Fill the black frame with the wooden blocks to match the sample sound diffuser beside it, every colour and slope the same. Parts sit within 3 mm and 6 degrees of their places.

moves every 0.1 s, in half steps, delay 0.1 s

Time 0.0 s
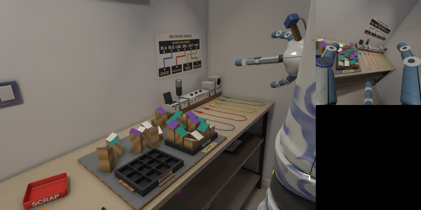C517 R575515390471514595596505528142t500418647i571541647m429541647e536473283

hold
R500494500
R500482500e500482500
R500466500e500464500
R500452500e498456499
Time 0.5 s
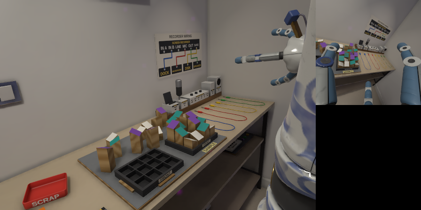C517 R575511390471514595596505528142t500418647i571541647m429541647e535469283

R500448500e497458496
R500452500e499458497
R500456500e500458500
R500458500e500458500
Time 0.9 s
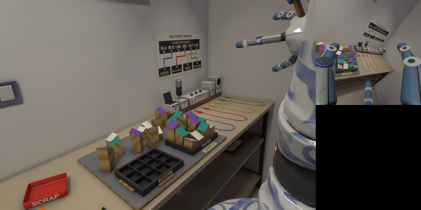C517 R575501390471514595596505528142t500418647i571541647m429541647e535460283

R500462500e503456504
R500476500e506460506
hold
hold
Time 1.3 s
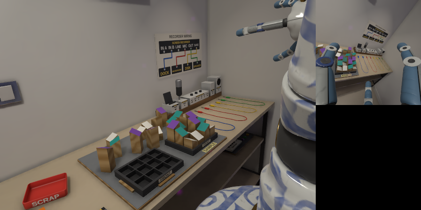C517 R575496390471514595596505528142t500418647i571541647m429541647e536453283

hold
hold
hold
B502497500
B509488498
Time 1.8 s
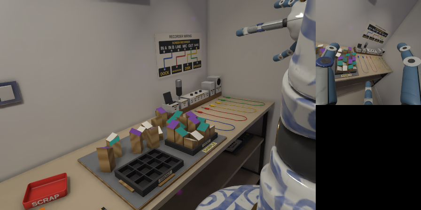C517 R575496390471514595596505528142t500418647i571541647m429541647e536453284

B519475496
B527465494
B530460494
B528463494
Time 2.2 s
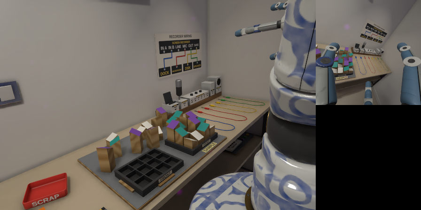C517 R580496406473514595596505527142t500418647i571541647m429541647e539453300

B522471495
B512484497
hold
hold
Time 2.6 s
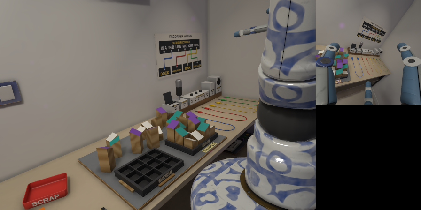C517 R584496416473514595596505526142t500418647i571541647m429541647e542453310

hold
hold
R501500503
hold
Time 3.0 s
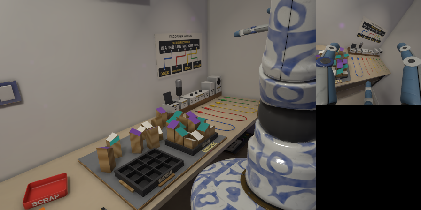C517 R584496416473514595596505526142t500418647i571541647m429541647e542453310

hold
R495508524492494498500t500503500i497498500m503499500
R488518550485486495500t500509500i493496500m507496500
R483532574479482494500t500512500i490494500m510494500
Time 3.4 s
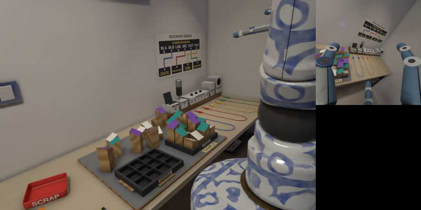C517 R582498420469519593595505530139t500422647i567539647m433539647e546451314

R478542585473482491500t500510500i491495500m509494500
R473552589469484487500t500507500i491495500m509495500
R470558590470486485500t500506500i491495500m509495500
R467560589471488481500t500505500i491495500m509495500
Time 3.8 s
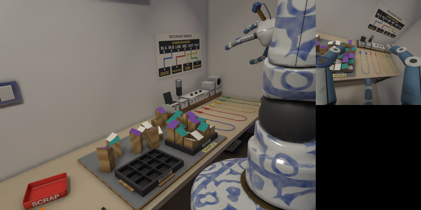C517 R577509439461541582591505541113t500434647i555532647m445532647e556448329

R461562586474488480500t500506500i491495500m509495500
R454560582477490479500t500507500i491495500m509495500
R449558580480490477500t500508500i491494500m509495500
R441554578483490476500t500508500i490494500m510494500
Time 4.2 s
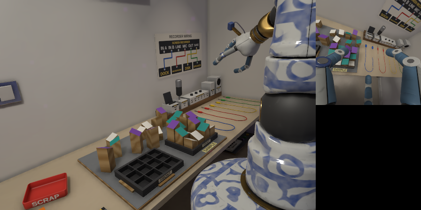C517 R568523456462561570587499549091t500443647i544526647m455526647e563448344

R436552575487490478500t500508500i496498500m504498500
R428550571490490479500t500508500i496498500m504498500
R422546566494488481500t500508500m503498500
R415544558496488482500t500504500
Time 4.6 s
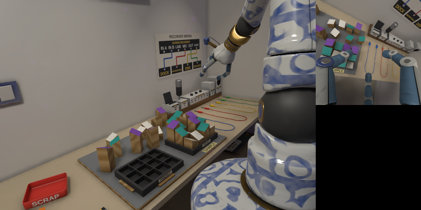C517 R554534471466572561582491557075t500453647i539522647m461522647e564452360

R409542553497488483500t500501499m501499499
R403540546498486486500t500505499i493496499m506496499
R401540537499486488500t500503500i499499500m500500499
R400540530500486491500t500504500i496497499m504498500
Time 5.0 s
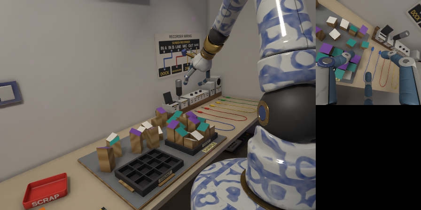C517 R534543481468577556574484565066t500457646i535520647m465520646e559457373

R398540525500486491500t500499500i503501500m497502500
R396540520500484491500t500499500
R395540512499484493500
R395540503499484493500i501501500
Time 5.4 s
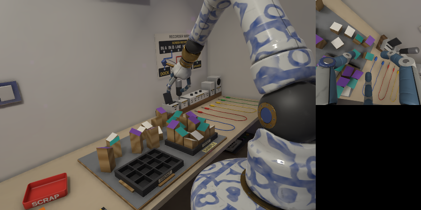C517 R512552485467579551565480573069t500457646i537521647m463521646e548463382

R397540500499484493500
R395542495500486496500
R397542491500486496500
R398542485500484496500
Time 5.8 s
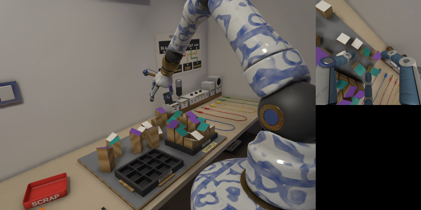C517 R490561484466581547556478580070t500457646i537521647m463522646e536470387

R398542480500484496500
R398544476500486496500
R400542472500486496500
R402542469502486496500
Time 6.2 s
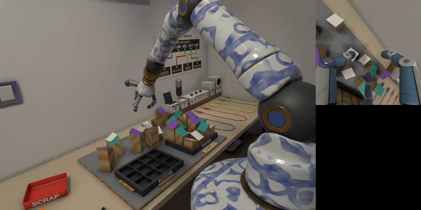C517 R469571479464583543546476585070t500457646i537521647m463522646e524478389

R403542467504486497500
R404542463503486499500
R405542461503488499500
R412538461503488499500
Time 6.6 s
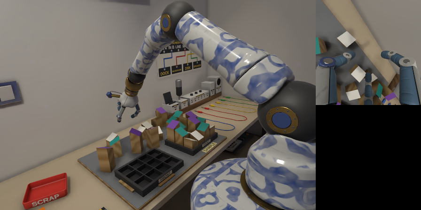C517 R448580472462583540537474589070t500457646i537521647m463522646e512486388

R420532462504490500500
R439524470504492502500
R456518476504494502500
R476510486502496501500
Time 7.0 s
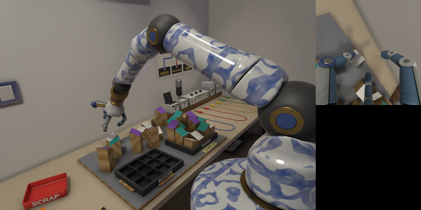C517 R435586465459582540531472591070t500457646i537521647m463522646e504492385

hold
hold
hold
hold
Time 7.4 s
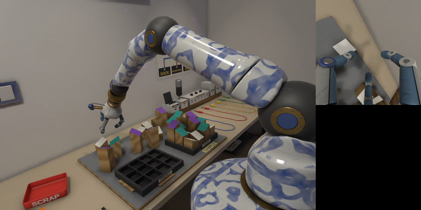C517 R433586465459582540531471591070t500457646i537521647m463522646e504493385

R489502486503498504500
R479504470506498505500
R470512458508498506500
R468520457509498509500
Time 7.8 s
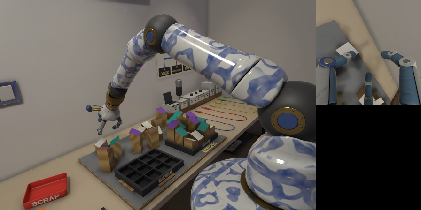C517 R429587460456579542531469590070t500457646i537521647m463522646e502491383

R473524464507498508500
R481520475506498505500
R489512486
hold
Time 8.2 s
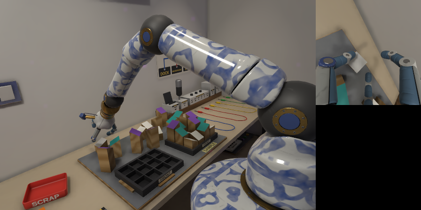C517 R425591454452575545531466589070t500457646i537521647m463522646e500492381

R501500498
hold
R500502500
R500518500
R498536499499500497500
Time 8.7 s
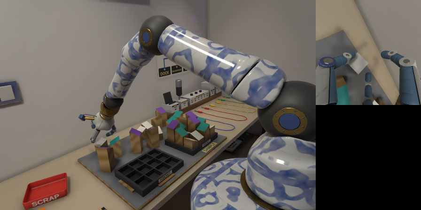C517 R425593454452575545531466589070t500457646i537521647m463522646e500493381

R498544499
R498540499500500500500
R500530500
R502518501
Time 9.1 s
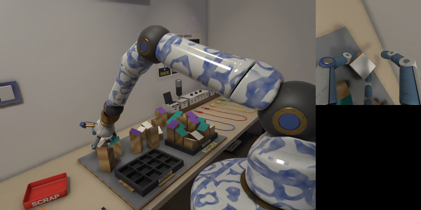C517 R424601454453576545530466589070t500457646i537521647m463522646e498499383

R501510498
hold
R500500500
hold
Rt500510500m510494500
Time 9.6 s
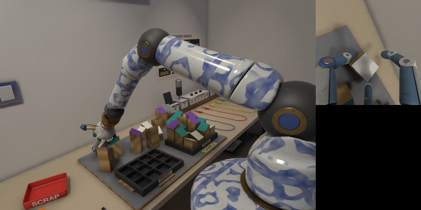C517 R424602454452576545530466589070t500457646i537521647m463522646e498499384

Rt500513500m511493500
hold
hold
Rt500506500m505497500
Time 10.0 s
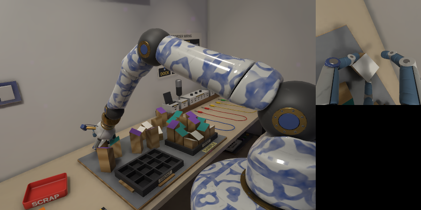C517 R424602454452576545530466589056t500468647i537521647m471517647e498499384

Rt500508499m507495500
Rt500509498m510494499
Rm511491498
Rt500508497m512488495
Rt500507496m510485494
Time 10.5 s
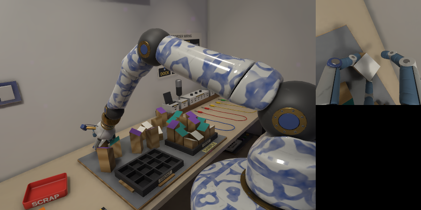C517 R424602454452576545530466589054t500470647i537521647m474519648e498499384

hold
hold
hold
R502474501
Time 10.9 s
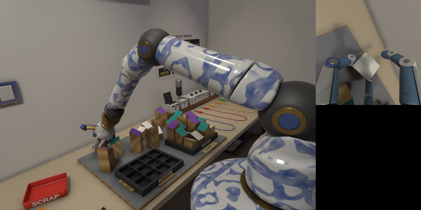C517 R424602454452576545530466589054t500468646i537521647m475516647e498499384

R505446498500502500500
R518422491500510500500
R531414482500518500500
R546420476500528500500
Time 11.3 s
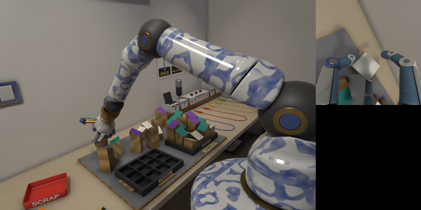C517 R427590453454576547534466588054t500468646i537521647m475516647e499488376

R556432472500534500500
R562448471500538500500
R564458470499540497500
R562468471499540497500
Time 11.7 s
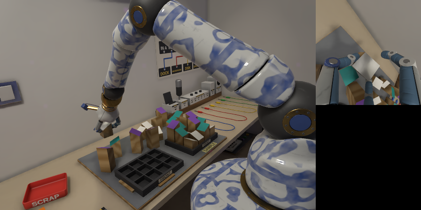C517 R439577447466575557554467577054t500468646i537521647m475516647e496479355

R562474471501540498500
R564480471501540498500
R564482471501538498500
R562486471501538498500
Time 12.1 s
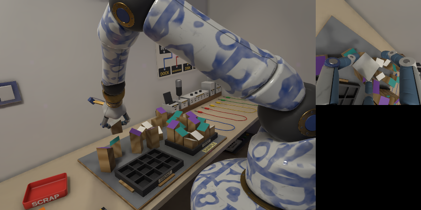C517 R452571441483575563573466559054t500468646i537521647m475516647e491481336

R564490471501540498500
R563492469500540500500
R563494469500538500500
R564498471501538498500
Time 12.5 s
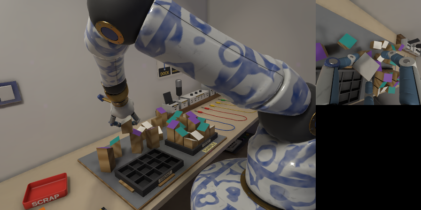C517 R466569435500575566587467537054t500468646i537521647m475516647e488487322

R564502471501540498500
R562506471501540498500
R564508471501538498500
R564512471501538498500
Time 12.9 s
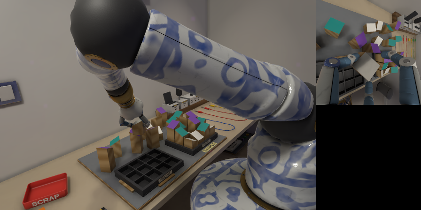C517 R479569428518575564594467512054t500468646i537521647m475516647e486496313

R564516471501538498500
R562520471500538500500
R562528471498538499500
R564538471498538499500
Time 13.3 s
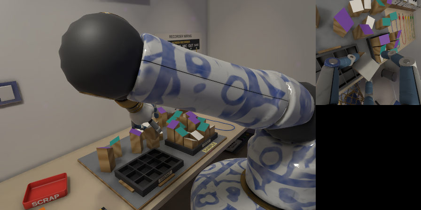C517 R493573422534575557594467486054t500467646i537521647m475516647e483504309

R561548472500538500500
R551558474500532500500
R539564479498524499500
R523558489498514499500
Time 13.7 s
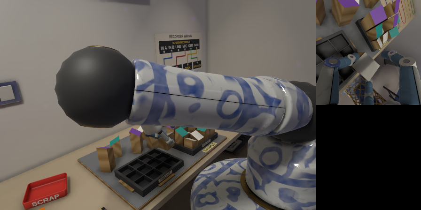C517 R505584416547575547587467464054t500467646i537521647m475516647e480513309

R512548495500508500500
R504528497
hold
hold
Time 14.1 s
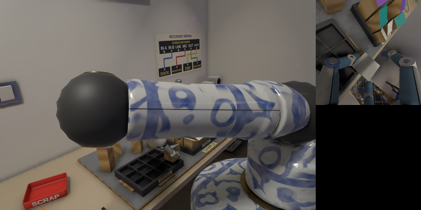C517 R508592415550575544585467459054t500467646i537521647m475516647e479517310

hold
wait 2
R500502500
R499504497
R499506497
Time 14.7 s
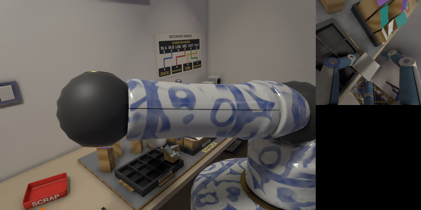C517 R507593415550575544585467459054t500467646i537521647m475516647e479517310

R499506497
R498506499
R500508500499500502500
R500510500
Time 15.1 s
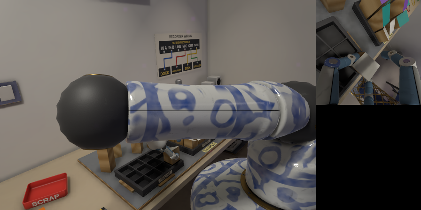C517 R507594414549575544585468459054t500467646i537521647m475516647e479517310

R500512500
R500512500
R500510500
R500510500
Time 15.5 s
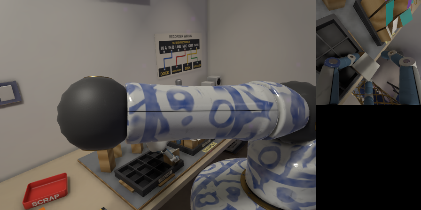C517 R507597414549575544586468460054t500467646i537521647m475516647e479518311

R500510500
R500510500
R501510498
hold
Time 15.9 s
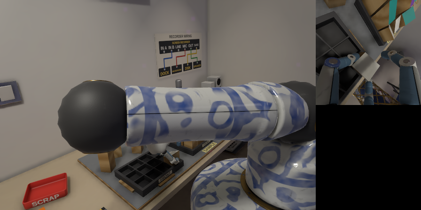C517 R507599414549575544586468459054t500467646i537521647m475516647e478520311

R500502500
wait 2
Rt500502500m499499500
Rt500501500
Rt500499500m500499500
Rt500499500i501501500m500499500
R502498501t500498500i502501500m499500500
R502492501t500498500i503502500m498501500
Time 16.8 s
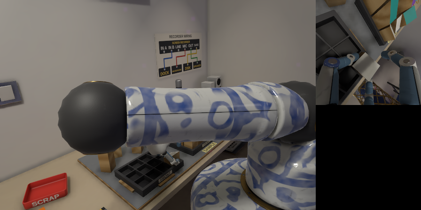C517 R507599414549575544586468460057t500465647i538522647m474518647e478520311

R500472500t500493500i506503500m493503500
R500452500t500492500m489505499
R496428504t500494500i502501500m491503499
R487414512i499500500
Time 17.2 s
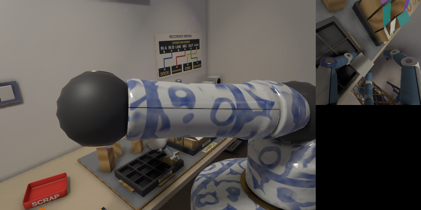C517 R507590415549575544586468460072t500458647i543524647m465522647e480514310

R468422529501504498500i497499500
R447438547501506498500i496498500
R431458562501506498500i496498500
R425472565499506497500i497498500
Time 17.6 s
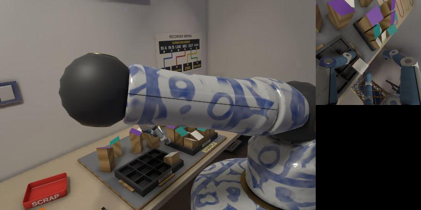C517 R497576423551575542584467457071t500457647i539523647m463522646e478512318

R422482566499506497500
R421488568500506500500
R421494568500508500500
R422498566500508500500
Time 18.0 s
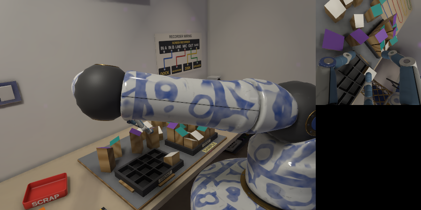C517 R481573437555574539581465452070t500457647i538522647m463522646e476517337

R427502562500506500500
R436504557502504501500
R448508546
R463510533499502502500
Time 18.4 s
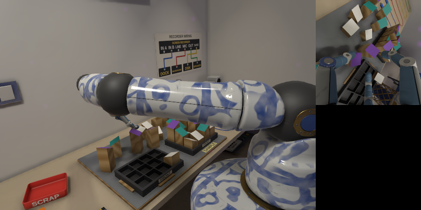C517 R467574448557573537578465449070t500457647i538522647m463522646e478523358

R479506519
R492504507
hold
hold
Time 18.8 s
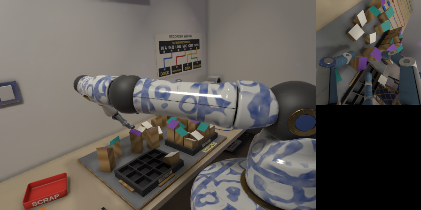C517 R465575451557574536578465448070t500457647i538522647m463522646e480525364

hold
B502494503
B504483509
B508470515
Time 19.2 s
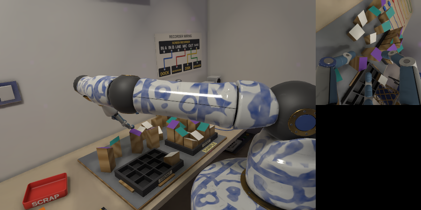C517 R464575452557574537579465449070t500457647i538522647m463522646e481525366

B511458520
B514449525
B516443529
B517439531
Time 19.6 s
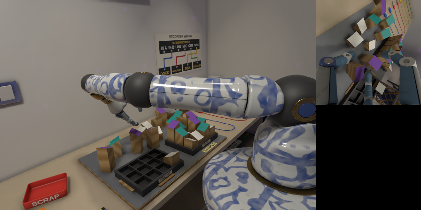C517 R469575461554574541582465455070t500457647i538522647m463522646e491525376

B518437532
B518438531
B517442529
B514449526
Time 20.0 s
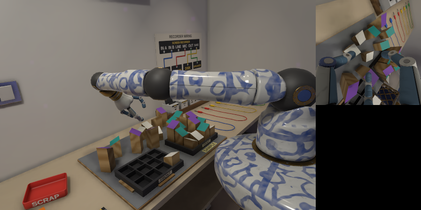C517 R472575474550574545586465463070t500457647i538522647m463522646e502525391

B511458521
B508468516
B506480510
B503492504
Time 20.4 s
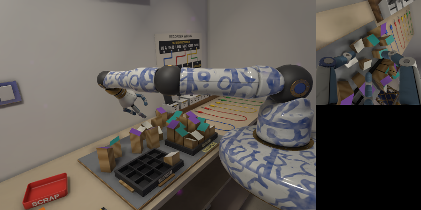C517 R474575481547574548588465467070t500457647i538522647m463522646e507525400

hold
hold
hold
hold
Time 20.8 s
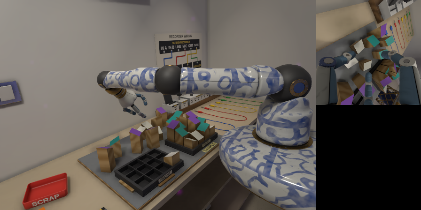C517 R473575481547574548588465467070t500457647i538522647m463522646e507525400

hold
R500500500
R497508497
R494520495
R492540494
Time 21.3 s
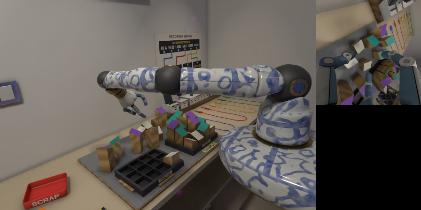C517 R473576480547574548588465467070t500457647i538522647m463522646e507526400

R494558495
R497576497
R498582499
R500570500
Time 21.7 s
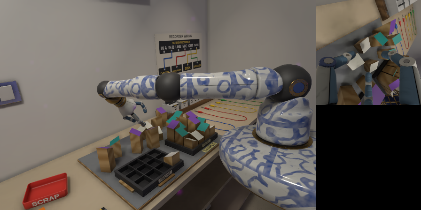C517 R472590480548574548588465467070t500457647i538522647m463522646e507534402

R502548501
R500524500
hold
hold
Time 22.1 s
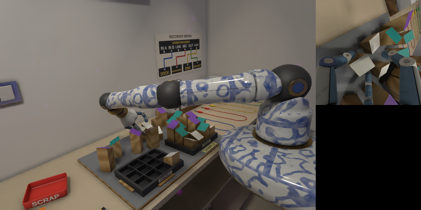C517 R472599480548574548588465467070t500457647i538522647m463522646e508538403

hold
hold
Rt500510500m509494500
Rt500513500m511493500
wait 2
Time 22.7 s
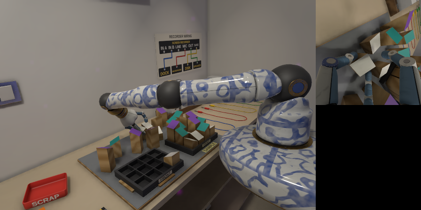C517 R472598480547574548588465467058t500467647i538522647m470517647e508537403

Rt500504500m505497500
Rt500506499m507495499
Rt500507498m509493498
Rt500508497m510491497
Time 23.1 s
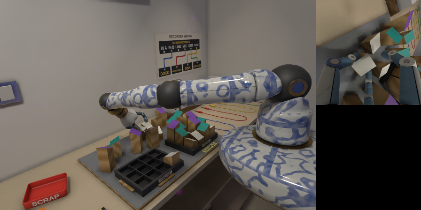C517 R472598480547574548588465467055t500469647i538522647m473518648e508537403

Rt500509497m510488496
Rt500509496m509486495
hold
hold
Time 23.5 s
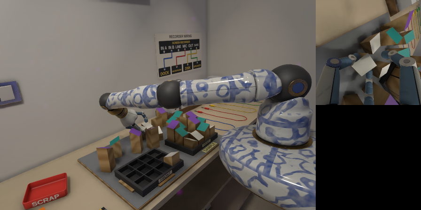C517 R472598480547574548588465467054t500469646i538522647m474517647e508537403

R501472498
R501444498502498501500
R502422488502488501500
R504416480500476500500e493446411
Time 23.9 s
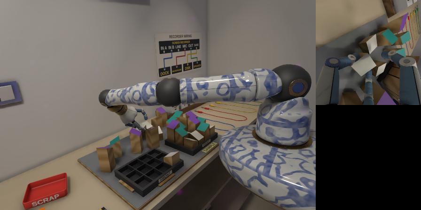C517 R472591480546574549588466468055t500469646i538522647m474516647e507531397

R506428471500468500500e498448398
R505446468500464500500e509446401
R507460467501462498500e515452406
R505466465501462498500
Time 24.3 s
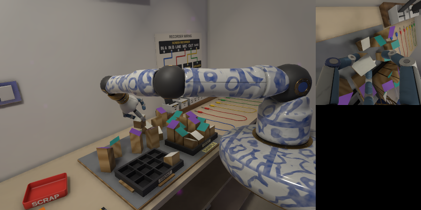C517 R472577474533575558594466490055t500469646i538522647m474516647e508519376

R505474465501462498500
R505478468501462498500
R505480468500462500500
R504482467500462500500
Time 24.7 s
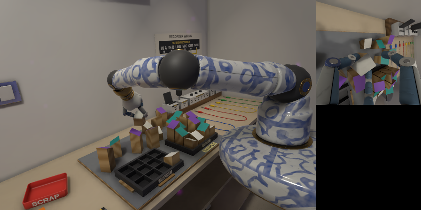C517 R473572467516574565592465517055t500469646i538522647m474516647e514509362

R507484467500462500500
R507486467501462498500
R505488468501462498500
R504488467500462500500
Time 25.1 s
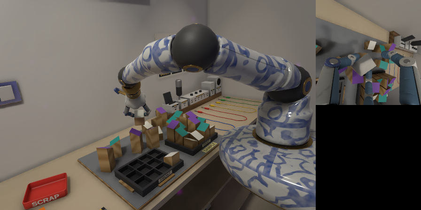C517 R473568460497574567584465542055t500469646i538522647m474516647e522497354

R504490467500462500500
R505490468500462500500
R505492468500462500500
R505492468499462502500
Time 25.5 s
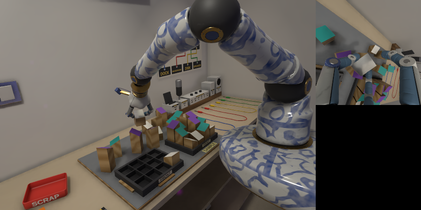C517 R473567453478574564568465564055t500469646i538522647m474516647e532481356

R505494468497462500500
R504494470498462499500
R504496470500462500500
R505496468500462500500
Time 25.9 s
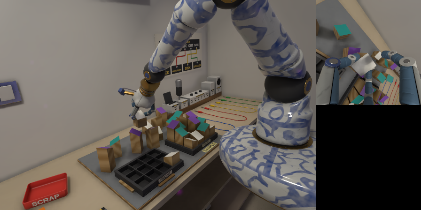C517 R474566446462575555548465581055t500469646i538522647m474516647e542466367

R505496468500462500500
R504498470500462500500
R504498470499462502500
R504498470497460500500
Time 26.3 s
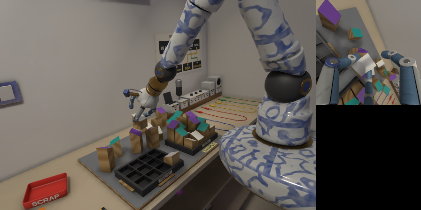C517 R474566439448574542524465591055t500469646i538522647m474516647e552457383

R504498467498460499500
R504502467500462500500
R504504467500462500500
R505506468498460499500
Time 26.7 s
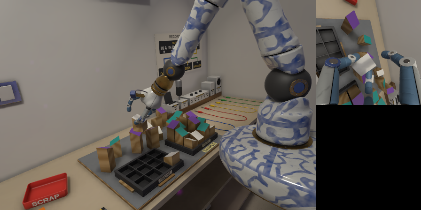C517 R475566432439574526498465594055t500469646i538522647m474516647e559454396

R505508468497460500500
R505510468497460500500
R505514468497462497500
R505516468497462497500
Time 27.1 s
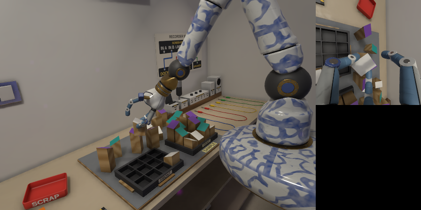C517 R475567424433574507471465589055t500469646i538522647m474516647e563454407

R505518468498460499500
R506518471498460499500
R506520471498462499500e500520554
R507524469498462499500e493522549
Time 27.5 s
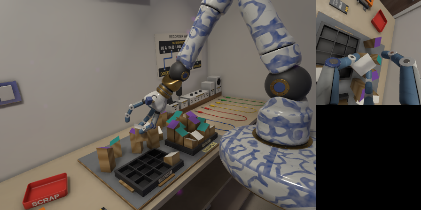C517 R476570417435575488447466577055t500469646i538522647m474516647e565457418

R505526468498462499500e488526547
R504528470498462499500e483526540
R505534468498460499500
R505540468498460499500
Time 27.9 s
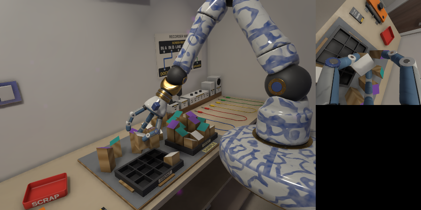C517 R477576410441575470427466560055t500469646i538522647m474516647e561463426

R504548473500464500500
R503554477500470500500
R501554483500480500500
R502548491500490500500
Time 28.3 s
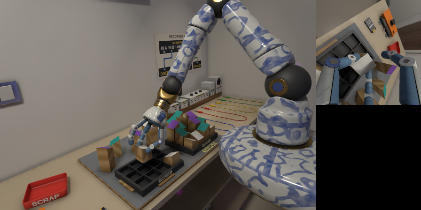C517 R478586404450575456415467541055t500469646i538522647m474516647e553471433

R501528496500496500500
hold
hold
hold
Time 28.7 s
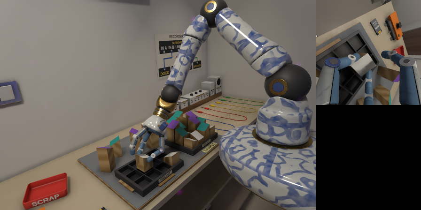C517 R478591403451575455414467538055t500469646i538522647m474516647e551475436

hold
hold
R497502503
R496504505503502500500
R496508505
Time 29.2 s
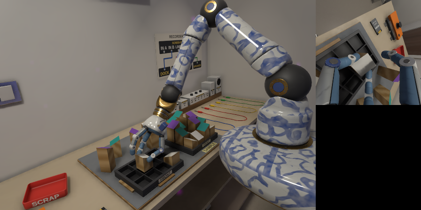C517 R478592404451575455414467538055t500469646i538522647m474516647e551475436

R499510502
R500510503
R502510501
R500510500e502514517
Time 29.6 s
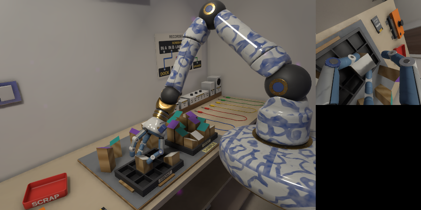C517 R478594404451575456414467539055t500469646i538522647m474516647e550477438

R500510500e502516517
R500510500e500512513
R500510500e498512509
R500510500e497512510
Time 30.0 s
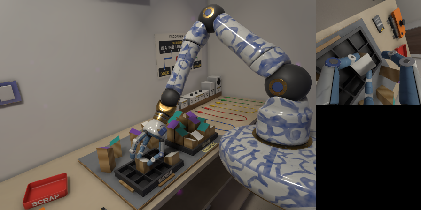C517 R478596404451575456414467538055t500469646i538522647m474516647e550479441

R502510501e498510509
R500506500e498506506
R500502500e499504502
hold
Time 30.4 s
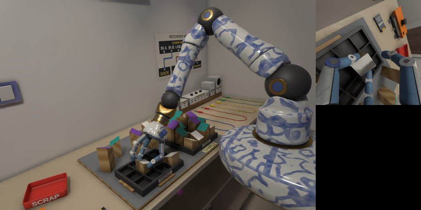C517 R478598404451575456414467538055t500469646i538522647m474517647e550481442

hold
Rt500501500m500499500
Rt500500501m501500500
Rt500499500i501501500m499500500
Rt500499500i502501500m499500500
R500498500t500498499i503502500m498500500
R502492501t500497500i503502500m497501500
R503476505500506500500t500491500i506503500m490504499
R504460514500516500500i503502500
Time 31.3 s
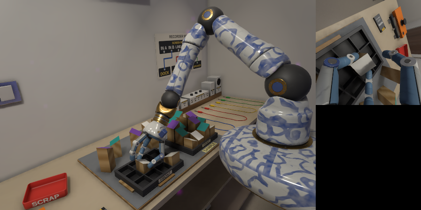C517 R478597404451575456414467539062t500464646i540523647m470519648e551479441

R508454525500526500500i501500500m494503499
R512456530500534500500i498499500m498501500
R515464533500538500500i497498500
R515470533501538498500i496498500
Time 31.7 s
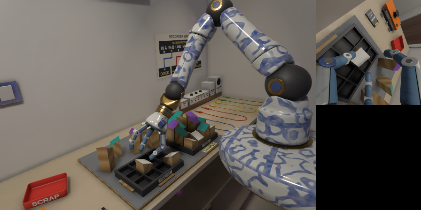C517 R480587410443575467424467556073t500457647i542524647m463522647e560471438

R511474534501538498500i496498500
R511476534501540498500i497498500
R512478536502540501500
R512480536502540501500
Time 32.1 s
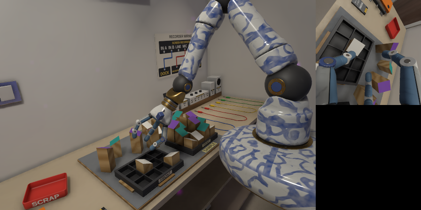C517 R482582417437576485442467574071t500457647i538522647m463522647e561462424

R512482536501540498500
R512484536500540497500
R512484536500538500500
R512486536500538500500
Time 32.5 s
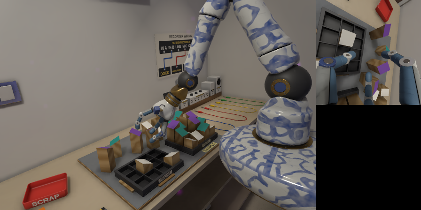C517 R485579425436577503465467588070t500457647i538522647m463522647e561457414

R513486534501540498500
R513488534500540497500
R513488534500540497500
R512490536500540500500
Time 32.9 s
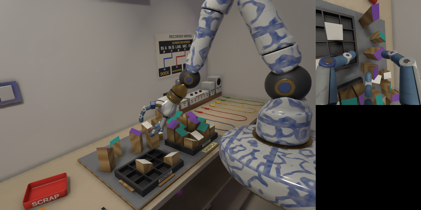C517 R488576433440577521491468594070t500457647i538522647m463522647e561455406

R513490534500538500500
R513492534500538497500
R513492534500540497500
R513494534500540500500
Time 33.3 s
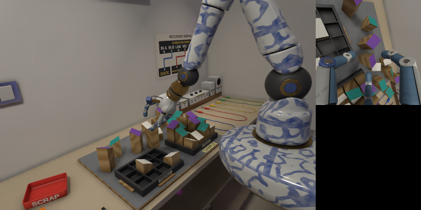C517 R491574441449578536517468593070t500457647i538522647m463522647e559454399

R515496535500540500500e476506454
R515496535500540497500e469510446
R513496534500540497500e464514442
R516500534500540497500e456522433
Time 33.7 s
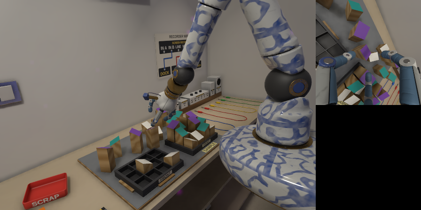C517 R494573448461578549542468585070t500457647i538522647m463522647e554456389

R513498534500538500500e456526433
R507494532500536500500e475516477
R512496533500536500500e491504521
R518498535498538499500e495500537
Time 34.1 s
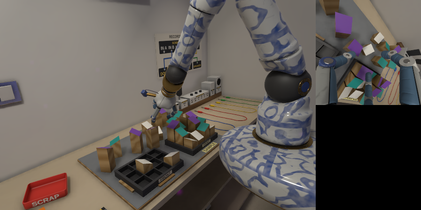C517 R497572456475578557563468571070t500457647i538522647m463522647e549459384

R515498533498540499500e491504534
R513498531498540499500e486508527
R515498533497538500500e483512524
R513500534497538500500
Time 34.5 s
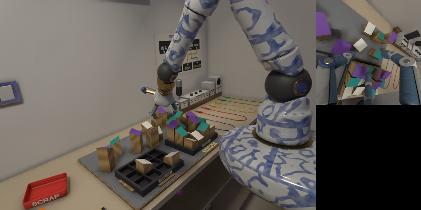C517 R500571463492579561580469551070t500457647i538522647m463522647e546460390

R513500534498538499500
R513500534498540499500
R513502534499538502500
R513502534499538502500
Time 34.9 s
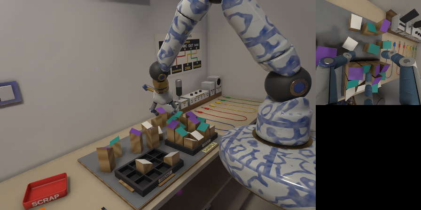C517 R504571470510580559591469526070t500457647i538522647m463522647e541464396

R513502534499538502500
R513504534498538499500
R513506534498538499500e480526540
R512506536499538502500e488524552
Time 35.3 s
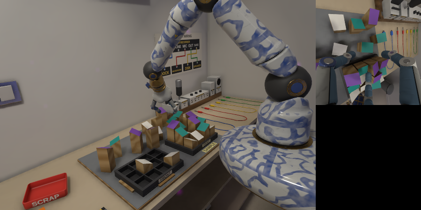C517 R507572477526581553595470500070t500457647i538522647m463522647e537469403

R515508535499540502500e493524559
R515510535500538500500e493526562
R513514534500538500500e495530563
R513516534499538502500e498534566
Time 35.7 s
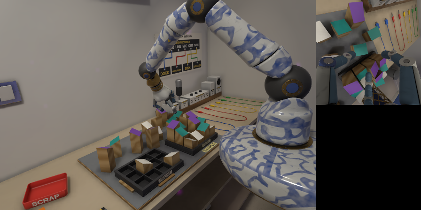C517 R511575484539581544592470474070t500457647i538522647m463522647e535475415

R512522533499536502500e499538561
R512528530499532502500e497540557
R509534523500526500500e496538549
R507538516500518500500e498534540
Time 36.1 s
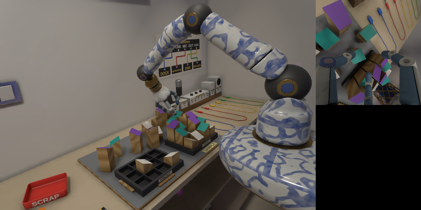C517 R513580490548582532582470451070t500457647i538522647m463522647e534483428

R504530508500510500500e500524526
hold
hold
hold
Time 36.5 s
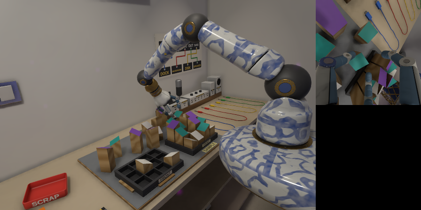C517 R514585492550582529579470446070t500457647i538522647m463522647e534486431

hold
R499514502502500501500
R499528502
R499536502
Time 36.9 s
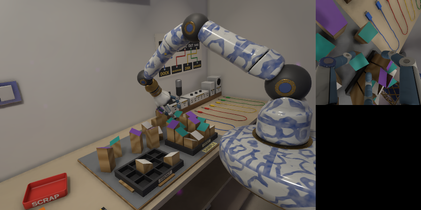C517 R514587492550582529579471446070t500457647i538522647m463522647e534487431

R500532500
R500524500
R500516500
hold
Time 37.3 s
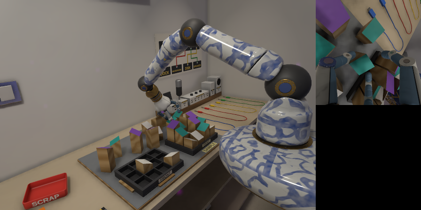C517 R514593492550582529579471446070t500457647i538522647m463522647e532491433

hold
hold
Rt500512500m511493500
hold
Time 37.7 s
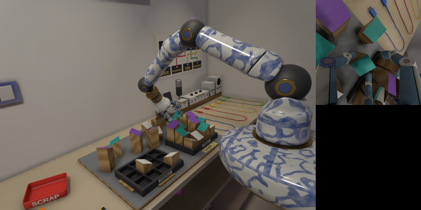C517 R514593492550582529579471446067t500460647i538522647m465521647e532491433

Rt500510500
hold
Rt500505500m505496499
Rt500506499m507494498
Rt500508498m509493496
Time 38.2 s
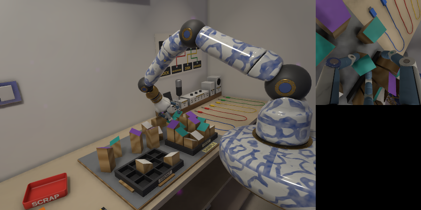C517 R514593492550582529579471446056t500468647i538522647m472517647e532491433

Rt500508497m510491495
Rt500509497m511489495
Rt500509496m510487495
hold
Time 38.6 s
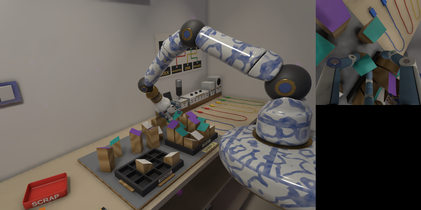C517 R514593492550582529579471446054t500469647i538522647m474518646e532491433

hold
R500472497
R496444492500496500500
R489422478500484503500
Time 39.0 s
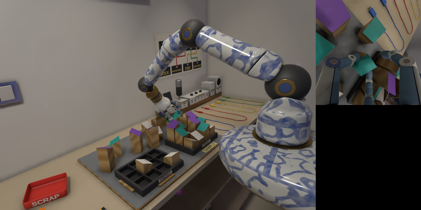C517 R514590492550582529579471446054t500469646i538522647m474517646e534487431

R480416461500474500500
R475422448500468500500
R472440443500464500500
R469454443500462500500
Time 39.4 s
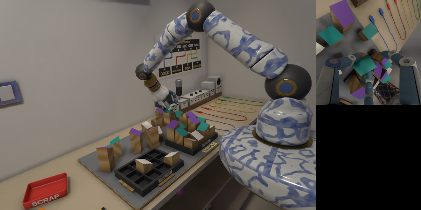C517 R509574484542582539589472463054t500469646i538522647m474517646e540473421

R469462443500462500500
R469470443500460500500
R472476443500462500500
R470480442500462500500
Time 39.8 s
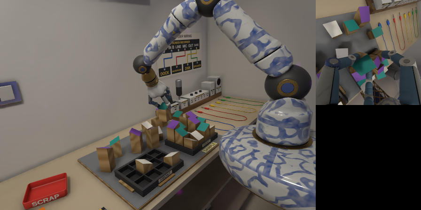C517 R502566472529582549596473490054t500469646i538522647m474517646e545466413

R469482443499462502500
R469486443499462502500
R469488443500462500500
R469492443500462500500
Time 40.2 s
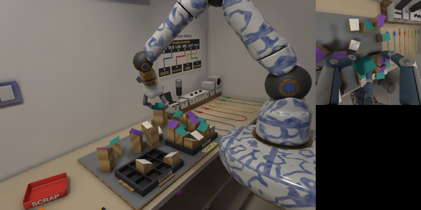C517 R495563460514582555595473517054t500469646i538522647m474517646e549461407

R469494443499462502500
R470498442499460502500
R470500442499460502500
R469504443497462500500
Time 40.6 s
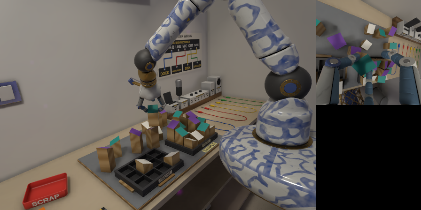C517 R488562448497582556586474543054t500469646i538522647m474517646e553458402

R469506443497462500500e506494479
R469510443499462502500
R469514443499462502500
R469518443499462502500
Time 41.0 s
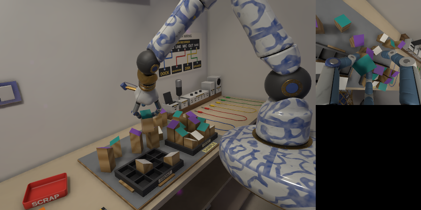C517 R480564435481583553571474566054t500469646i538522647m474517646e553457399

R469526443499460502500
R469534443499460502500
R470544445497462500500
R471556450497466500500
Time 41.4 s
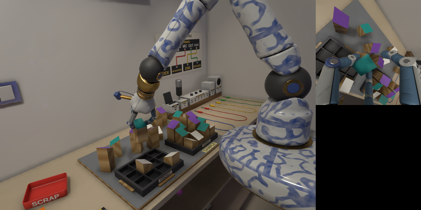C517 R473570423467583544550475583054t500469646i538522647m474517646e550459397

R478564461499474502500
R486562476500482500500
R495550488
R498528496
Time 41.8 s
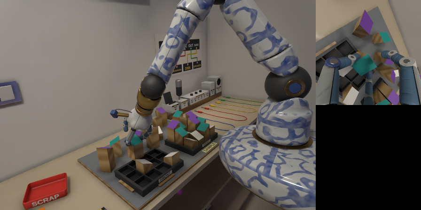C517 R469583416460584538534475591054t500469646i538522647m474517646e541465396

R498508499499498502500
R500500500
hold
hold
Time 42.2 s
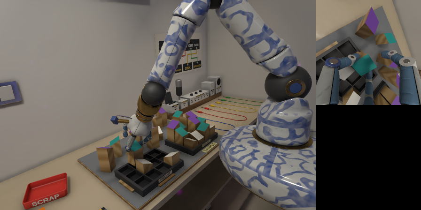C517 R469586415459584537534476591054t500469646i538522647m474517646e540465396

hold
R500502500503502500500
R500506500
R500508500
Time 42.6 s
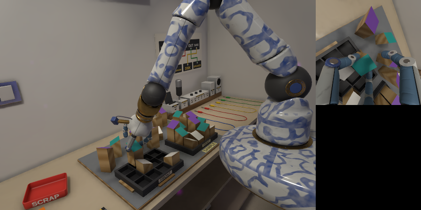C517 R469586415460583538534475590054t500469646i538522647m474517646e539466396

R500508500
R500510500
R500512500
R500512500
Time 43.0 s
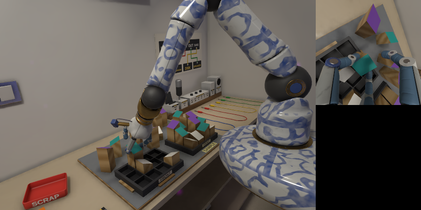C517 R468589415460583538534475590054t500469646i538522647m474517646e538467396

R502510501
R500510500
R500510500
R500510500
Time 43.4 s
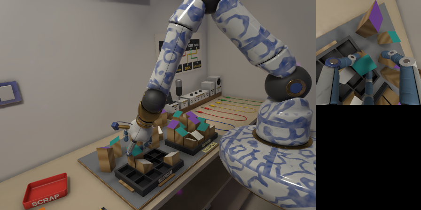C517 R468591415460583538535475590054t500469646i538522647m474517646e536469396

R502510501
hold
hold
hold
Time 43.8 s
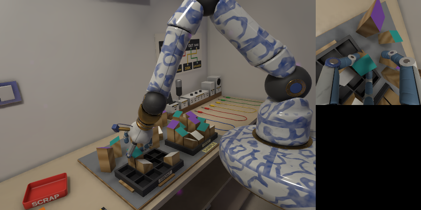C517 R469592415460583538535475590054t500469646i538522647m474517646e535469396

Rt500501500m500499500
Rt500501500m501500500
R500500500t500499500i501501500m499500500
Rt500499500i502501500m499500500
R500498500t500498500i503502500m498500500
R500490500t500497500i503502500m497501500
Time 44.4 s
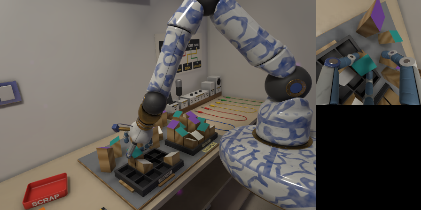C517 R469592415460583538535475590058t500467647i539522647m473519647e535469396

R500472500t500491500i505503500m490504500
R503454505i503502500m491503500
R514440530504502501500t500494500i501500500
R524438559506504502500i498499500
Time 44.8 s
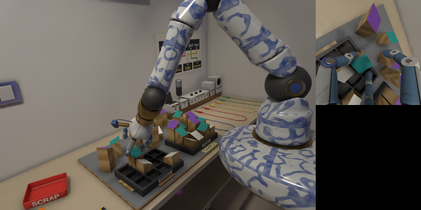C517 R469585416460583538534475590072t500459647i543525647m464522647e541464396

R531452579507504504500i497498500m499500500
R536468592507504504500i496498500
R538482596509504505500i496498500
R538490596509506505500
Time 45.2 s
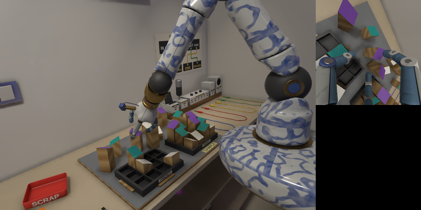C517 R476576434459580544538471588072t500457647i540523647m463522647e550459400

R536498589507506504500
R531504579507504504500
R523514560506502502500
R515520541506502502500
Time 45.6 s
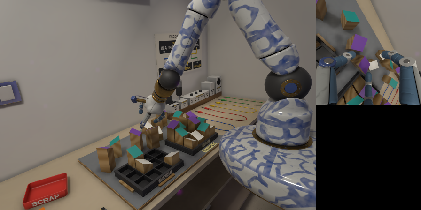C517 R483576452458576549541468585070t500457647i538522647m463522647e551460407

R509514520
hold
hold
hold
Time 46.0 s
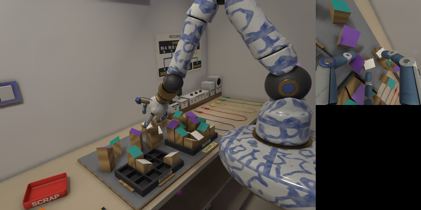C517 R485579455458575551542466584070t500457647i538522647m463522647e551461409

R500516500
R500530500
R499534502
R500530500
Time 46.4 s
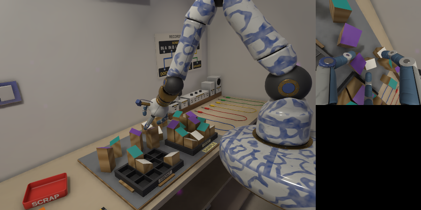C517 R485583455458575551542466584070t500457647i538522647m463522647e547464412

R500524500
R500516500
hold
hold
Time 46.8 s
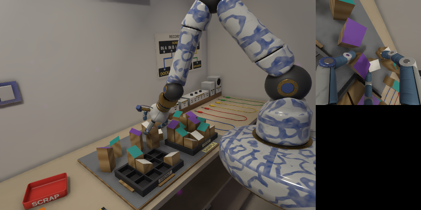C517 R485587455458575551542466584070t500457647i538522647m463522647e545466414

hold
Rt500512500m511493500
hold
Rt500510500
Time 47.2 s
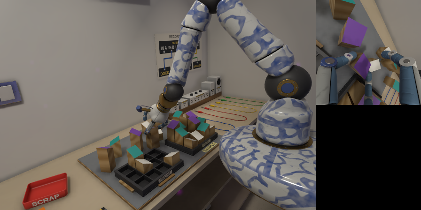C517 R485587455458575551542466584059t500466647i538522647m470517647e545466414

hold
Rt500505499m505497499
Rt500507499m507495498
Rt500509498m509493497
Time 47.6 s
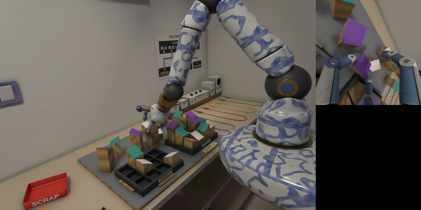C517 R485587455458575551542466584056t500469647i538522647m472517647e545466414

Rt500509498m510491497
Rt500509497m510488496
Rt500509496m511486495
hold
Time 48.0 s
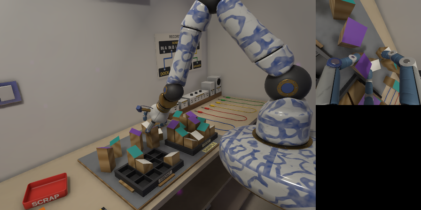C517 R485587455458575551542466584055t500470647i538522647m473518647e545466414

hold
R500474500
R500444500
R503418500
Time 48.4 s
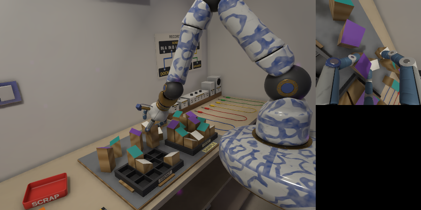C517 R485582455458575551542466584055t500469646i538522647m474517647e548463411

R501404498
R496402489498490499500
R489410478498480499500
R482430472500472500500
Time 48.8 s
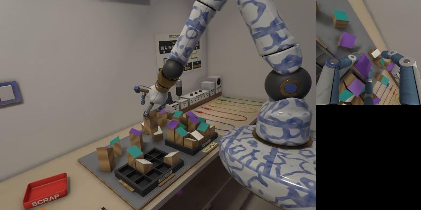C517 R484562453455575547536467587055t500469646i538522647m474517647e562454400

R475450467500466500500
R474466466500464500500
R473474467500464500500e519494505
R473480470498466499500e520498526
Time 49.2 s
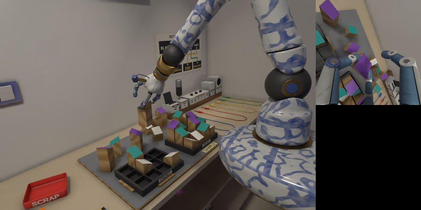C517 R478554446444575535513467593055t500469646i538522647m474517647e568451398

R473484476500470500500e523500545
R475486474500470500500e524504556
R476488470498466499500e525510570
R472488464498462499500e527518584
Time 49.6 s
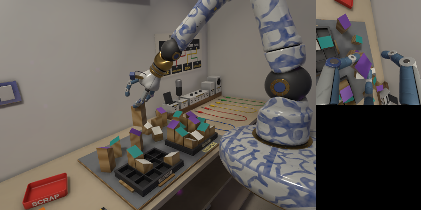C517 R472550440438575521492467594055t500469646i538522647m474517647e573452409

R474486463500460500500
R474486463499460502500
R478488461497460500500
R482490462497462500500
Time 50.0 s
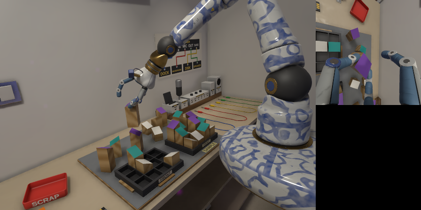C517 R466547431434575503467467588055t500469646i538522647m474517647e578458427

R488494461500462500500
R490496458500460500500
R491498457497460500500
R494500457497462500500
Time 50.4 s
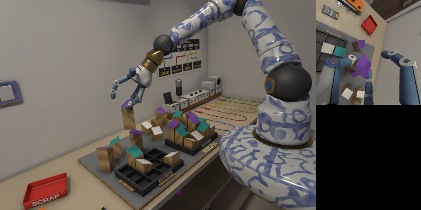C517 R464546422436575485444467576055t500469646i538522647m474517647e579470445

R496502455499462502500
R496504455500462500500e480558546
R494510457498462499500e471558541
R494518457498462499500
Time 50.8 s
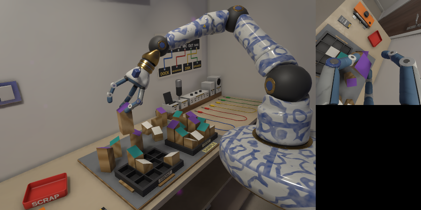C517 R463547412443575468425468558055t500469646i538522647m474517647e575483455

R490532458499462502500
R489548463499466502500
R490572474498476499500
R495590488500486500500
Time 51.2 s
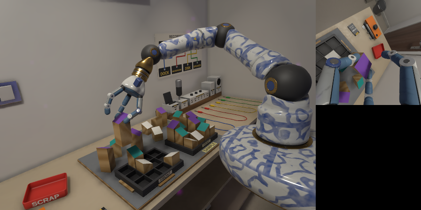C517 R461558404452575454414468539055t500469646i538522647m474517647e566497461

R497594497500496500500e478538508
R500584500
R502566501
R502548501e491530508
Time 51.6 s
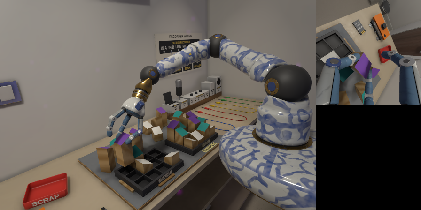C517 R461576404453575453413468537055t500469646i538522647m474517647e562505463

R502524501
R500506500
hold
hold
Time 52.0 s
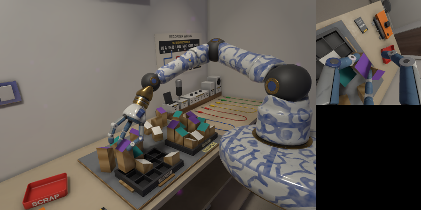C517 R461579404453575453413468537055t500469646i538522647m474517647e561507464

hold
hold
R500500500
R497504500500502503500
R496506502
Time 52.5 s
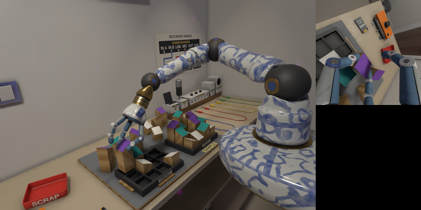C517 R461579404452575454413468537055t500469646i538522647m474517647e561507464

R497508500
R500510500
R500512500
R500510500502500501500
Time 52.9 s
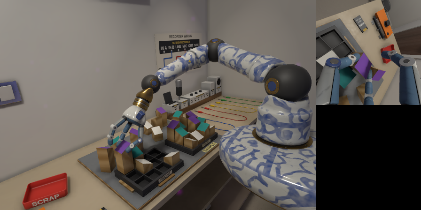C517 R460581404451574454414467538055t500469646i538522647m474517647e561508464

R500510500
R500510500
R500510500
R500510500
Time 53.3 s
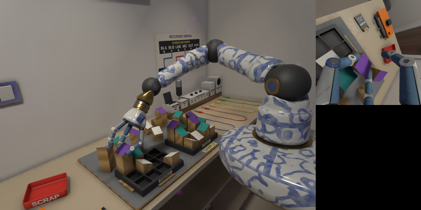C517 R460584404451574454414466538055t500469646i538522647m474517647e560509464

R502510501
R502508501
hold
hold
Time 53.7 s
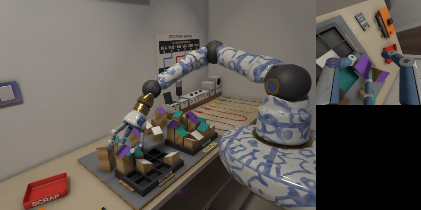C517 R460586404451574454414466538054t500469646i538522647m474517647e560510464

Rt500501500m500498499
R500500500m500499500
Rt500501500m501500500
Rt500499500i501501500m500499500
Ri502501500m499500500
R500498500t500498500i503502500m498500500
R500490500t500497500i504502500m497501500
R500472500t500489499i506503500m490504499
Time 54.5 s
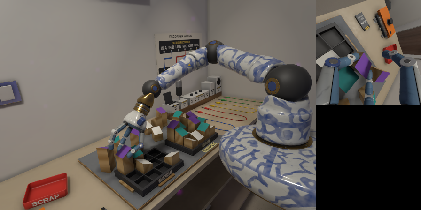C517 R460585404451574454414466538061t500466647i540523647m471519647e560509464

R497454503500502500500t500491500i503502500m492503499
R488442524499510502500i501500500
R477444551499518502500i498499500
R466470573497526503500i497498500e513480497
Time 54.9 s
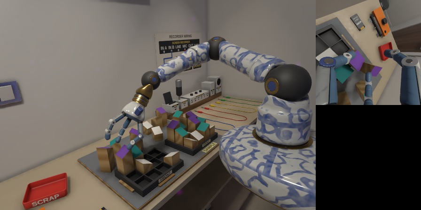C517 R458574409448574458417466543074t500457647i543525647m463522647e563505463

R460500586497532503500i496498500
R458520592497534503500i496498500
R459530591497534503500i496498500
R461534582499532504500
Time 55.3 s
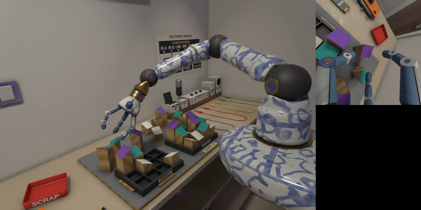C517 R449577428438572469429466562071t500457647i539522647m463522647e563505463

R466536570500528503500
R474532554500522503500
R483528540500516503500
R491516521
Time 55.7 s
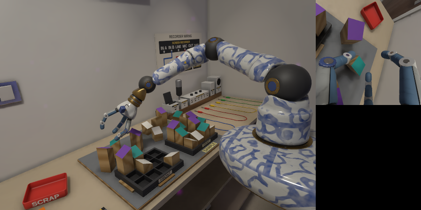C517 R443584440433571479441465573070t500457647i537522647m463522647e560507463

hold
hold
hold
R500514500e489496494
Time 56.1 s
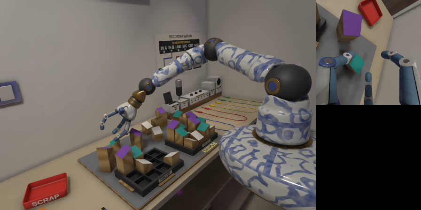C517 R443585441432571480442465573070t500457647i537522647m463522647e559507462

R499528502e488504495
R499534502e488512498
R502532501e492514501
R502522501e494508501
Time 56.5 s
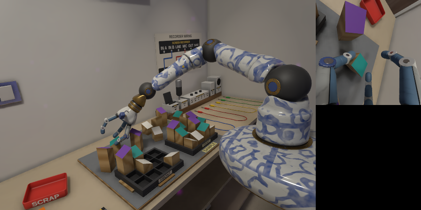C517 R443591442432571480442465573070t500457647i537522647m463522647e557508462

R500514500e494508501
R500508500e497504500
Re498500499
hold
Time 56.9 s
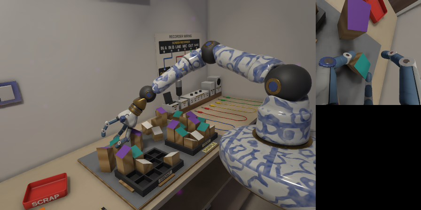C517 R443593442432571480442465573070t500457647i537522647m463522647e556509462

hold
Rt500510500m509494500
Rt500513500m511493500
hold
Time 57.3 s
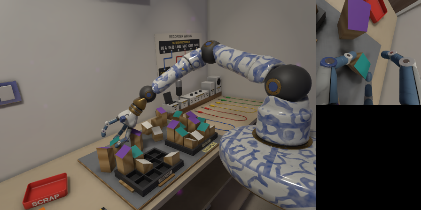C517 R443593442432571480442465573060t500465647i537522647m469518647e556509462

hold
Rt500504500m505497500
Rt500506499m507495499
Rt500507498m509493498
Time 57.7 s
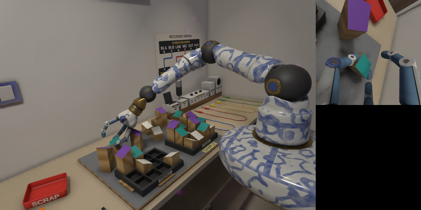C517 R443593442432571480442465573055t500468647i537522647m472517648e556509462

Rt500508497m510491497
Rt500509496m510489495
Rt500509495m509487494
hold
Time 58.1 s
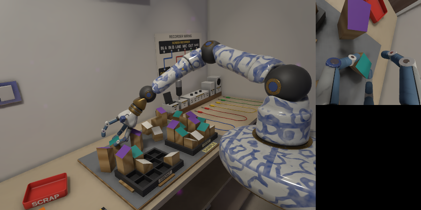C517 R443593442432571480442465573054t500469646i537522647m474517647e556509462

hold
R501472498
R501442498
R501414498
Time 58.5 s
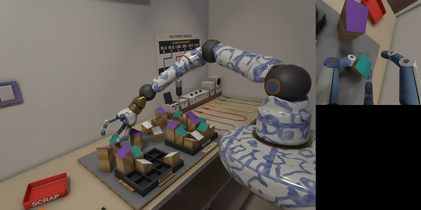C517 R443587441432571480442465573054t500468645i537522647m474517646e558507462

R504400498
R518396491501496498500
R535406485501490498500
R563432477498484499500
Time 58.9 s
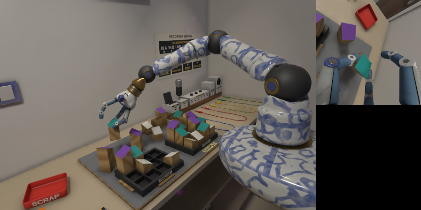C517 R447567440433571479440464571054t500468645i537522647m474517646e566498461

R584462470498478499500
R596492465498474499500e582510523
R599516465498474499500
R599532465498474499500
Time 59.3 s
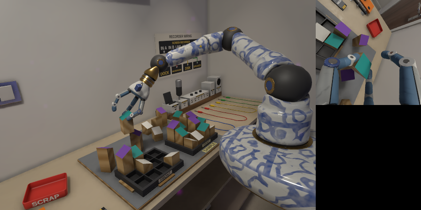C517 R465563433438571468429465561054t500468645i537522647m474517646e582499465

R596542465498474499500
R590550465498476499500
R586556467498478499500e560544513
R578558471498480499500e552542509
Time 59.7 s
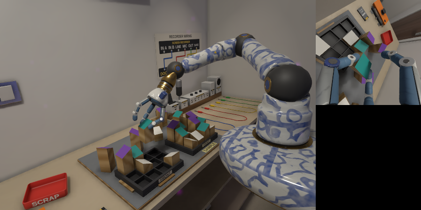C517 R485573425444571458420465548054t500468645i537522647m474517646e596507469

R566556476498482499500e539538506
R544552484500486497500e525536507
R524544489e511526506
R511526496e500516503
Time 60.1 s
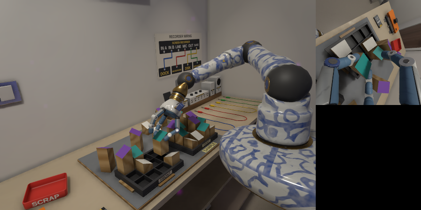C517 R495583421448571453416465541054t500468645i537522647m474517646e602514470

Re497506500
R500500500
hold
hold
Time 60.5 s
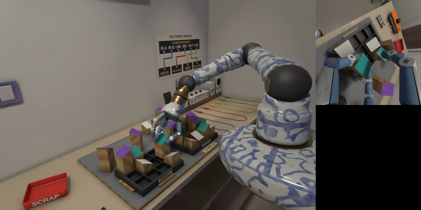C517 R495585421449572453415466541054t500468645i537522647m474517646e602515470

hold
R500500500
R497504500
R497508500
R500510500
R500510500
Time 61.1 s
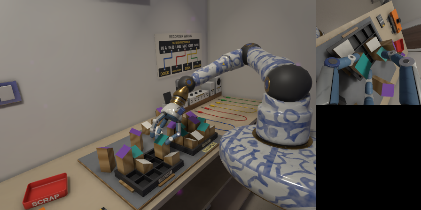C517 R495586421449572453415466541054t500468645i537522647m474517646e602516471

R500510500
R500510500
R500510500
R500510500
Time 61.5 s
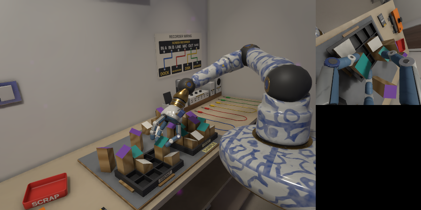C517 R495588421449572453415466541054t500468645i537522647m474517646e601517471

R500512500e494500501
R500512500e494498501
R500510500
R500506500
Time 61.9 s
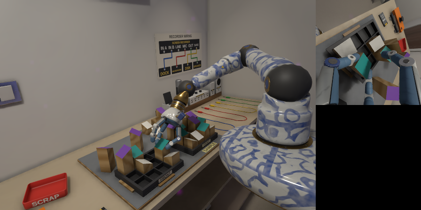C517 R495591421449572453415466541054t500468645i537522647m474517646e600517471

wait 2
R500500500
hold
Rt500501501m500499500
Rt500501500m500500501
Rt500499500i501501500m499500500
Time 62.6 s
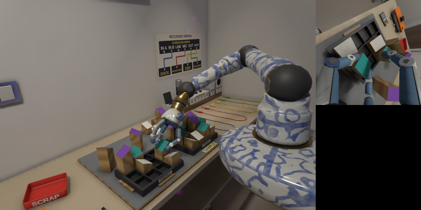C517 R495591421449572453415466541056t500467646i537522647m473518647e600517471

Rt500499499i502501500m499500499
R500500500t500498499i503502500m498500499
R500496500t500497500i503502500m498501500
R500482500t500492501i504502500m490504500
R501464498i502501500m491503500
R501450511503506500500t500494501i500499500
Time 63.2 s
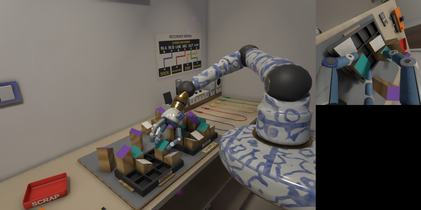C517 R495589421449572453415466541067t500461646i541524647m467520646e601516471

R501442537505516497500i498499500
R500448557506526492500i497498500
R498464566506532489500i496498500
R498478568505534491500e504432473
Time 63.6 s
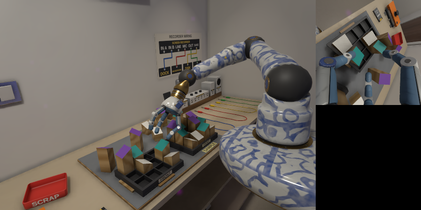C517 R495578430446575463420467551071t500457647i540523647m463522646e605503467

R499486571505536491500e500436472
R500490572505536491500e496444473
R499492574504536493500e492450475
R499494574504536493500
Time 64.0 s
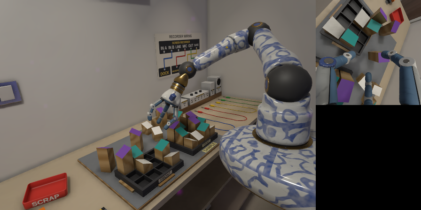C517 R495576446444580480434471569070t500457647i537521647m463522646e604492461

R499496574502536494500
R499496574501536496500
R499498577503536497500
R502498577503536497500
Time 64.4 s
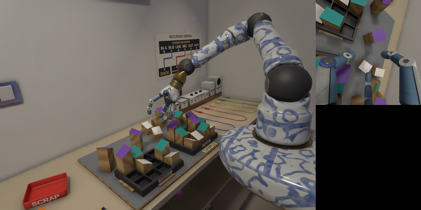C517 R495575462444582495452473584070t500457647i537521647m463522646e601485458

R502498577503538500500
R502500577500538503500
R500500575502536504500
R502502577503536505500
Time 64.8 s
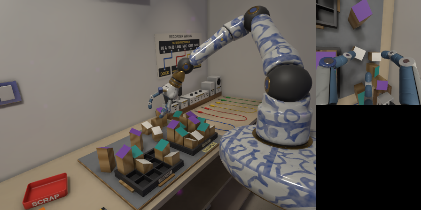C517 R495575479444582510476473593070t500457647i537521647m463522646e596480455

R502502574503536505500e451466475
R503504572504536508500
R503504572505536509500
R503504572506536508500
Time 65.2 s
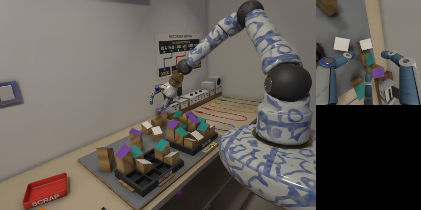C517 R496576495445580526502471596070t500457647i537521647m463522646e585474450

R501504571506536508500
R501502568508534509500e384484443
R502500564508530509500
R504502555509526508500
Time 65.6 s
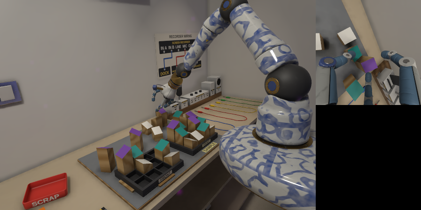C517 R496578509449575542527468591070t500457647i537521647m463522646e565471441

R504506542507522504500
R500504526506514502500
R501504511503508500500
hold
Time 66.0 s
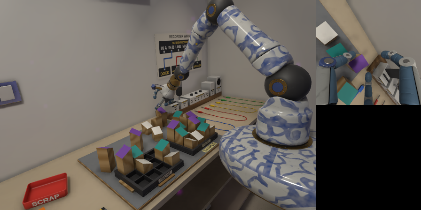C517 R497578517452571551539466585070t500457647i537521647m463522646e556473438

hold
hold
R502514501
R502530501
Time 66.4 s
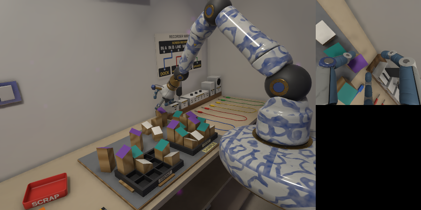C517 R497579518453571552540465585070t500457647i537521647m463522646e554474437

R502536501
R500532500502498501500
R500524500
R500516500
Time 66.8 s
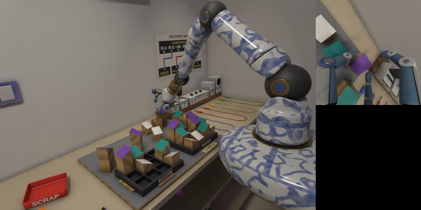C517 R497586518452571552539465585070t500457647i537521647m463522646e550478438

hold
hold
hold
Rt500513500m511494501
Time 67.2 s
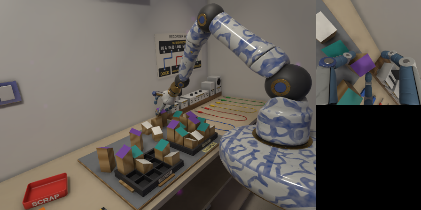C517 R497587518452571552539465585070t500457647i537521647m463522646e549478439

hold
Rm509495500
hold
Rt500504499m506496498
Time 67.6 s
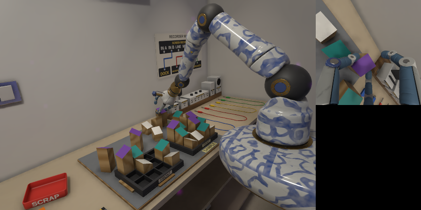C517 R497587518452571552539465585056t500468647i537521647m471518647e549478438

Rt500505499m508493498
Rt500506498m510491497
Rt500508497m510490496
Rt500509497m510488496
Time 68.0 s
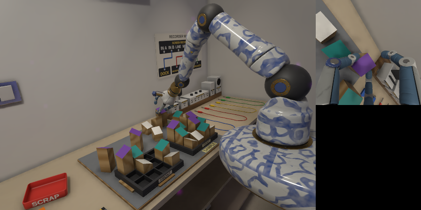C517 R497587518452571552539465585055t500468647i537521647m474517647e549478439

Rt500510497m510487495
hold
hold
R500472500
R500442500
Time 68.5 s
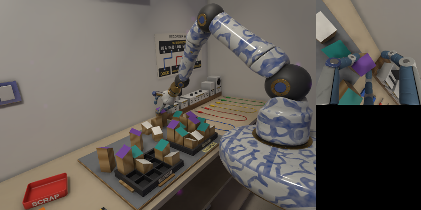C517 R497585518452571552539464585054t500468647i537521647m473516647e550477438

R501412498
R501400496
R500398484
R498412465
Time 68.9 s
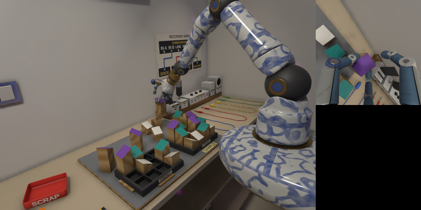C517 R497566517452571552540465585054t500468647i537521647m473516647e564467435

R492452431
R486490403e463466413
R482510390e448474403
R486516390497500500500e449482404
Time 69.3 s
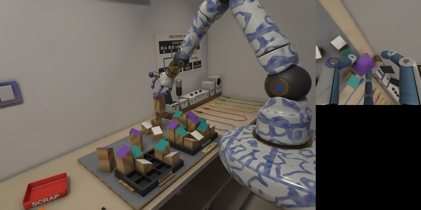C517 R495560499452571552539465585054t500468647i537521647m473516647e561459419

R488520392e449490404
R488524392e451498403
R487526393500500500500e453506399
R487526393e456514396
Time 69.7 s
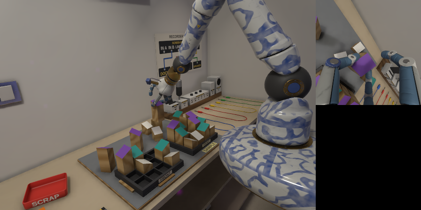C517 R492565476452571551539465585054t500468647i537521647m473516647e551458398

R487528393500498500500e458520390
R487530393e463528384
R487532393e470536379
R487530393e479542377
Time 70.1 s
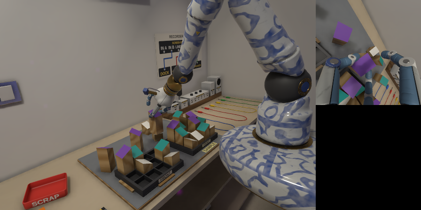C517 R489571454451571551539465585054t500468647i537521647m473516647e543464374

R487528402e489546385
R489528413499500502500e497546397
R492526431e502542419
R495520449e504534441
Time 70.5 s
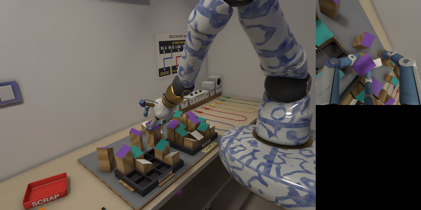C517 R487576436450570551539466586054t500468647i537521647m473516647e542473352

R497512475e503520468
R499504492
hold
R500498500500498500500
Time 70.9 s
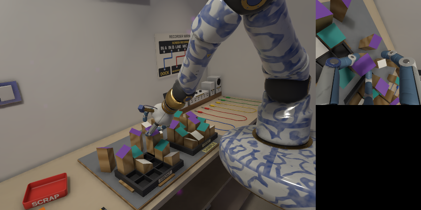C517 R486578432450570551539466586054t500468647i537521647m473516647e542476348

hold
hold
R500500500
R500502500
R499506502501498498500e492512491
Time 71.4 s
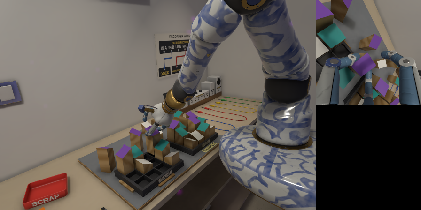C517 R486578432450570550538466586054t500468647i537521647m473516647e542476348

R499508502e490518487
R500510500e490520487
R500510500e490518487
R500510500e490520487
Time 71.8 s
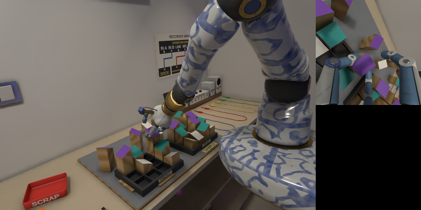C517 R486580433450570550537465586054t500468647i537521647m473516647e540480345

R500510500
R500512500
R502510501e490522487
R502510501e493526484
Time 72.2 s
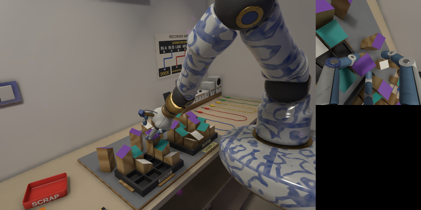C517 R486583433450570550537465586054t500468647i537521647m473516647e538484343

R501510498e493524486
R500510500e493520489
Re495512493
R500502500
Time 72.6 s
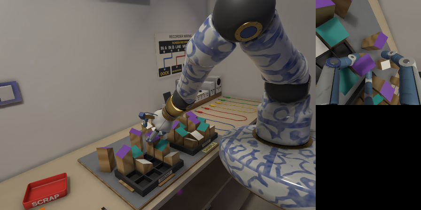C517 R486585432450571550537465586054t500469647i537521647m474516647e536488341

hold
hold
Rt500501500m500499500
hold
Rt500499500i501500500m500499500
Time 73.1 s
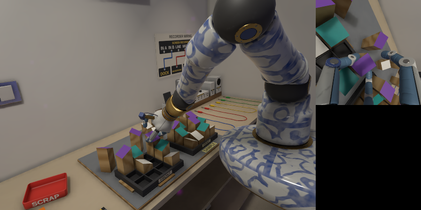C517 R486585432450571550537465586056t500468647i537521647m473518647e536488341

Rt500499500i501501500m500499500
R500498500t500498500i502501500m499500500
R500492500t500498500i503502500m498500500e504500495
R502474501t500493500i505503500m493503500e517486496
R501456506500502500500t500491500i505503500m490504499
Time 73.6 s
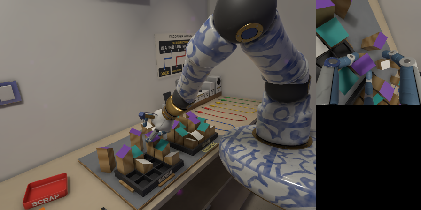C517 R486582432450571550537465586062t500464647i540523647m470519647e538487340

R503442525498508499500i503502499m493503499
R502442551495514496500i500500499
R503464578492520494500i498499500
R504490593492524491500i497498500
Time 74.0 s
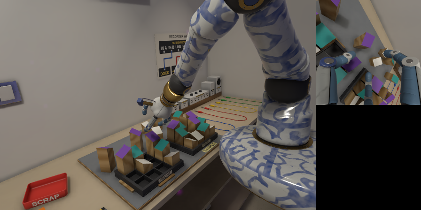C517 R487572442456573552544467583073t500457647i542524646m463522647e542472355

R504510599492526491500i496498500
R505522598492526494500i496498500
R507532596491524495500
R508538592491522495500
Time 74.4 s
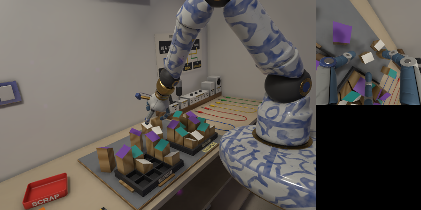C517 R489577463471579554557469576071t500457647i538522646m463522647e536468381

R507542580491520495500
R506546565493518496500
R504548539
R501544514
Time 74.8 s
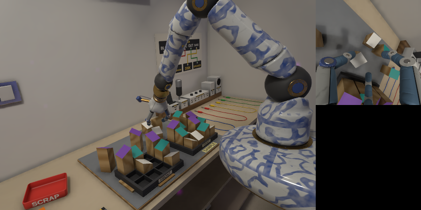C517 R490587477480582553565471570070t500457647i538522646m463522647e532472399

R500526500500500500500
hold
hold
hold
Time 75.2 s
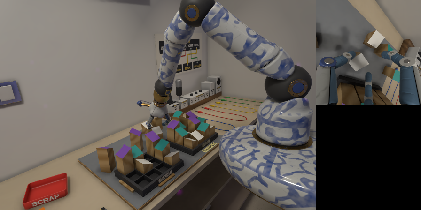C517 R490590477480582553565471570070t500457647i538522646m463522647e529476398

R501514498
R500528500
R500534500
R500530500
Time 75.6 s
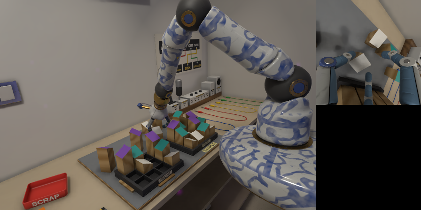C517 R490595477480582553565471570070t500457647i538522646m463522647e524480395

R500522500
R500514500
R500508500
hold
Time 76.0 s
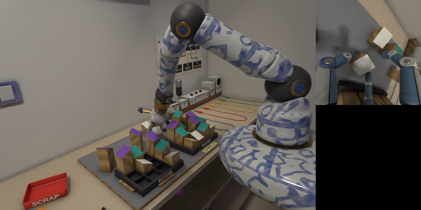C517 R490599476480582553565471570070t500457647i538522646m463522647e521485393

hold
Rt500512499m509494500
Rt500513499m511493500
Rt500510500
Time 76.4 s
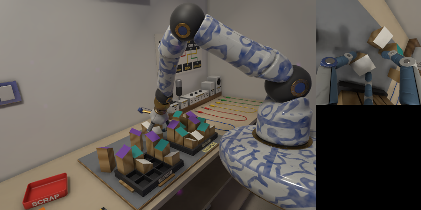C517 R490599477480582553565471570059t500466647i538522646m469518647e521485393

Rt500504500
Rt500505500m505497499
Rt500507499m507495499
Rt500508499m509493498
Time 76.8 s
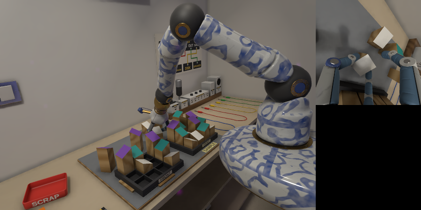C517 R490599477480582553565471570056t500469647i538522646m472518647e521485393

Rt500508498m510490497
Rt500508497m510488496
Rt500508496m510485495
hold
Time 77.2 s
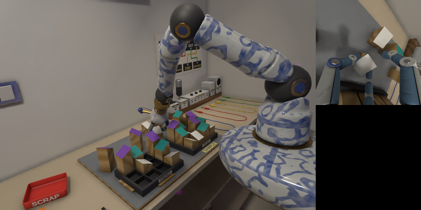C517 R490599477480582553565471570054t500469647i538522646m474517647e521485393

hold
R500474500
R501448498
R502422488
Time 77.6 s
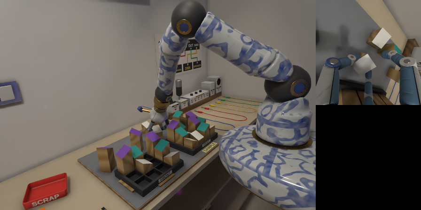C517 R490594476480582553565471570055t500468647i538522646m473516647e525479395

R501410477500498500500e587414530
R495410459500494500500e586422511
R491422441498492499500e579438495
R486436426498490499500
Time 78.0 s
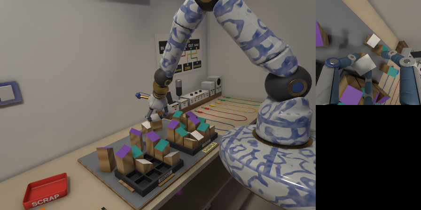C517 R489576469478582553563471572055t500468646i537522646m473516647e543463398

R480446417497488500500
R477458411500486500500
R478470407500486500500
R482480402500486500500
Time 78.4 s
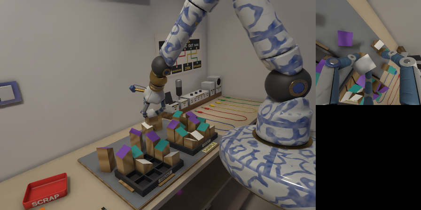C517 R484567450472582550555471578055t500468646i537522646m473516647e553457392

R487486402497486500500
R497494399498486499500
R506502401500486500500
R512508401500488500500
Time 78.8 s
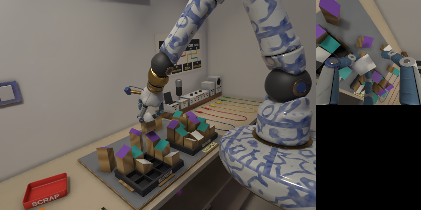C517 R483565429467582547547471583055t500468646i537522646m473516647e559454386

R514514401498488499500
R515524403498488499500e505500465
R514534408499488502500
R509548417499488502500
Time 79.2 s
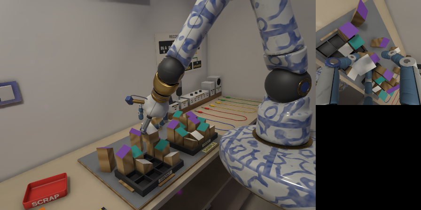C517 R485570408463582544540471587055t500468646i537522646m473516647e560454379

R504562429498490499500
R501574454498494499500
R499576479
R501566493
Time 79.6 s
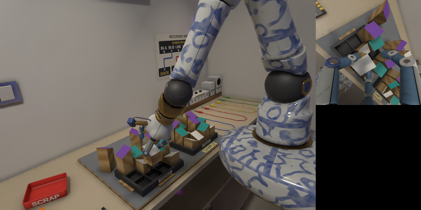C517 R486584398461582542536472589055t500468646i537522646m473516647e550461369

R501548498
R500526500
hold
hold
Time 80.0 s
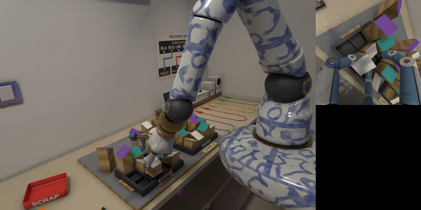C517 R486591398461582541536472589055t500468646i537522646m473516647e545465366

hold
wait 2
R499502502503498500500
R499506502e494508485
R499508502503498500500e493510486
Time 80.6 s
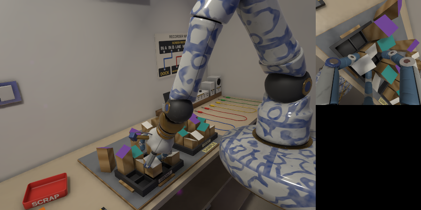C517 R486592398461582542535471589055t500468646i537522646m473516647e544466365

R500510500
R502510501
R500510500
R500510500
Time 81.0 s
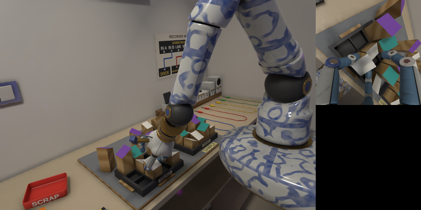C517 R486594398461582543534470589055t500468646i537522646m473516647e542468363

R500510500
R500510500
R500510500
R500512500
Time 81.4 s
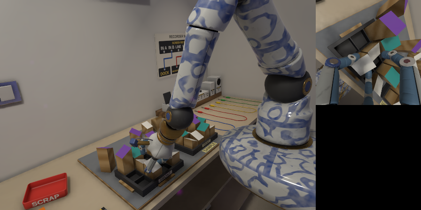C517 R486596398461582543534470589055t500468646i537522646m473516647e540469363

R500510500
R500506500
hold
hold
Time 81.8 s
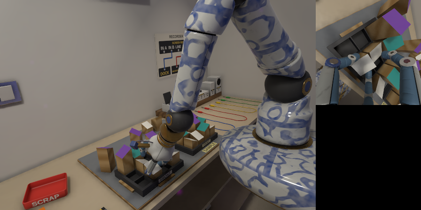C517 R486598398461582542534470589057t500467647i538522646m472518648e539470363

Rt500501500m500499499
Rm500499500
Rt500499500i501500500m500499500
Rt500499500i501501500m500499500
R500498500t500498500i502501500m499500500
R500490500t500498500i503502500m498500500
R500472503t500493500i506503500m493503500
R502452510t500491500m490505499
R503434531t500493500i502501500m492504499
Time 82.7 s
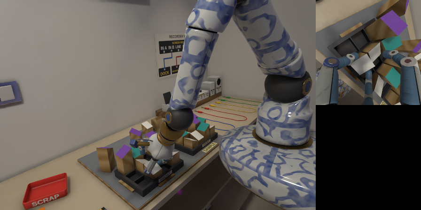C517 R486594398461582542534470589066t500462647i542524646m468519648e544466364

R504426555i499500500m496502499
R503434578i498499500
R502448589i497498500
R503462598i496498500
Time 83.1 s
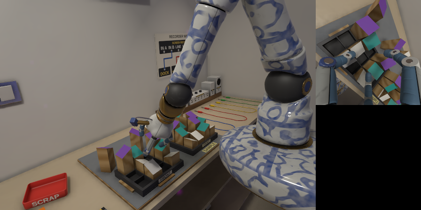C517 R486580411461582542534471589074t500457647i542524646m462522647e553458375

R503472601500500500500i496497500
R503478603i497498500
R502484605
R501490607500500500500m500499500
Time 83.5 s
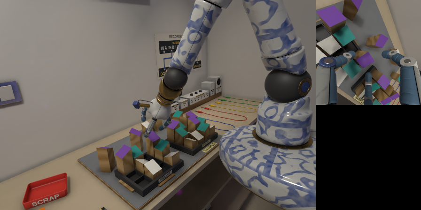C517 R487574432461582542534471589071t500457647i538522646m462522647e554456384

R502494608
R503496606
R503496606
R502500605
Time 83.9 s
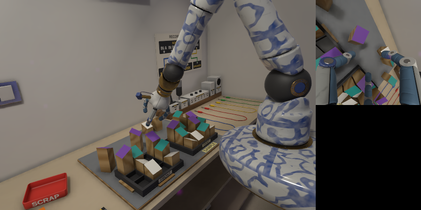C517 R488574455461583541534471590071t500457647i538522646m462521647e552458398

R502504605
R502508605500498500500
R502512605
R502516605
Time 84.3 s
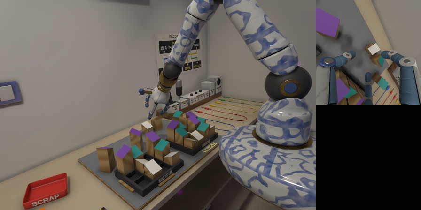C517 R489575477462583541533471590071t500457647i538522646m462521647e550463414

R502520602
R502522595
R502526582
R500530560
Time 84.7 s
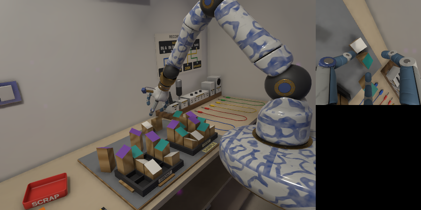C517 R490580498462583540533472590071t500457647i538522646m462521647e548471428

R500528538
R500518518
hold
hold
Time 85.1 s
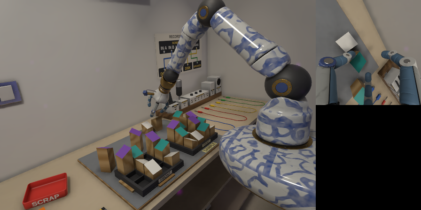C517 R490585505461583540533472590071t500457647i538522646m462521647e548475433

hold
R498514499
R498528499
R500534500
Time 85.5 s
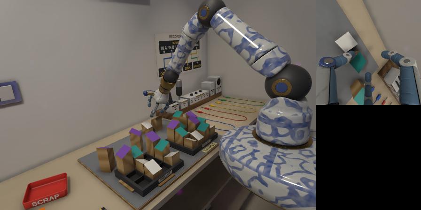C517 R490587505461583541533471590071t500457647i538522646m462521647e549476435

R502530501
R500522500
R498514499
R500508500
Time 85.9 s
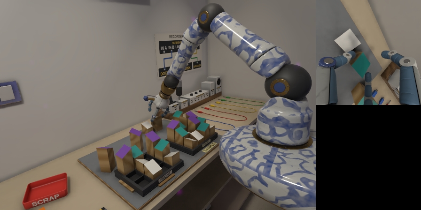C517 R489593505461583540533471590071t500457647i538522646m462521647e550479440

hold
hold
hold
Rt500513500m512494500
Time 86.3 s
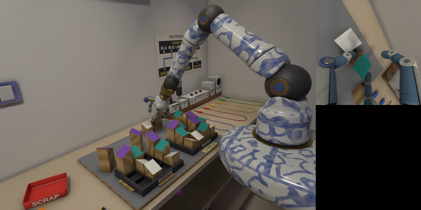C517 R490594505461583541533471590071t500457647i538522646m462521647e550479440

hold
hold
hold
Rt500505499m505496499
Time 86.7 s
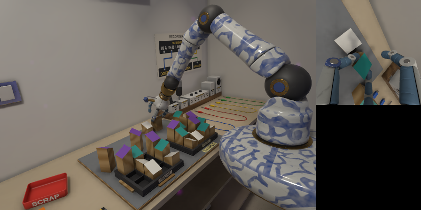C517 R489594505461583540533471590057t500468647i538522646m472518647e550479440

Rt500507498m507493498
Rt500508498m508491498
Rt500509497m509490497
Rt500509497m510488496
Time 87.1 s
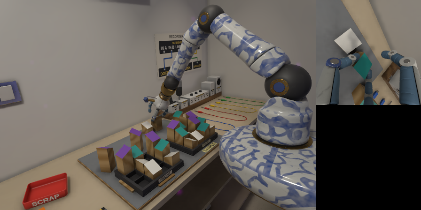C517 R489594505461583540533471590055t500469647i538522646m473517647e550479440

Rt500510496m511486494
hold
hold
R501472498
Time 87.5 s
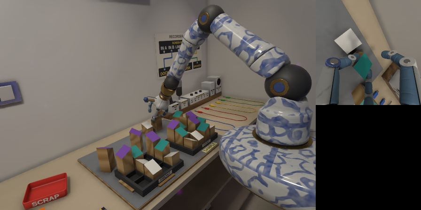C517 R489594505461583540533471590055t500469646i538522646m474517647e550479440

R500444497
R502418488500496500500
R502410476500490500500
R502418453500478500500
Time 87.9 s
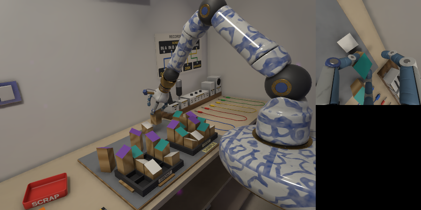C517 R489579502459583539530471591055t500469646i538522646m474517647e550470429

R500438433500468500500
R498454423500462500500
R495464421498460499500
R494472422498460499500
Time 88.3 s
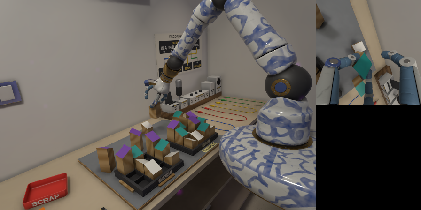C517 R489568487451582528506471596055t500469646i538522646m474517647e561461423

R492476424500460500500e526480480
R492478424500460500500e524482481
R492480421500460500500
R497484422498462499500
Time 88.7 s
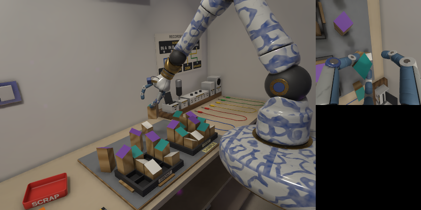C517 R487563470445582513479471593055t500469646i538522646m474517647e567457419

R501488420498462499500
R503490417500462500500
R506490417500460500500
R510492412498460499500
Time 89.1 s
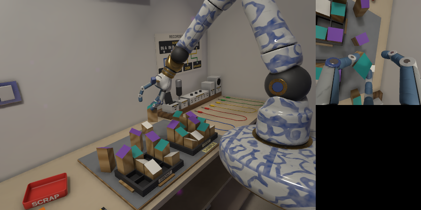C517 R487560452443582498454471584055t500469646i538522646m474517647e571454415

R512494409498460499500
R515498409499462502500
R518502409499462502500
R519504407498460499500
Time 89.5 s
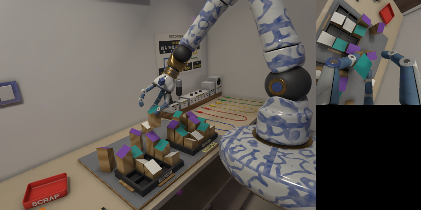C517 R490559433445582482433471568055t500469646i538522646m474517647e574452410

R521508406498460499500
R518516409500460500500
R515524412500462500500
R512542419498464499500
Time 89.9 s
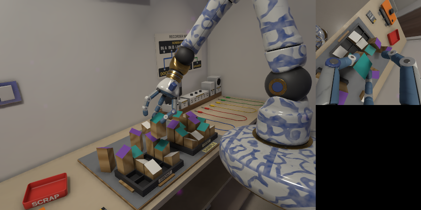C517 R494562413453582468417470547055t500469646i538522646m474517647e574452407

R510562431498470499500
R506576458500480500500
R503580484
R501568498
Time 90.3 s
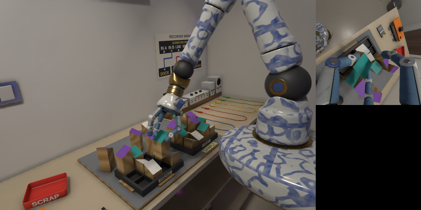C517 R495577403458582460410471533055t500469646i538522646m474517647e565457418

R502552501
R502528501
hold
R500500500
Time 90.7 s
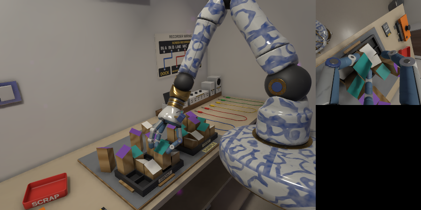C517 R495585403458582460411471534055t500469646i538522646m474516647e562462426

hold
hold
R500502500500500497500
R499506502500502497500
R499510502
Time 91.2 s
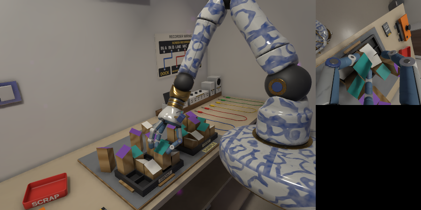C517 R495585403459582460410472534055t500469646i538522646m474516647e561462426

R500510503
R500510500
R500510500
R500512500
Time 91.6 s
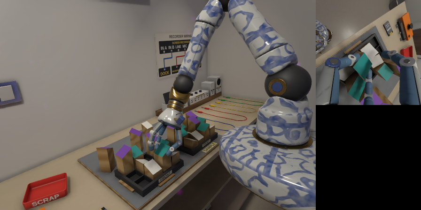C517 R495587403459582461410472535055t500469646i538522646m474517647e560464428

R500512500
R500510500
R500510500
R502510501
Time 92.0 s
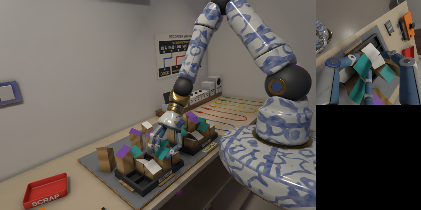C517 R495590403459582461410472534055t500469646i538522646m474517647e559467431

R502510501
hold
hold
hold
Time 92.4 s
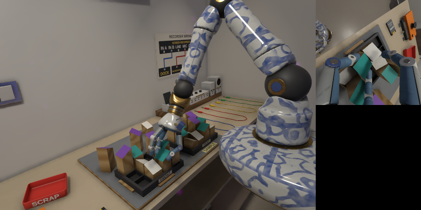C517 R495592403459582461411472535055t500469646i538522646m474517647e559468433

R500500500t500501500m500499500
Rt500501500m501500500
Rt500499500i501501500m499500500
Rt500499500i502501500m499500500
R500498500t500498500i503502500m498500500
R500492500t500497500i503502500m498500500
R499472502t500489499i506503500m490504499
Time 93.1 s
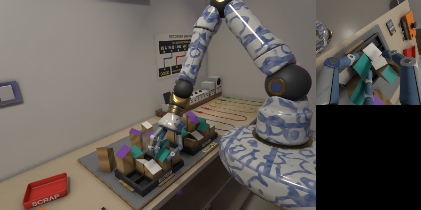C517 R495591403459582461411472535061t500466647i540523646m471518647e559467432

R498452506500504500500t500491500i503502500m491504499
R494436526501514498500i501501500
R488428550501524498500t500499500i498499500m498501500
R482440566501530498500i497498500
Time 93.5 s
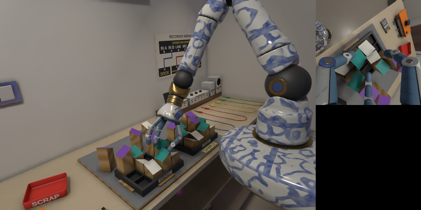C517 R494579409456583465414472543074t500457647i543525647m463522646e565458419

R480458574500534497500i496498500
R479474579498536499500i496497500
R481484580501538498500
R481490580503538500500
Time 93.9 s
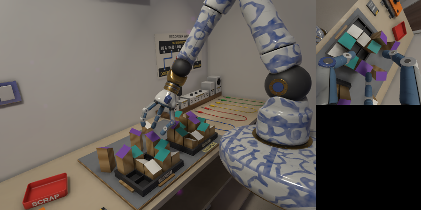C517 R490572425450584477427474563071t500457646i539522647m463522647e567456416

R479496579501536498500
R481500580501536498500i499500500
R482504579501536498500
R482506578501538498500
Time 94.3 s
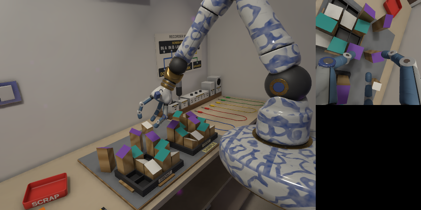C517 R486572443448585492446474580070t500457646i538522647m463522647e564458419

R479508579501538498500
R479510579501538498500
R481514577501538498500
R482516579501538498500
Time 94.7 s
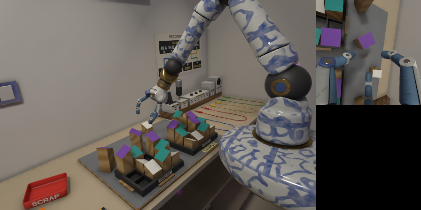C517 R482575460449586506469475592070t500457646i537522647m463522647e558461421

R481518580501536498500
R481520580501536498500
R481524577500536497500
R481528577500538497500
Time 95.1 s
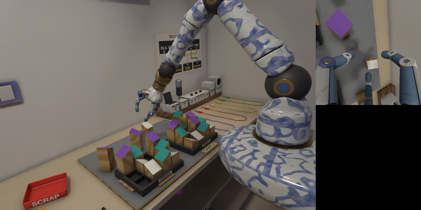C517 R478580477454587519493476597070t500457646i537522647m463522647e548468423

R481530577501538498500
R482534573501534498500
R486536564501530498500
R489538548501522498500
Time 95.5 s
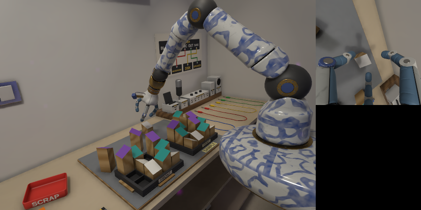C517 R475587493462588529517476595070t500457646i537522647m463522647e536479423

R492534532500516500500
R496522515
hold
hold
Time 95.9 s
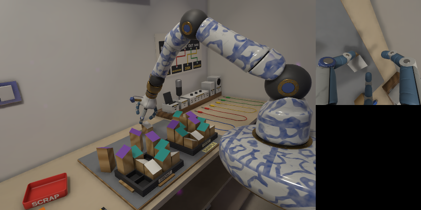C517 R474591497464588532524476594070t500457646i537522647m463522647e532484425

hold
R502512501
R502524501503502500500
R500528500
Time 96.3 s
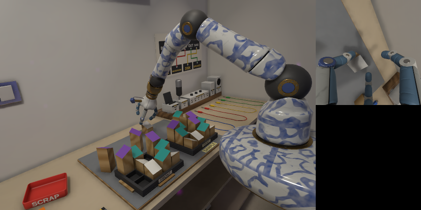C517 R474594497464588533524475594070t500457646i537522647m463522647e531485425

R498524499500500500500
R502518501
R502512501
hold
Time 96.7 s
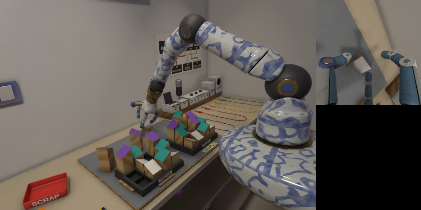C517 R474598497464588532524475594070t500457646i537522647m463522647e531487427

hold
hold
Rt500510500m509494500
Rt500513500m511493500
R500500500
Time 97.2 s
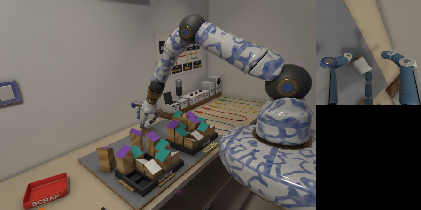C517 R474598497464588533524475594060t500465646i537522647m469518647e531487427

hold
Rt500504500m505497499
Rt500506500m507495499
Rt500507499m508492498
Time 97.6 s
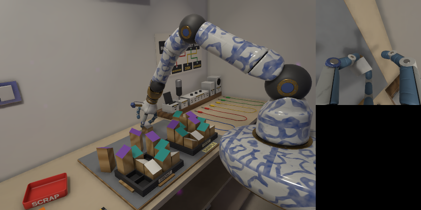C517 R474598497464588533524475594055t500469647i537522647m472518647e531487427

Rt500508498m509490497
Rm509488496
Rt500508497m510486495
hold
hold
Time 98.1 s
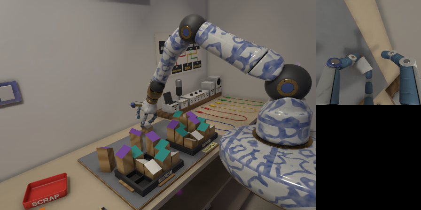C517 R474598497464588532524475594055t500469647i537522647m473517647e531487428

R499474494500498500500
R500446484500494500500
R502426463500486500500
R503420443500478500500
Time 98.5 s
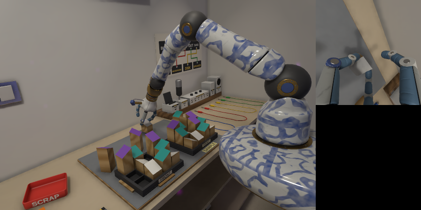C517 R474591495463587531521475594055t500469647i537522647m473516647e534480423

R502426424500470500500
R501436410500466500500
R502446403498464499500e546446463
R501454398498462499500e543454463
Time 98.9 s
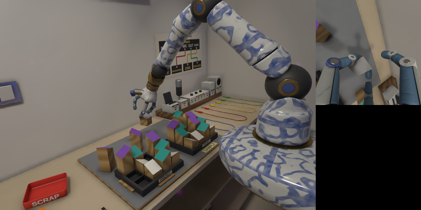C517 R474576479457587523501475597055t500468647i537522647m473516647e544467416

R501462398498460499500e544460469
R501468398498460499500e543466473
R501472398498460499500e539472475
R501476398499460502500e533476475
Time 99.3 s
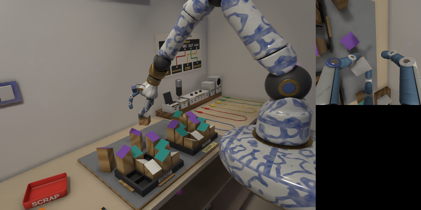C517 R474568457452587510474475593055t500468647i537522647m473516647e553460410

R501482398497460500500e529480477
R501486398498460499500e524482481
R503488399498460499500e521486481
R504490397500460500500
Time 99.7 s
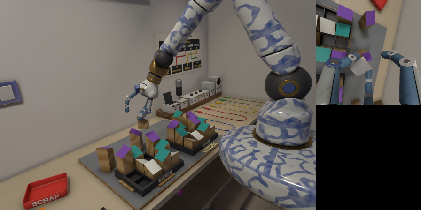C517 R474565435451587496449475582055t500468647i537522647m473516647e559456405

R503496399500460500500
R503500399498460499500
R502504400497460500500
R503508399497460500500
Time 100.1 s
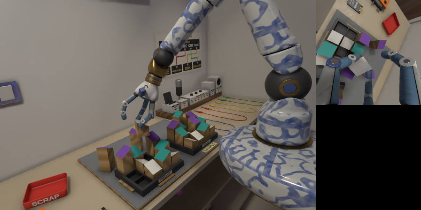C517 R475564413454587482428475564055t500468647i537522647m473516647e560455402

R504516400498462499500
R503526402500462500500
R501544410500464500500
R502562424498470499500
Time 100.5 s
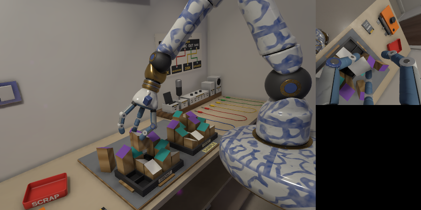C517 R475568392461587470413475542055t500468647i537522647m473516647e556456401

R501578454498482499500
R501582483
R501570498
R502552504
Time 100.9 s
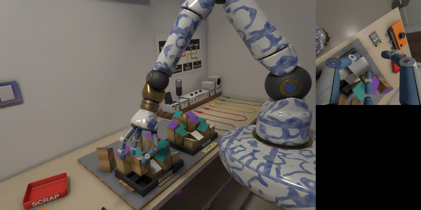C517 R476584383465587465408476532055t500468647i537522647m473516647e545464408

R503528503
R502508501
hold
hold
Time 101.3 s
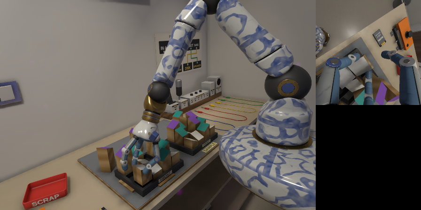C517 R476590383465587465408476532055t500468647i537522647m473516647e543467411

hold
R499502502
R499506502501500498500
R499510502
R500510500
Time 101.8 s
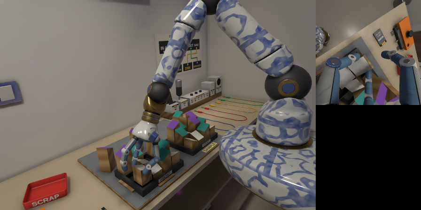C517 R476591384466587466408476532055t500468647i537522647m473516647e542467411

R500510500
R501510498
R500510500
R502510501
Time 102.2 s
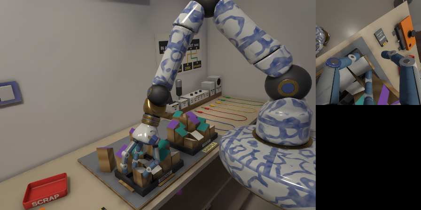C517 R476593384466587466408476532055t500468647i537522647m473516647e540469413

R500510500
R500510500
R500510500
R500510500
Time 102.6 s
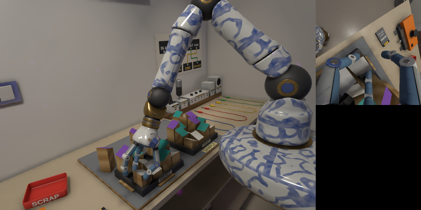C517 R476595384466587466408476532055t500468647i537522647m473516647e539471415

R500506500
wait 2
Rt500501500m500499500
hold
Rt500499500i501500500m499500500
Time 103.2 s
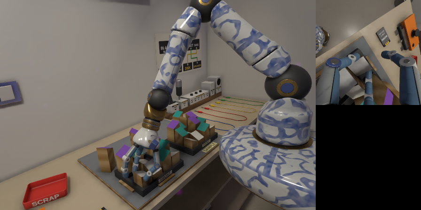C517 R476596384466587466408476532057t500467647i538522647m472518648e539472416

Ri501501500
R500498500t500498500i502501500m499500500
R500492500t500498500i503502500m498500500
R500472500t500493499i506503500m494503499
R500448500t500490499i506503500m491505499
R495424503500496500500t500493499i503502500m493504499
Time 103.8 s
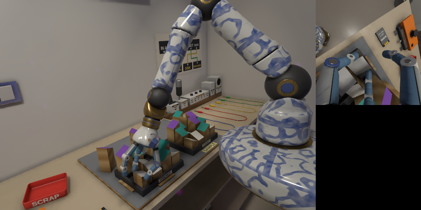C517 R475592384465587466408476532066t500462647i542524647m468519647e542467411

R484410513497492500500t500497500i499500500m496502500
R462424534493482505500i498499500
R440448554490472510500i497498500e485516524
R426476568487468510500i496498500
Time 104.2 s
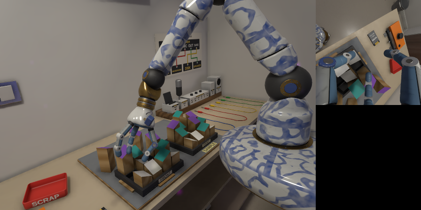C517 R470576388467585460406475524074t500457647i542525647m463522647e546464408

R422492570487466510500i496498500
R422502570485466509500i496498500
R422508570484466510500
R428514565485468509500
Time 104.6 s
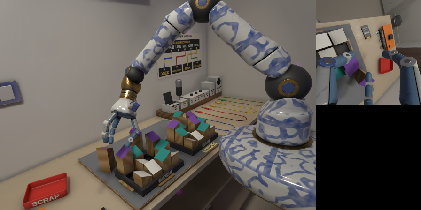C517 R454574403474579444404471503071t500457647i538522647m463522647e533480420

R436518559486472507500
R449518546488478505500
R461518535492486504500
R478510518496492505500
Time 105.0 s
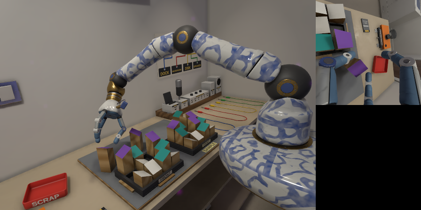C517 R443578414484572433406467487070t500457647i537522647m463522647e522503428

hold
hold
R500498500500502500500
hold
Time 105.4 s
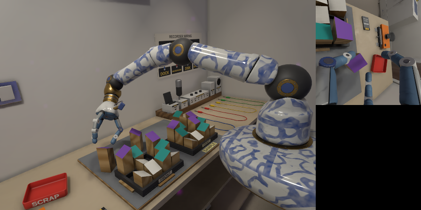C517 R441579415484571432407466486070t500457647i537522647m463522647e522505428

hold
R502514501
R502530501
R502536501
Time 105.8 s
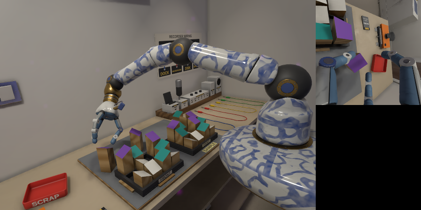C517 R441581415484572432407466486070t500457647i537522647m463522647e521507429

R501532498
R500524500
R500516500
hold
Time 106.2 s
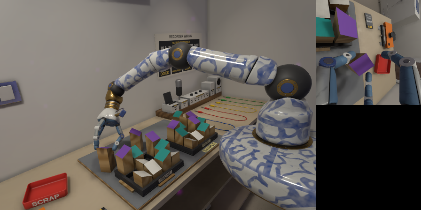C517 R441587415484571432407466486070t500457647i537522647m463522647e520510429

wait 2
R500500500
Rt500510500m508495500
Rt500513500m511493500
hold
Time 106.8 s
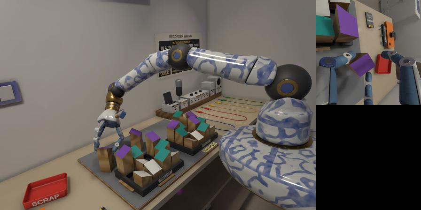C517 R441588415484571432407466486064t500462647i537522647m466520647e520510429

hold
Rt500504499m505497499
Rt500506499m507495498
Rt500507498m509493497
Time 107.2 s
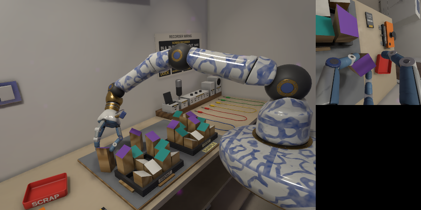C517 R441588415484571432407466486056t500468647i537522647m472517647e520510429

Rt500508498m510491496
Rt500509498m510489496
Rt500509497m510487495
hold
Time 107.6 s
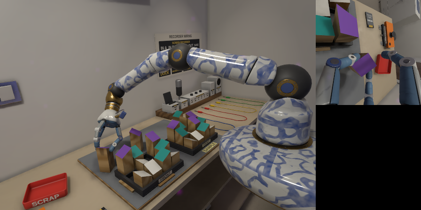C517 R441588415484571432407466486054t500469647i537522647m474517647e520510429

hold
R500472500
R503444500
R507416501500502500500
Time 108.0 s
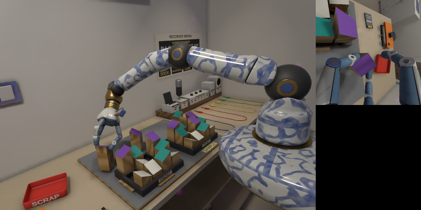C517 R441582415484572432407466486054t500469647i537522647m474517647e521506429

R514402501500506500500
R533402504500514500500
R557412506500522500500
R575426510498530499500e585380482
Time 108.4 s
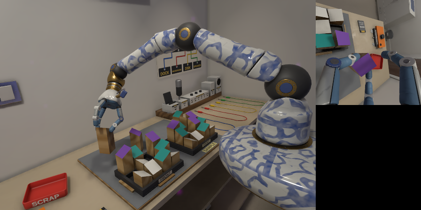C517 R448563416477572434406466496054t500469647i537522647m474517647e532486428

R585438513498534499500
R589454514498536499500
R592470514500536497500
R591492512500536497500
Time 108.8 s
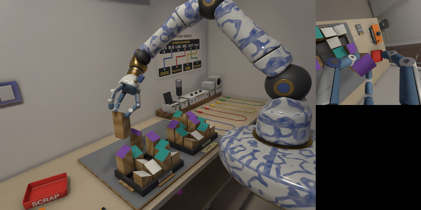C517 R465552419460571442408466521054t500469647i537522647m474517647e552465422

R585518510500534497500
R560556508498524499500
R531586507498512499500
R509596505
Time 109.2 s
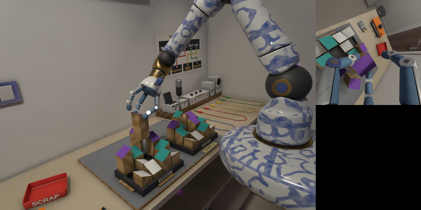C517 R478562421450571450414466538054t500469647i537522647m474517647e559461421

R504586501
R503568500501500498500
R500552500
R500528500
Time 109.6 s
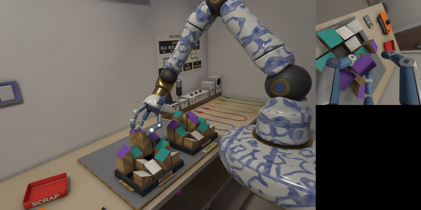C517 R478578421451571450414467538054t500469647i537522647m474517647e554468429

hold
hold
R500500500
hold
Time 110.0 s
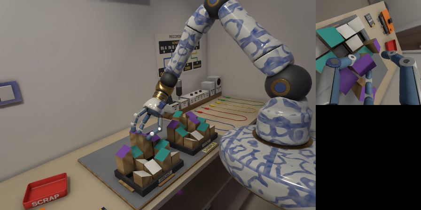C517 R478579421451571450414467538054t500469647i537522647m474517647e553469429

R500504500
R500506500
R499508502
R499510502
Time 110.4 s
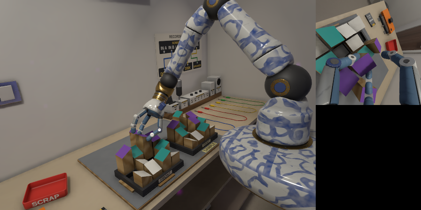C517 R478580421451571450414467538054t500469647i537522647m474517647e553470430

R500510500
R501510498
R501510498
R500512500
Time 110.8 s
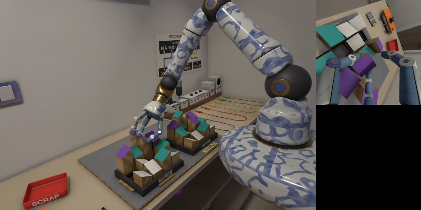C517 R478583421451571450414467538054t500469647i537522647m474517647e552471431

R500510503
R502510501
R500510500
R500510500
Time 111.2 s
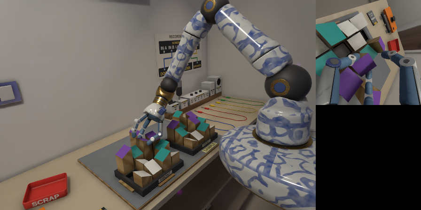C517 R478585421451571450414467538054t500469647i537522647m474517647e551473433

R500506500
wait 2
Rt500501500m500499500
Rt500499500m501500500
Ri501501500m499500500
Rt500499500i502501500m499500500
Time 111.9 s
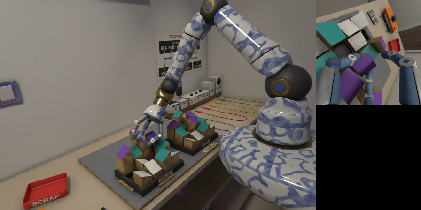C517 R478586421451571450414467538057t500467647i538522647m473519647e551473433

R500498500t500498500i503502500m498500500
R500490500t500497500i503502500m497500500
R500472503500502500500t500489500i506503500m490504500
R496454507501508498500t500491500i504502500m492504500
R492452519501520498500i502501500m494502500
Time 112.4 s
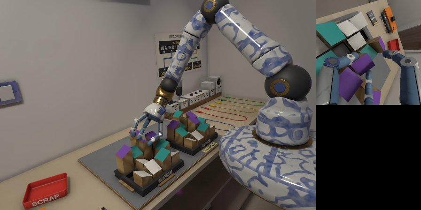C517 R478582421450571451414467539069t500460647i542525647m467520647e553469430

R486458530501532498500i499499500
R482470537501538498500i497498500
R482482537503540500500i496498500
R482494537503540500500i496497500
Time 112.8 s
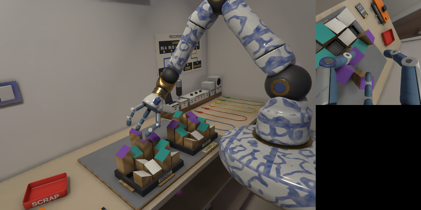C517 R475574428441573464425467557073t500457647i541524647m463521647e557464426

R484498539501538498500i496498500
R484502539501538498500
R484504536501540498500e495498493
R484506536501540498500
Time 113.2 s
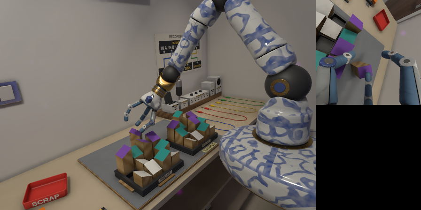C517 R471574437435574483443467576070t500457647i538522647m463521647e557464425

R482508537503538500500
R484510536501536498500
R487510531501532498500
R488510524501526498500
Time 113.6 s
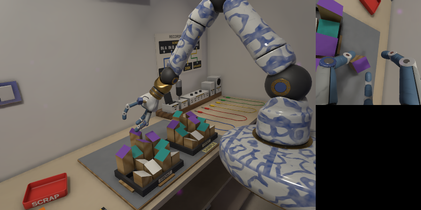C517 R467577445433575501465467588070t500457647i537522647m463521647e554465423

R490512518501520498500
R494508511500512500500
hold
hold
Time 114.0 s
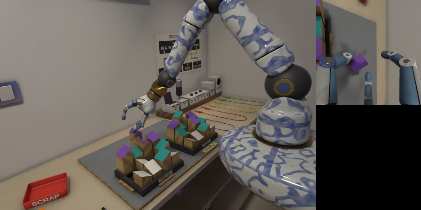C517 R466579448435575510476467591070t500457647i537522647m463521647e550465420

hold
R500514500
R501528498
R501534498
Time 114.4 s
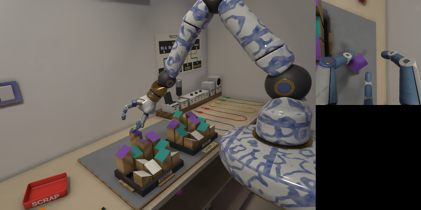C517 R466581448435575510476467591070t500457647i537522647m463521647e548467420

R500530500
R500522500
R502516501
hold
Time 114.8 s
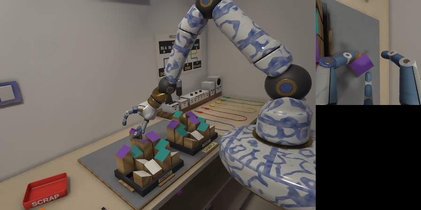C517 R466586448435575510476467591070t500457647i537522647m463521647e543470420

R500502500
hold
hold
Rt500511500m509495500
Rt500513500m511494500
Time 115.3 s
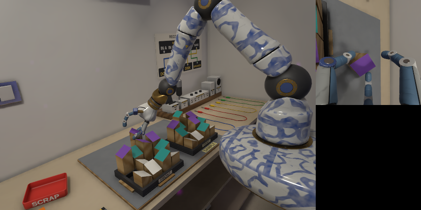C517 R466587448435575510476467591070t500457647i537522647m463521647e543470420

hold
hold
Rt500504499m505497499
Rt500506498m506495497
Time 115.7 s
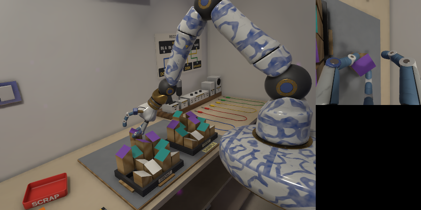C517 R466587448435575510476467591056t500468647i537522647m472517648e543470420

Rt500508497m508493496
Rt500509497m509491495
Rt500509496m509489495
Rt500510497m509487496
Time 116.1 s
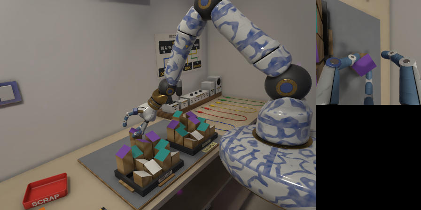C517 R466587448435575510476467591054t500469647i537522647m474517646e543470420

hold
hold
R500472500e525484505
R501444498e547470502
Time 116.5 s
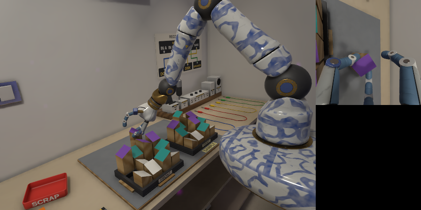C517 R466587448435575510476467591054t500469646i537522647m473517647e545469420

R506416492500502500500e564456491
R510402485500506500500e575450484
R516400474500514500500e578448465
R523406462500522500500
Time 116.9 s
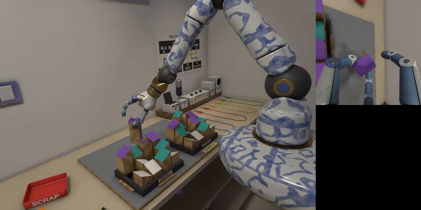C517 R467569446435575512479467592054t500469646i537522647m473517647e559459416

R530420447500528497500
R534434437498532499500
R531456443497530500500
R525472451497526500500
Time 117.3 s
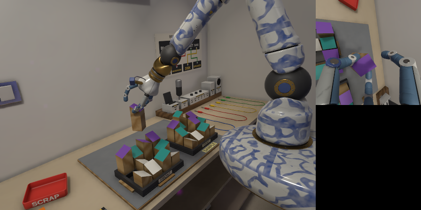C517 R473553436439575525498467594054t500469646i537522647m473517647e570451396

R525482461498524499500
R526486456498526499500
R534490443498532499500
R538504435498536499500
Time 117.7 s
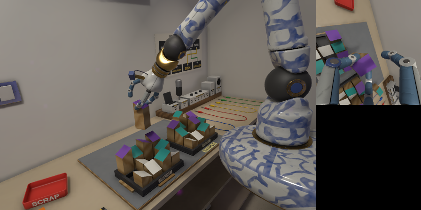C517 R479549427445576535515468594054t500469646i537522647m473517647e576449390

R539528436498536499500
R528554450500528500500e462506474
R513582475
R502596491500504500500
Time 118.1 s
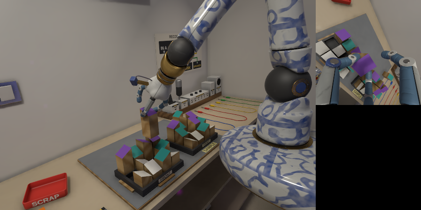C517 R486556415454576546535468588054t500469646i537522647m473517647e570450385

R500596500
R500582500
R501564498
R500542500
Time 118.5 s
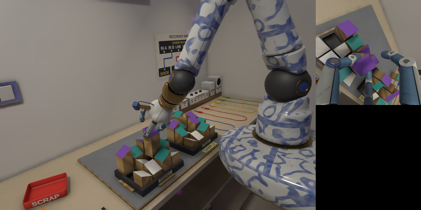C517 R486575415455576546536468588054t500469646i537522647m473517647e553457382

R500518500
hold
hold
hold
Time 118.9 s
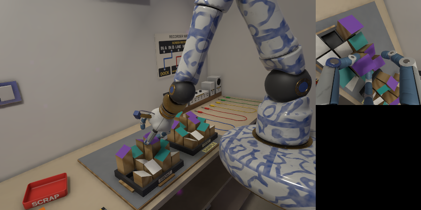C517 R486579415455576546536468588054t500469646i537522647m473517647e551458382

R500500500
R500504500503498500500
R501506498506498499500
R501508498
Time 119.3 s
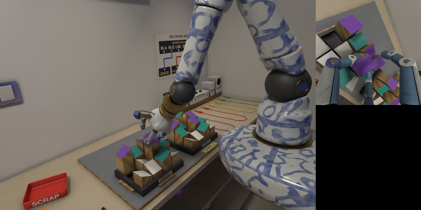C517 R486580415454576547535467588054t500469646i537522647m473517647e550459381

R500510500
R499510502
R500510500
R500510500
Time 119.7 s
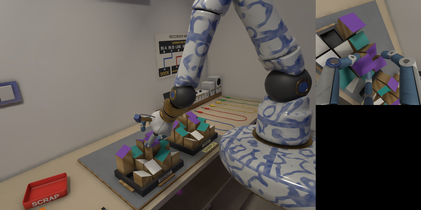C517 R486582415454575548535466587054t500469646i537522647m473517647e547460381

R500510500
R500510500
R501510498
R500510500
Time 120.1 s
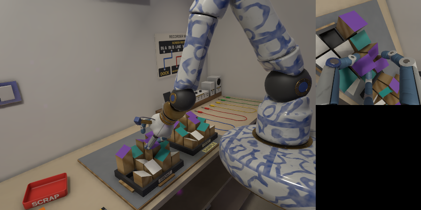C517 R486584415454575548535466587054t500469646i537522647m473517647e545461381

R500508500
hold
hold
hold
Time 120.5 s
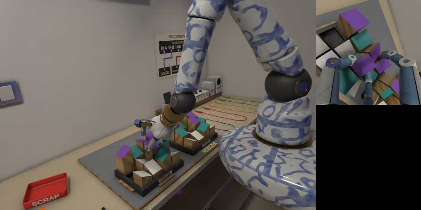C517 R486586415454575548535466587054t500469646i537522647m473517647e544462381

Rt500501500m501499500
Rt500501500m500499500
Rt500499500i501501500m499500500
Rt500499500i502501500m499500500
R500498500t500498500i503502500m499500500
R502492501t500497500i503502500m498501500
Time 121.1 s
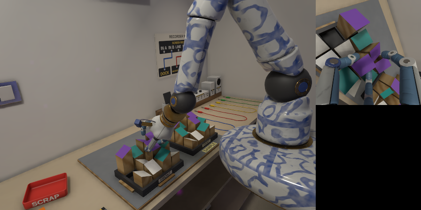C517 R486586415454575548535466587058t500468647i538522647m471518647e544462381

R502474504t500490500i506503500m491504499
R504454508500504500500i504502500
R513438529500512500500i501500500m494502500
R519432552500522500500i498499500
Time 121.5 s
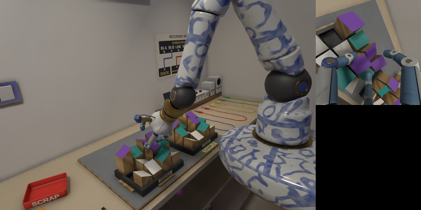C517 R487579416455575548537466587073t500458647i543525647m464522646e552457382

R526444573502530501500i497498500
R529462581503534500500i496498500
R531478585503538500500i496497500
R530486587503538500500i497498500
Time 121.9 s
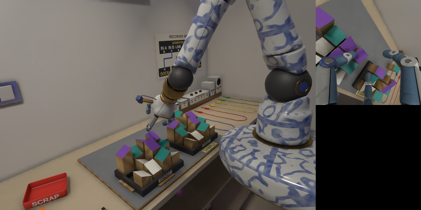C517 R493568432466575558555466576072t500457647i540523647m462522647e559454386

R528492585503536500500
R530498587503536500500
R531502585502538501500
R531506585502538501500
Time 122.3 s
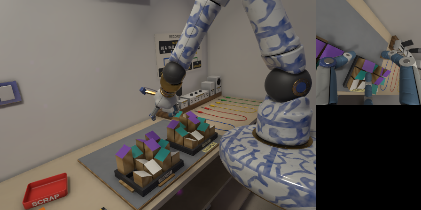C517 R499567450483574565573465559070t500457647i538522647m462522647e555456390

R531508585503536500500
R530510587503536500500e459524521
R528512585503536500500
R530514584503536500500
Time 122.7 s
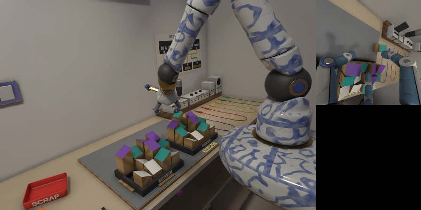C517 R507569469501573568586465536070t500457647i538522647m462522647e546461395

R530516584502536501500
R530518587502536501500
R528522585503536500500
R528522585503536500500
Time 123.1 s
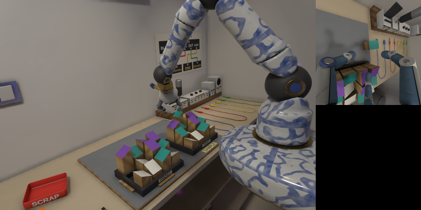C517 R514573487519572567593465512070t500457647i538522647m462522647e538468406

R528524585503536500500
R531526585502536501500
R526528578502532501500
R525528570501528498500
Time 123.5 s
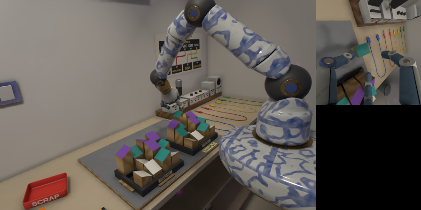C517 R521578505536571560592464486070t500457647i538522647m462522647e533479420

R518528554501522498500
R512524539502516501500e487540531
R508514519502508501500
R502504507
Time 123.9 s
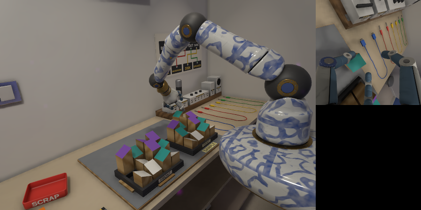C517 R525584515546571554589464472070t500457647i538522647m462522647e531488428

hold
hold
R500512500
R500522500
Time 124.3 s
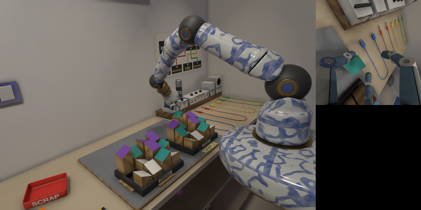C517 R525585515545571554589464472070t500457647i538522647m462522647e530488428

R502528501
R500524500
R500518500
R500512500
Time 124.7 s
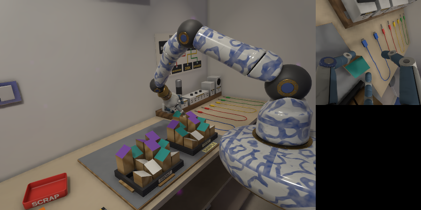C517 R525590515545571554589464472070t500457647i538522647m462522647e529491429

R500506500
hold
hold
Rt500510500m508495500
Rt500512500m511493500
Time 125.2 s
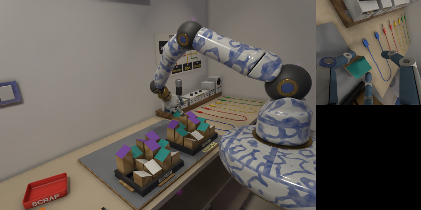C517 R525591515545571554589464472068t500460647i538522647m464521647e529492429

hold
hold
Rt500504499m506497499
Rt500506499m508496498
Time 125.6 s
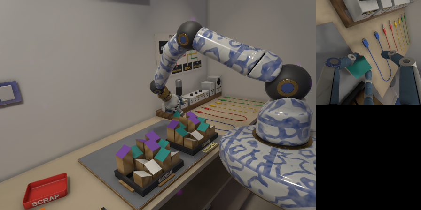C517 R525591515545571554589464472057t500468647i538522647m471517647e529492429

Rt500508498m510494497
Rt500509498m511492496
Rt500509497m510489495
Rm509486494
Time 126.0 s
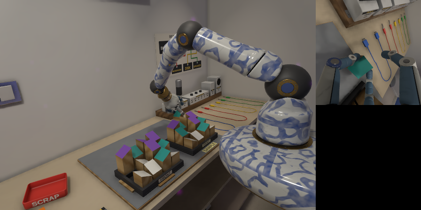C517 R525591515545571554589464472054t500469647i538522647m475518647e529492429

hold
hold
R498474499
R498444493500498500500
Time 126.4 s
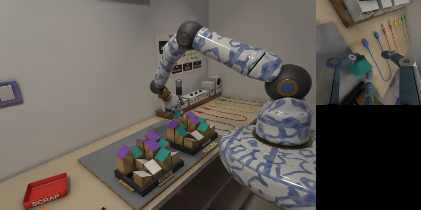C517 R524589515545571554589464472054t500468647i538522647m475517646e529491429

R491422477500492500500
R481416456500486500500e525432448
R472422436500478500500e526428433
R468434422500474500500e531430430
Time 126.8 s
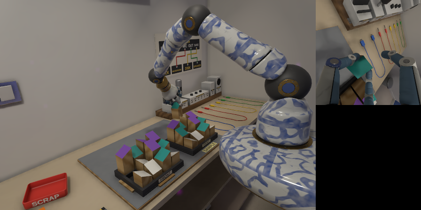C517 R520573507539571559592465481054t500468647i538522647m475517646e535477419

R463446416499470502500e535438433
R460456410499470502500
R457462408499468502500
R458466406500468500500
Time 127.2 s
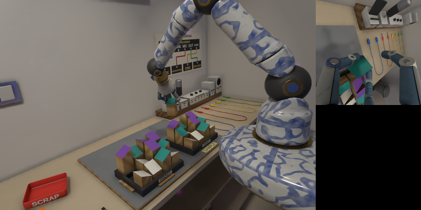C517 R511563489524571566594466503054t500468647i538522647m475517646e543465405

R458472406500468500500
R456476405499466502500
R456478405499466502500
R456480405497466500500
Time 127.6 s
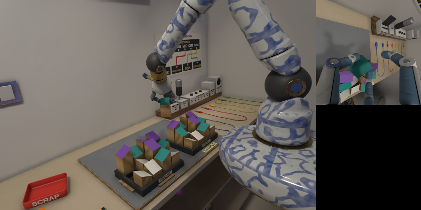C517 R502557469506571570591467526054t500468647i538522647m475517646e552458396

R456484405497466500500
R456486405499466502500
R455488404499466502500
R455490404497466500500
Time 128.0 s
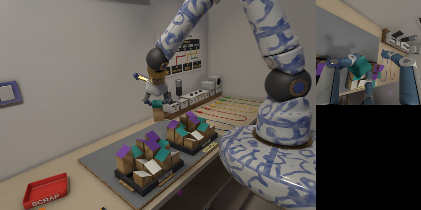C517 R491554448488572568581468548054t500468647i538522647m475517646e558454390

R455494404497466500500
R455496404496464502500
R456498402497464500500
R455498404497464500500
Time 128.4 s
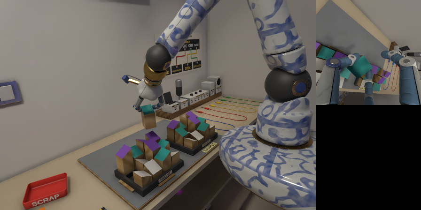C517 R481553427471573562566469568054t500468647i538522647m475517646e561453387

R453502402499466502500e498502477
R455508404497466503500e492504475
R456518405497466500500
R460532416497468500500
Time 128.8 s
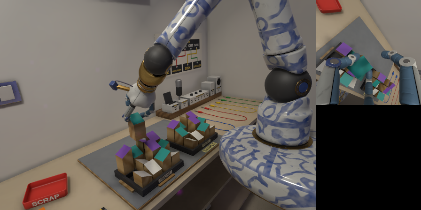C517 R471555406456574552548470583054t500468647i538522647m475517646e559454382

R472562446497480500500
R488590480499492502500
R498598499
R500590500
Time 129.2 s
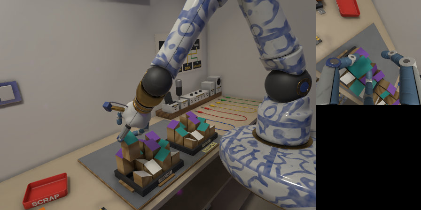C517 R467572399452574547540471587054t500468647i538522647m475517646e547460377

R502572501
R502554501
R502528501
hold
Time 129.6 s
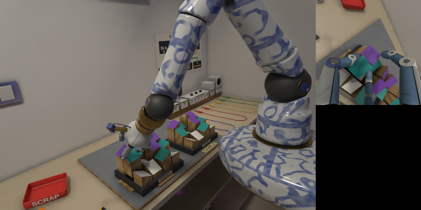C517 R467584399452574547540471587054t500468647i538522647m475517646e539467374

hold
hold
hold
R500500500498498499500
R500502500496496499500
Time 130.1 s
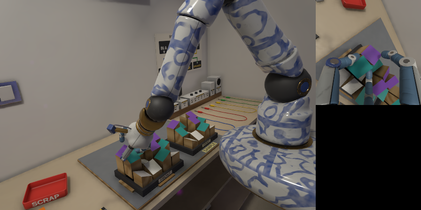C517 R467584399452574547540471587054t500468647i538522647m475517646e539466374

R499504502496496499500
R500506503
R499510502
R500512500
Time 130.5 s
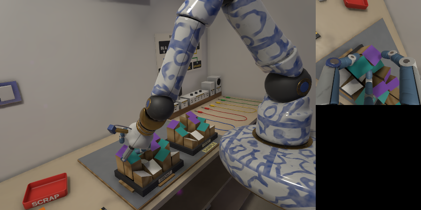C517 R467585399451575544538473588054t500468647i538522647m475517646e539467375

R500510500
R502510501
R500510500
R500510500
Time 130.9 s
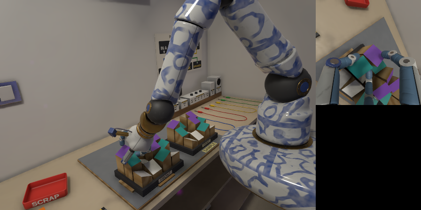C517 R467588400451575544538473588054t500468647i538522647m475517646e537468375

R500510500
R500510500
R500510500
hold
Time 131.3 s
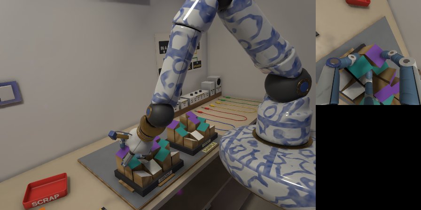C517 R467590399451575544538473588054t500468647i538522647m475517646e535470374

hold
hold
Rt500501500m500499501
Rt500501500m501500500
Rt500499500i501501500m499500500
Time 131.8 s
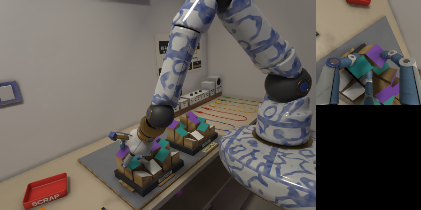C517 R467590399451575544538473588055t500468647i538522647m474518647e535470374

Rt500499500i502501500m499500499
R500498500t500498500i503502500m498500500
R503492500t500497500i503502500m497500500
R508474494t500490499i506503500m490504500
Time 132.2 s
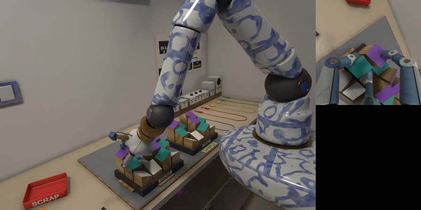C517 R467590399451575544538473588059t500466647i540523647m472519646e536469374

R515454484i504502500m491503500
R523430475t500494499i501501500
R531412469t500499500i498499500
R534404465i497498500
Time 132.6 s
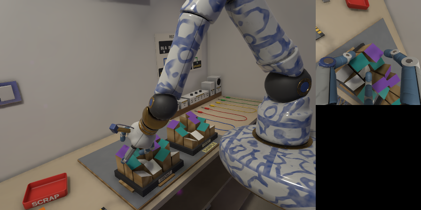C517 R471578395451575544538473588074t500457646i543525647m464521646e548461376

R534404465i496498500
R532412467i496498500
R530422470i497498500
R523438475
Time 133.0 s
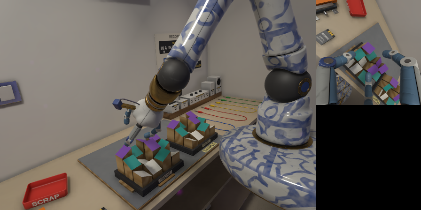C517 R478559388451575544538473589071t500457647i539523647m463521646e564452379

R516454480
R510476488
hold
hold
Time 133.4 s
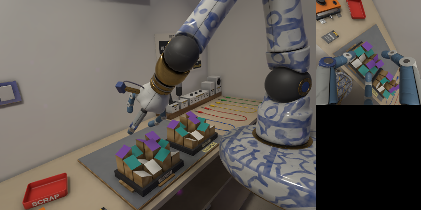C517 R481551385451575544538473588070t500457647i538522647m463521646e569451380

Ri499500500
hold
hold
hold
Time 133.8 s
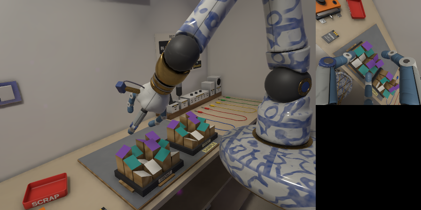C517 R481551385451575544538473588070t500457647i537522647m463521646e569451380

hold
hold
hold
hold
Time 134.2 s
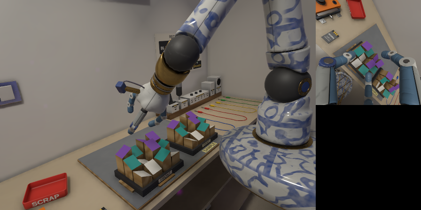C517 R481551385451575544538473588070t500457647i537522647m463521646e569451380

done
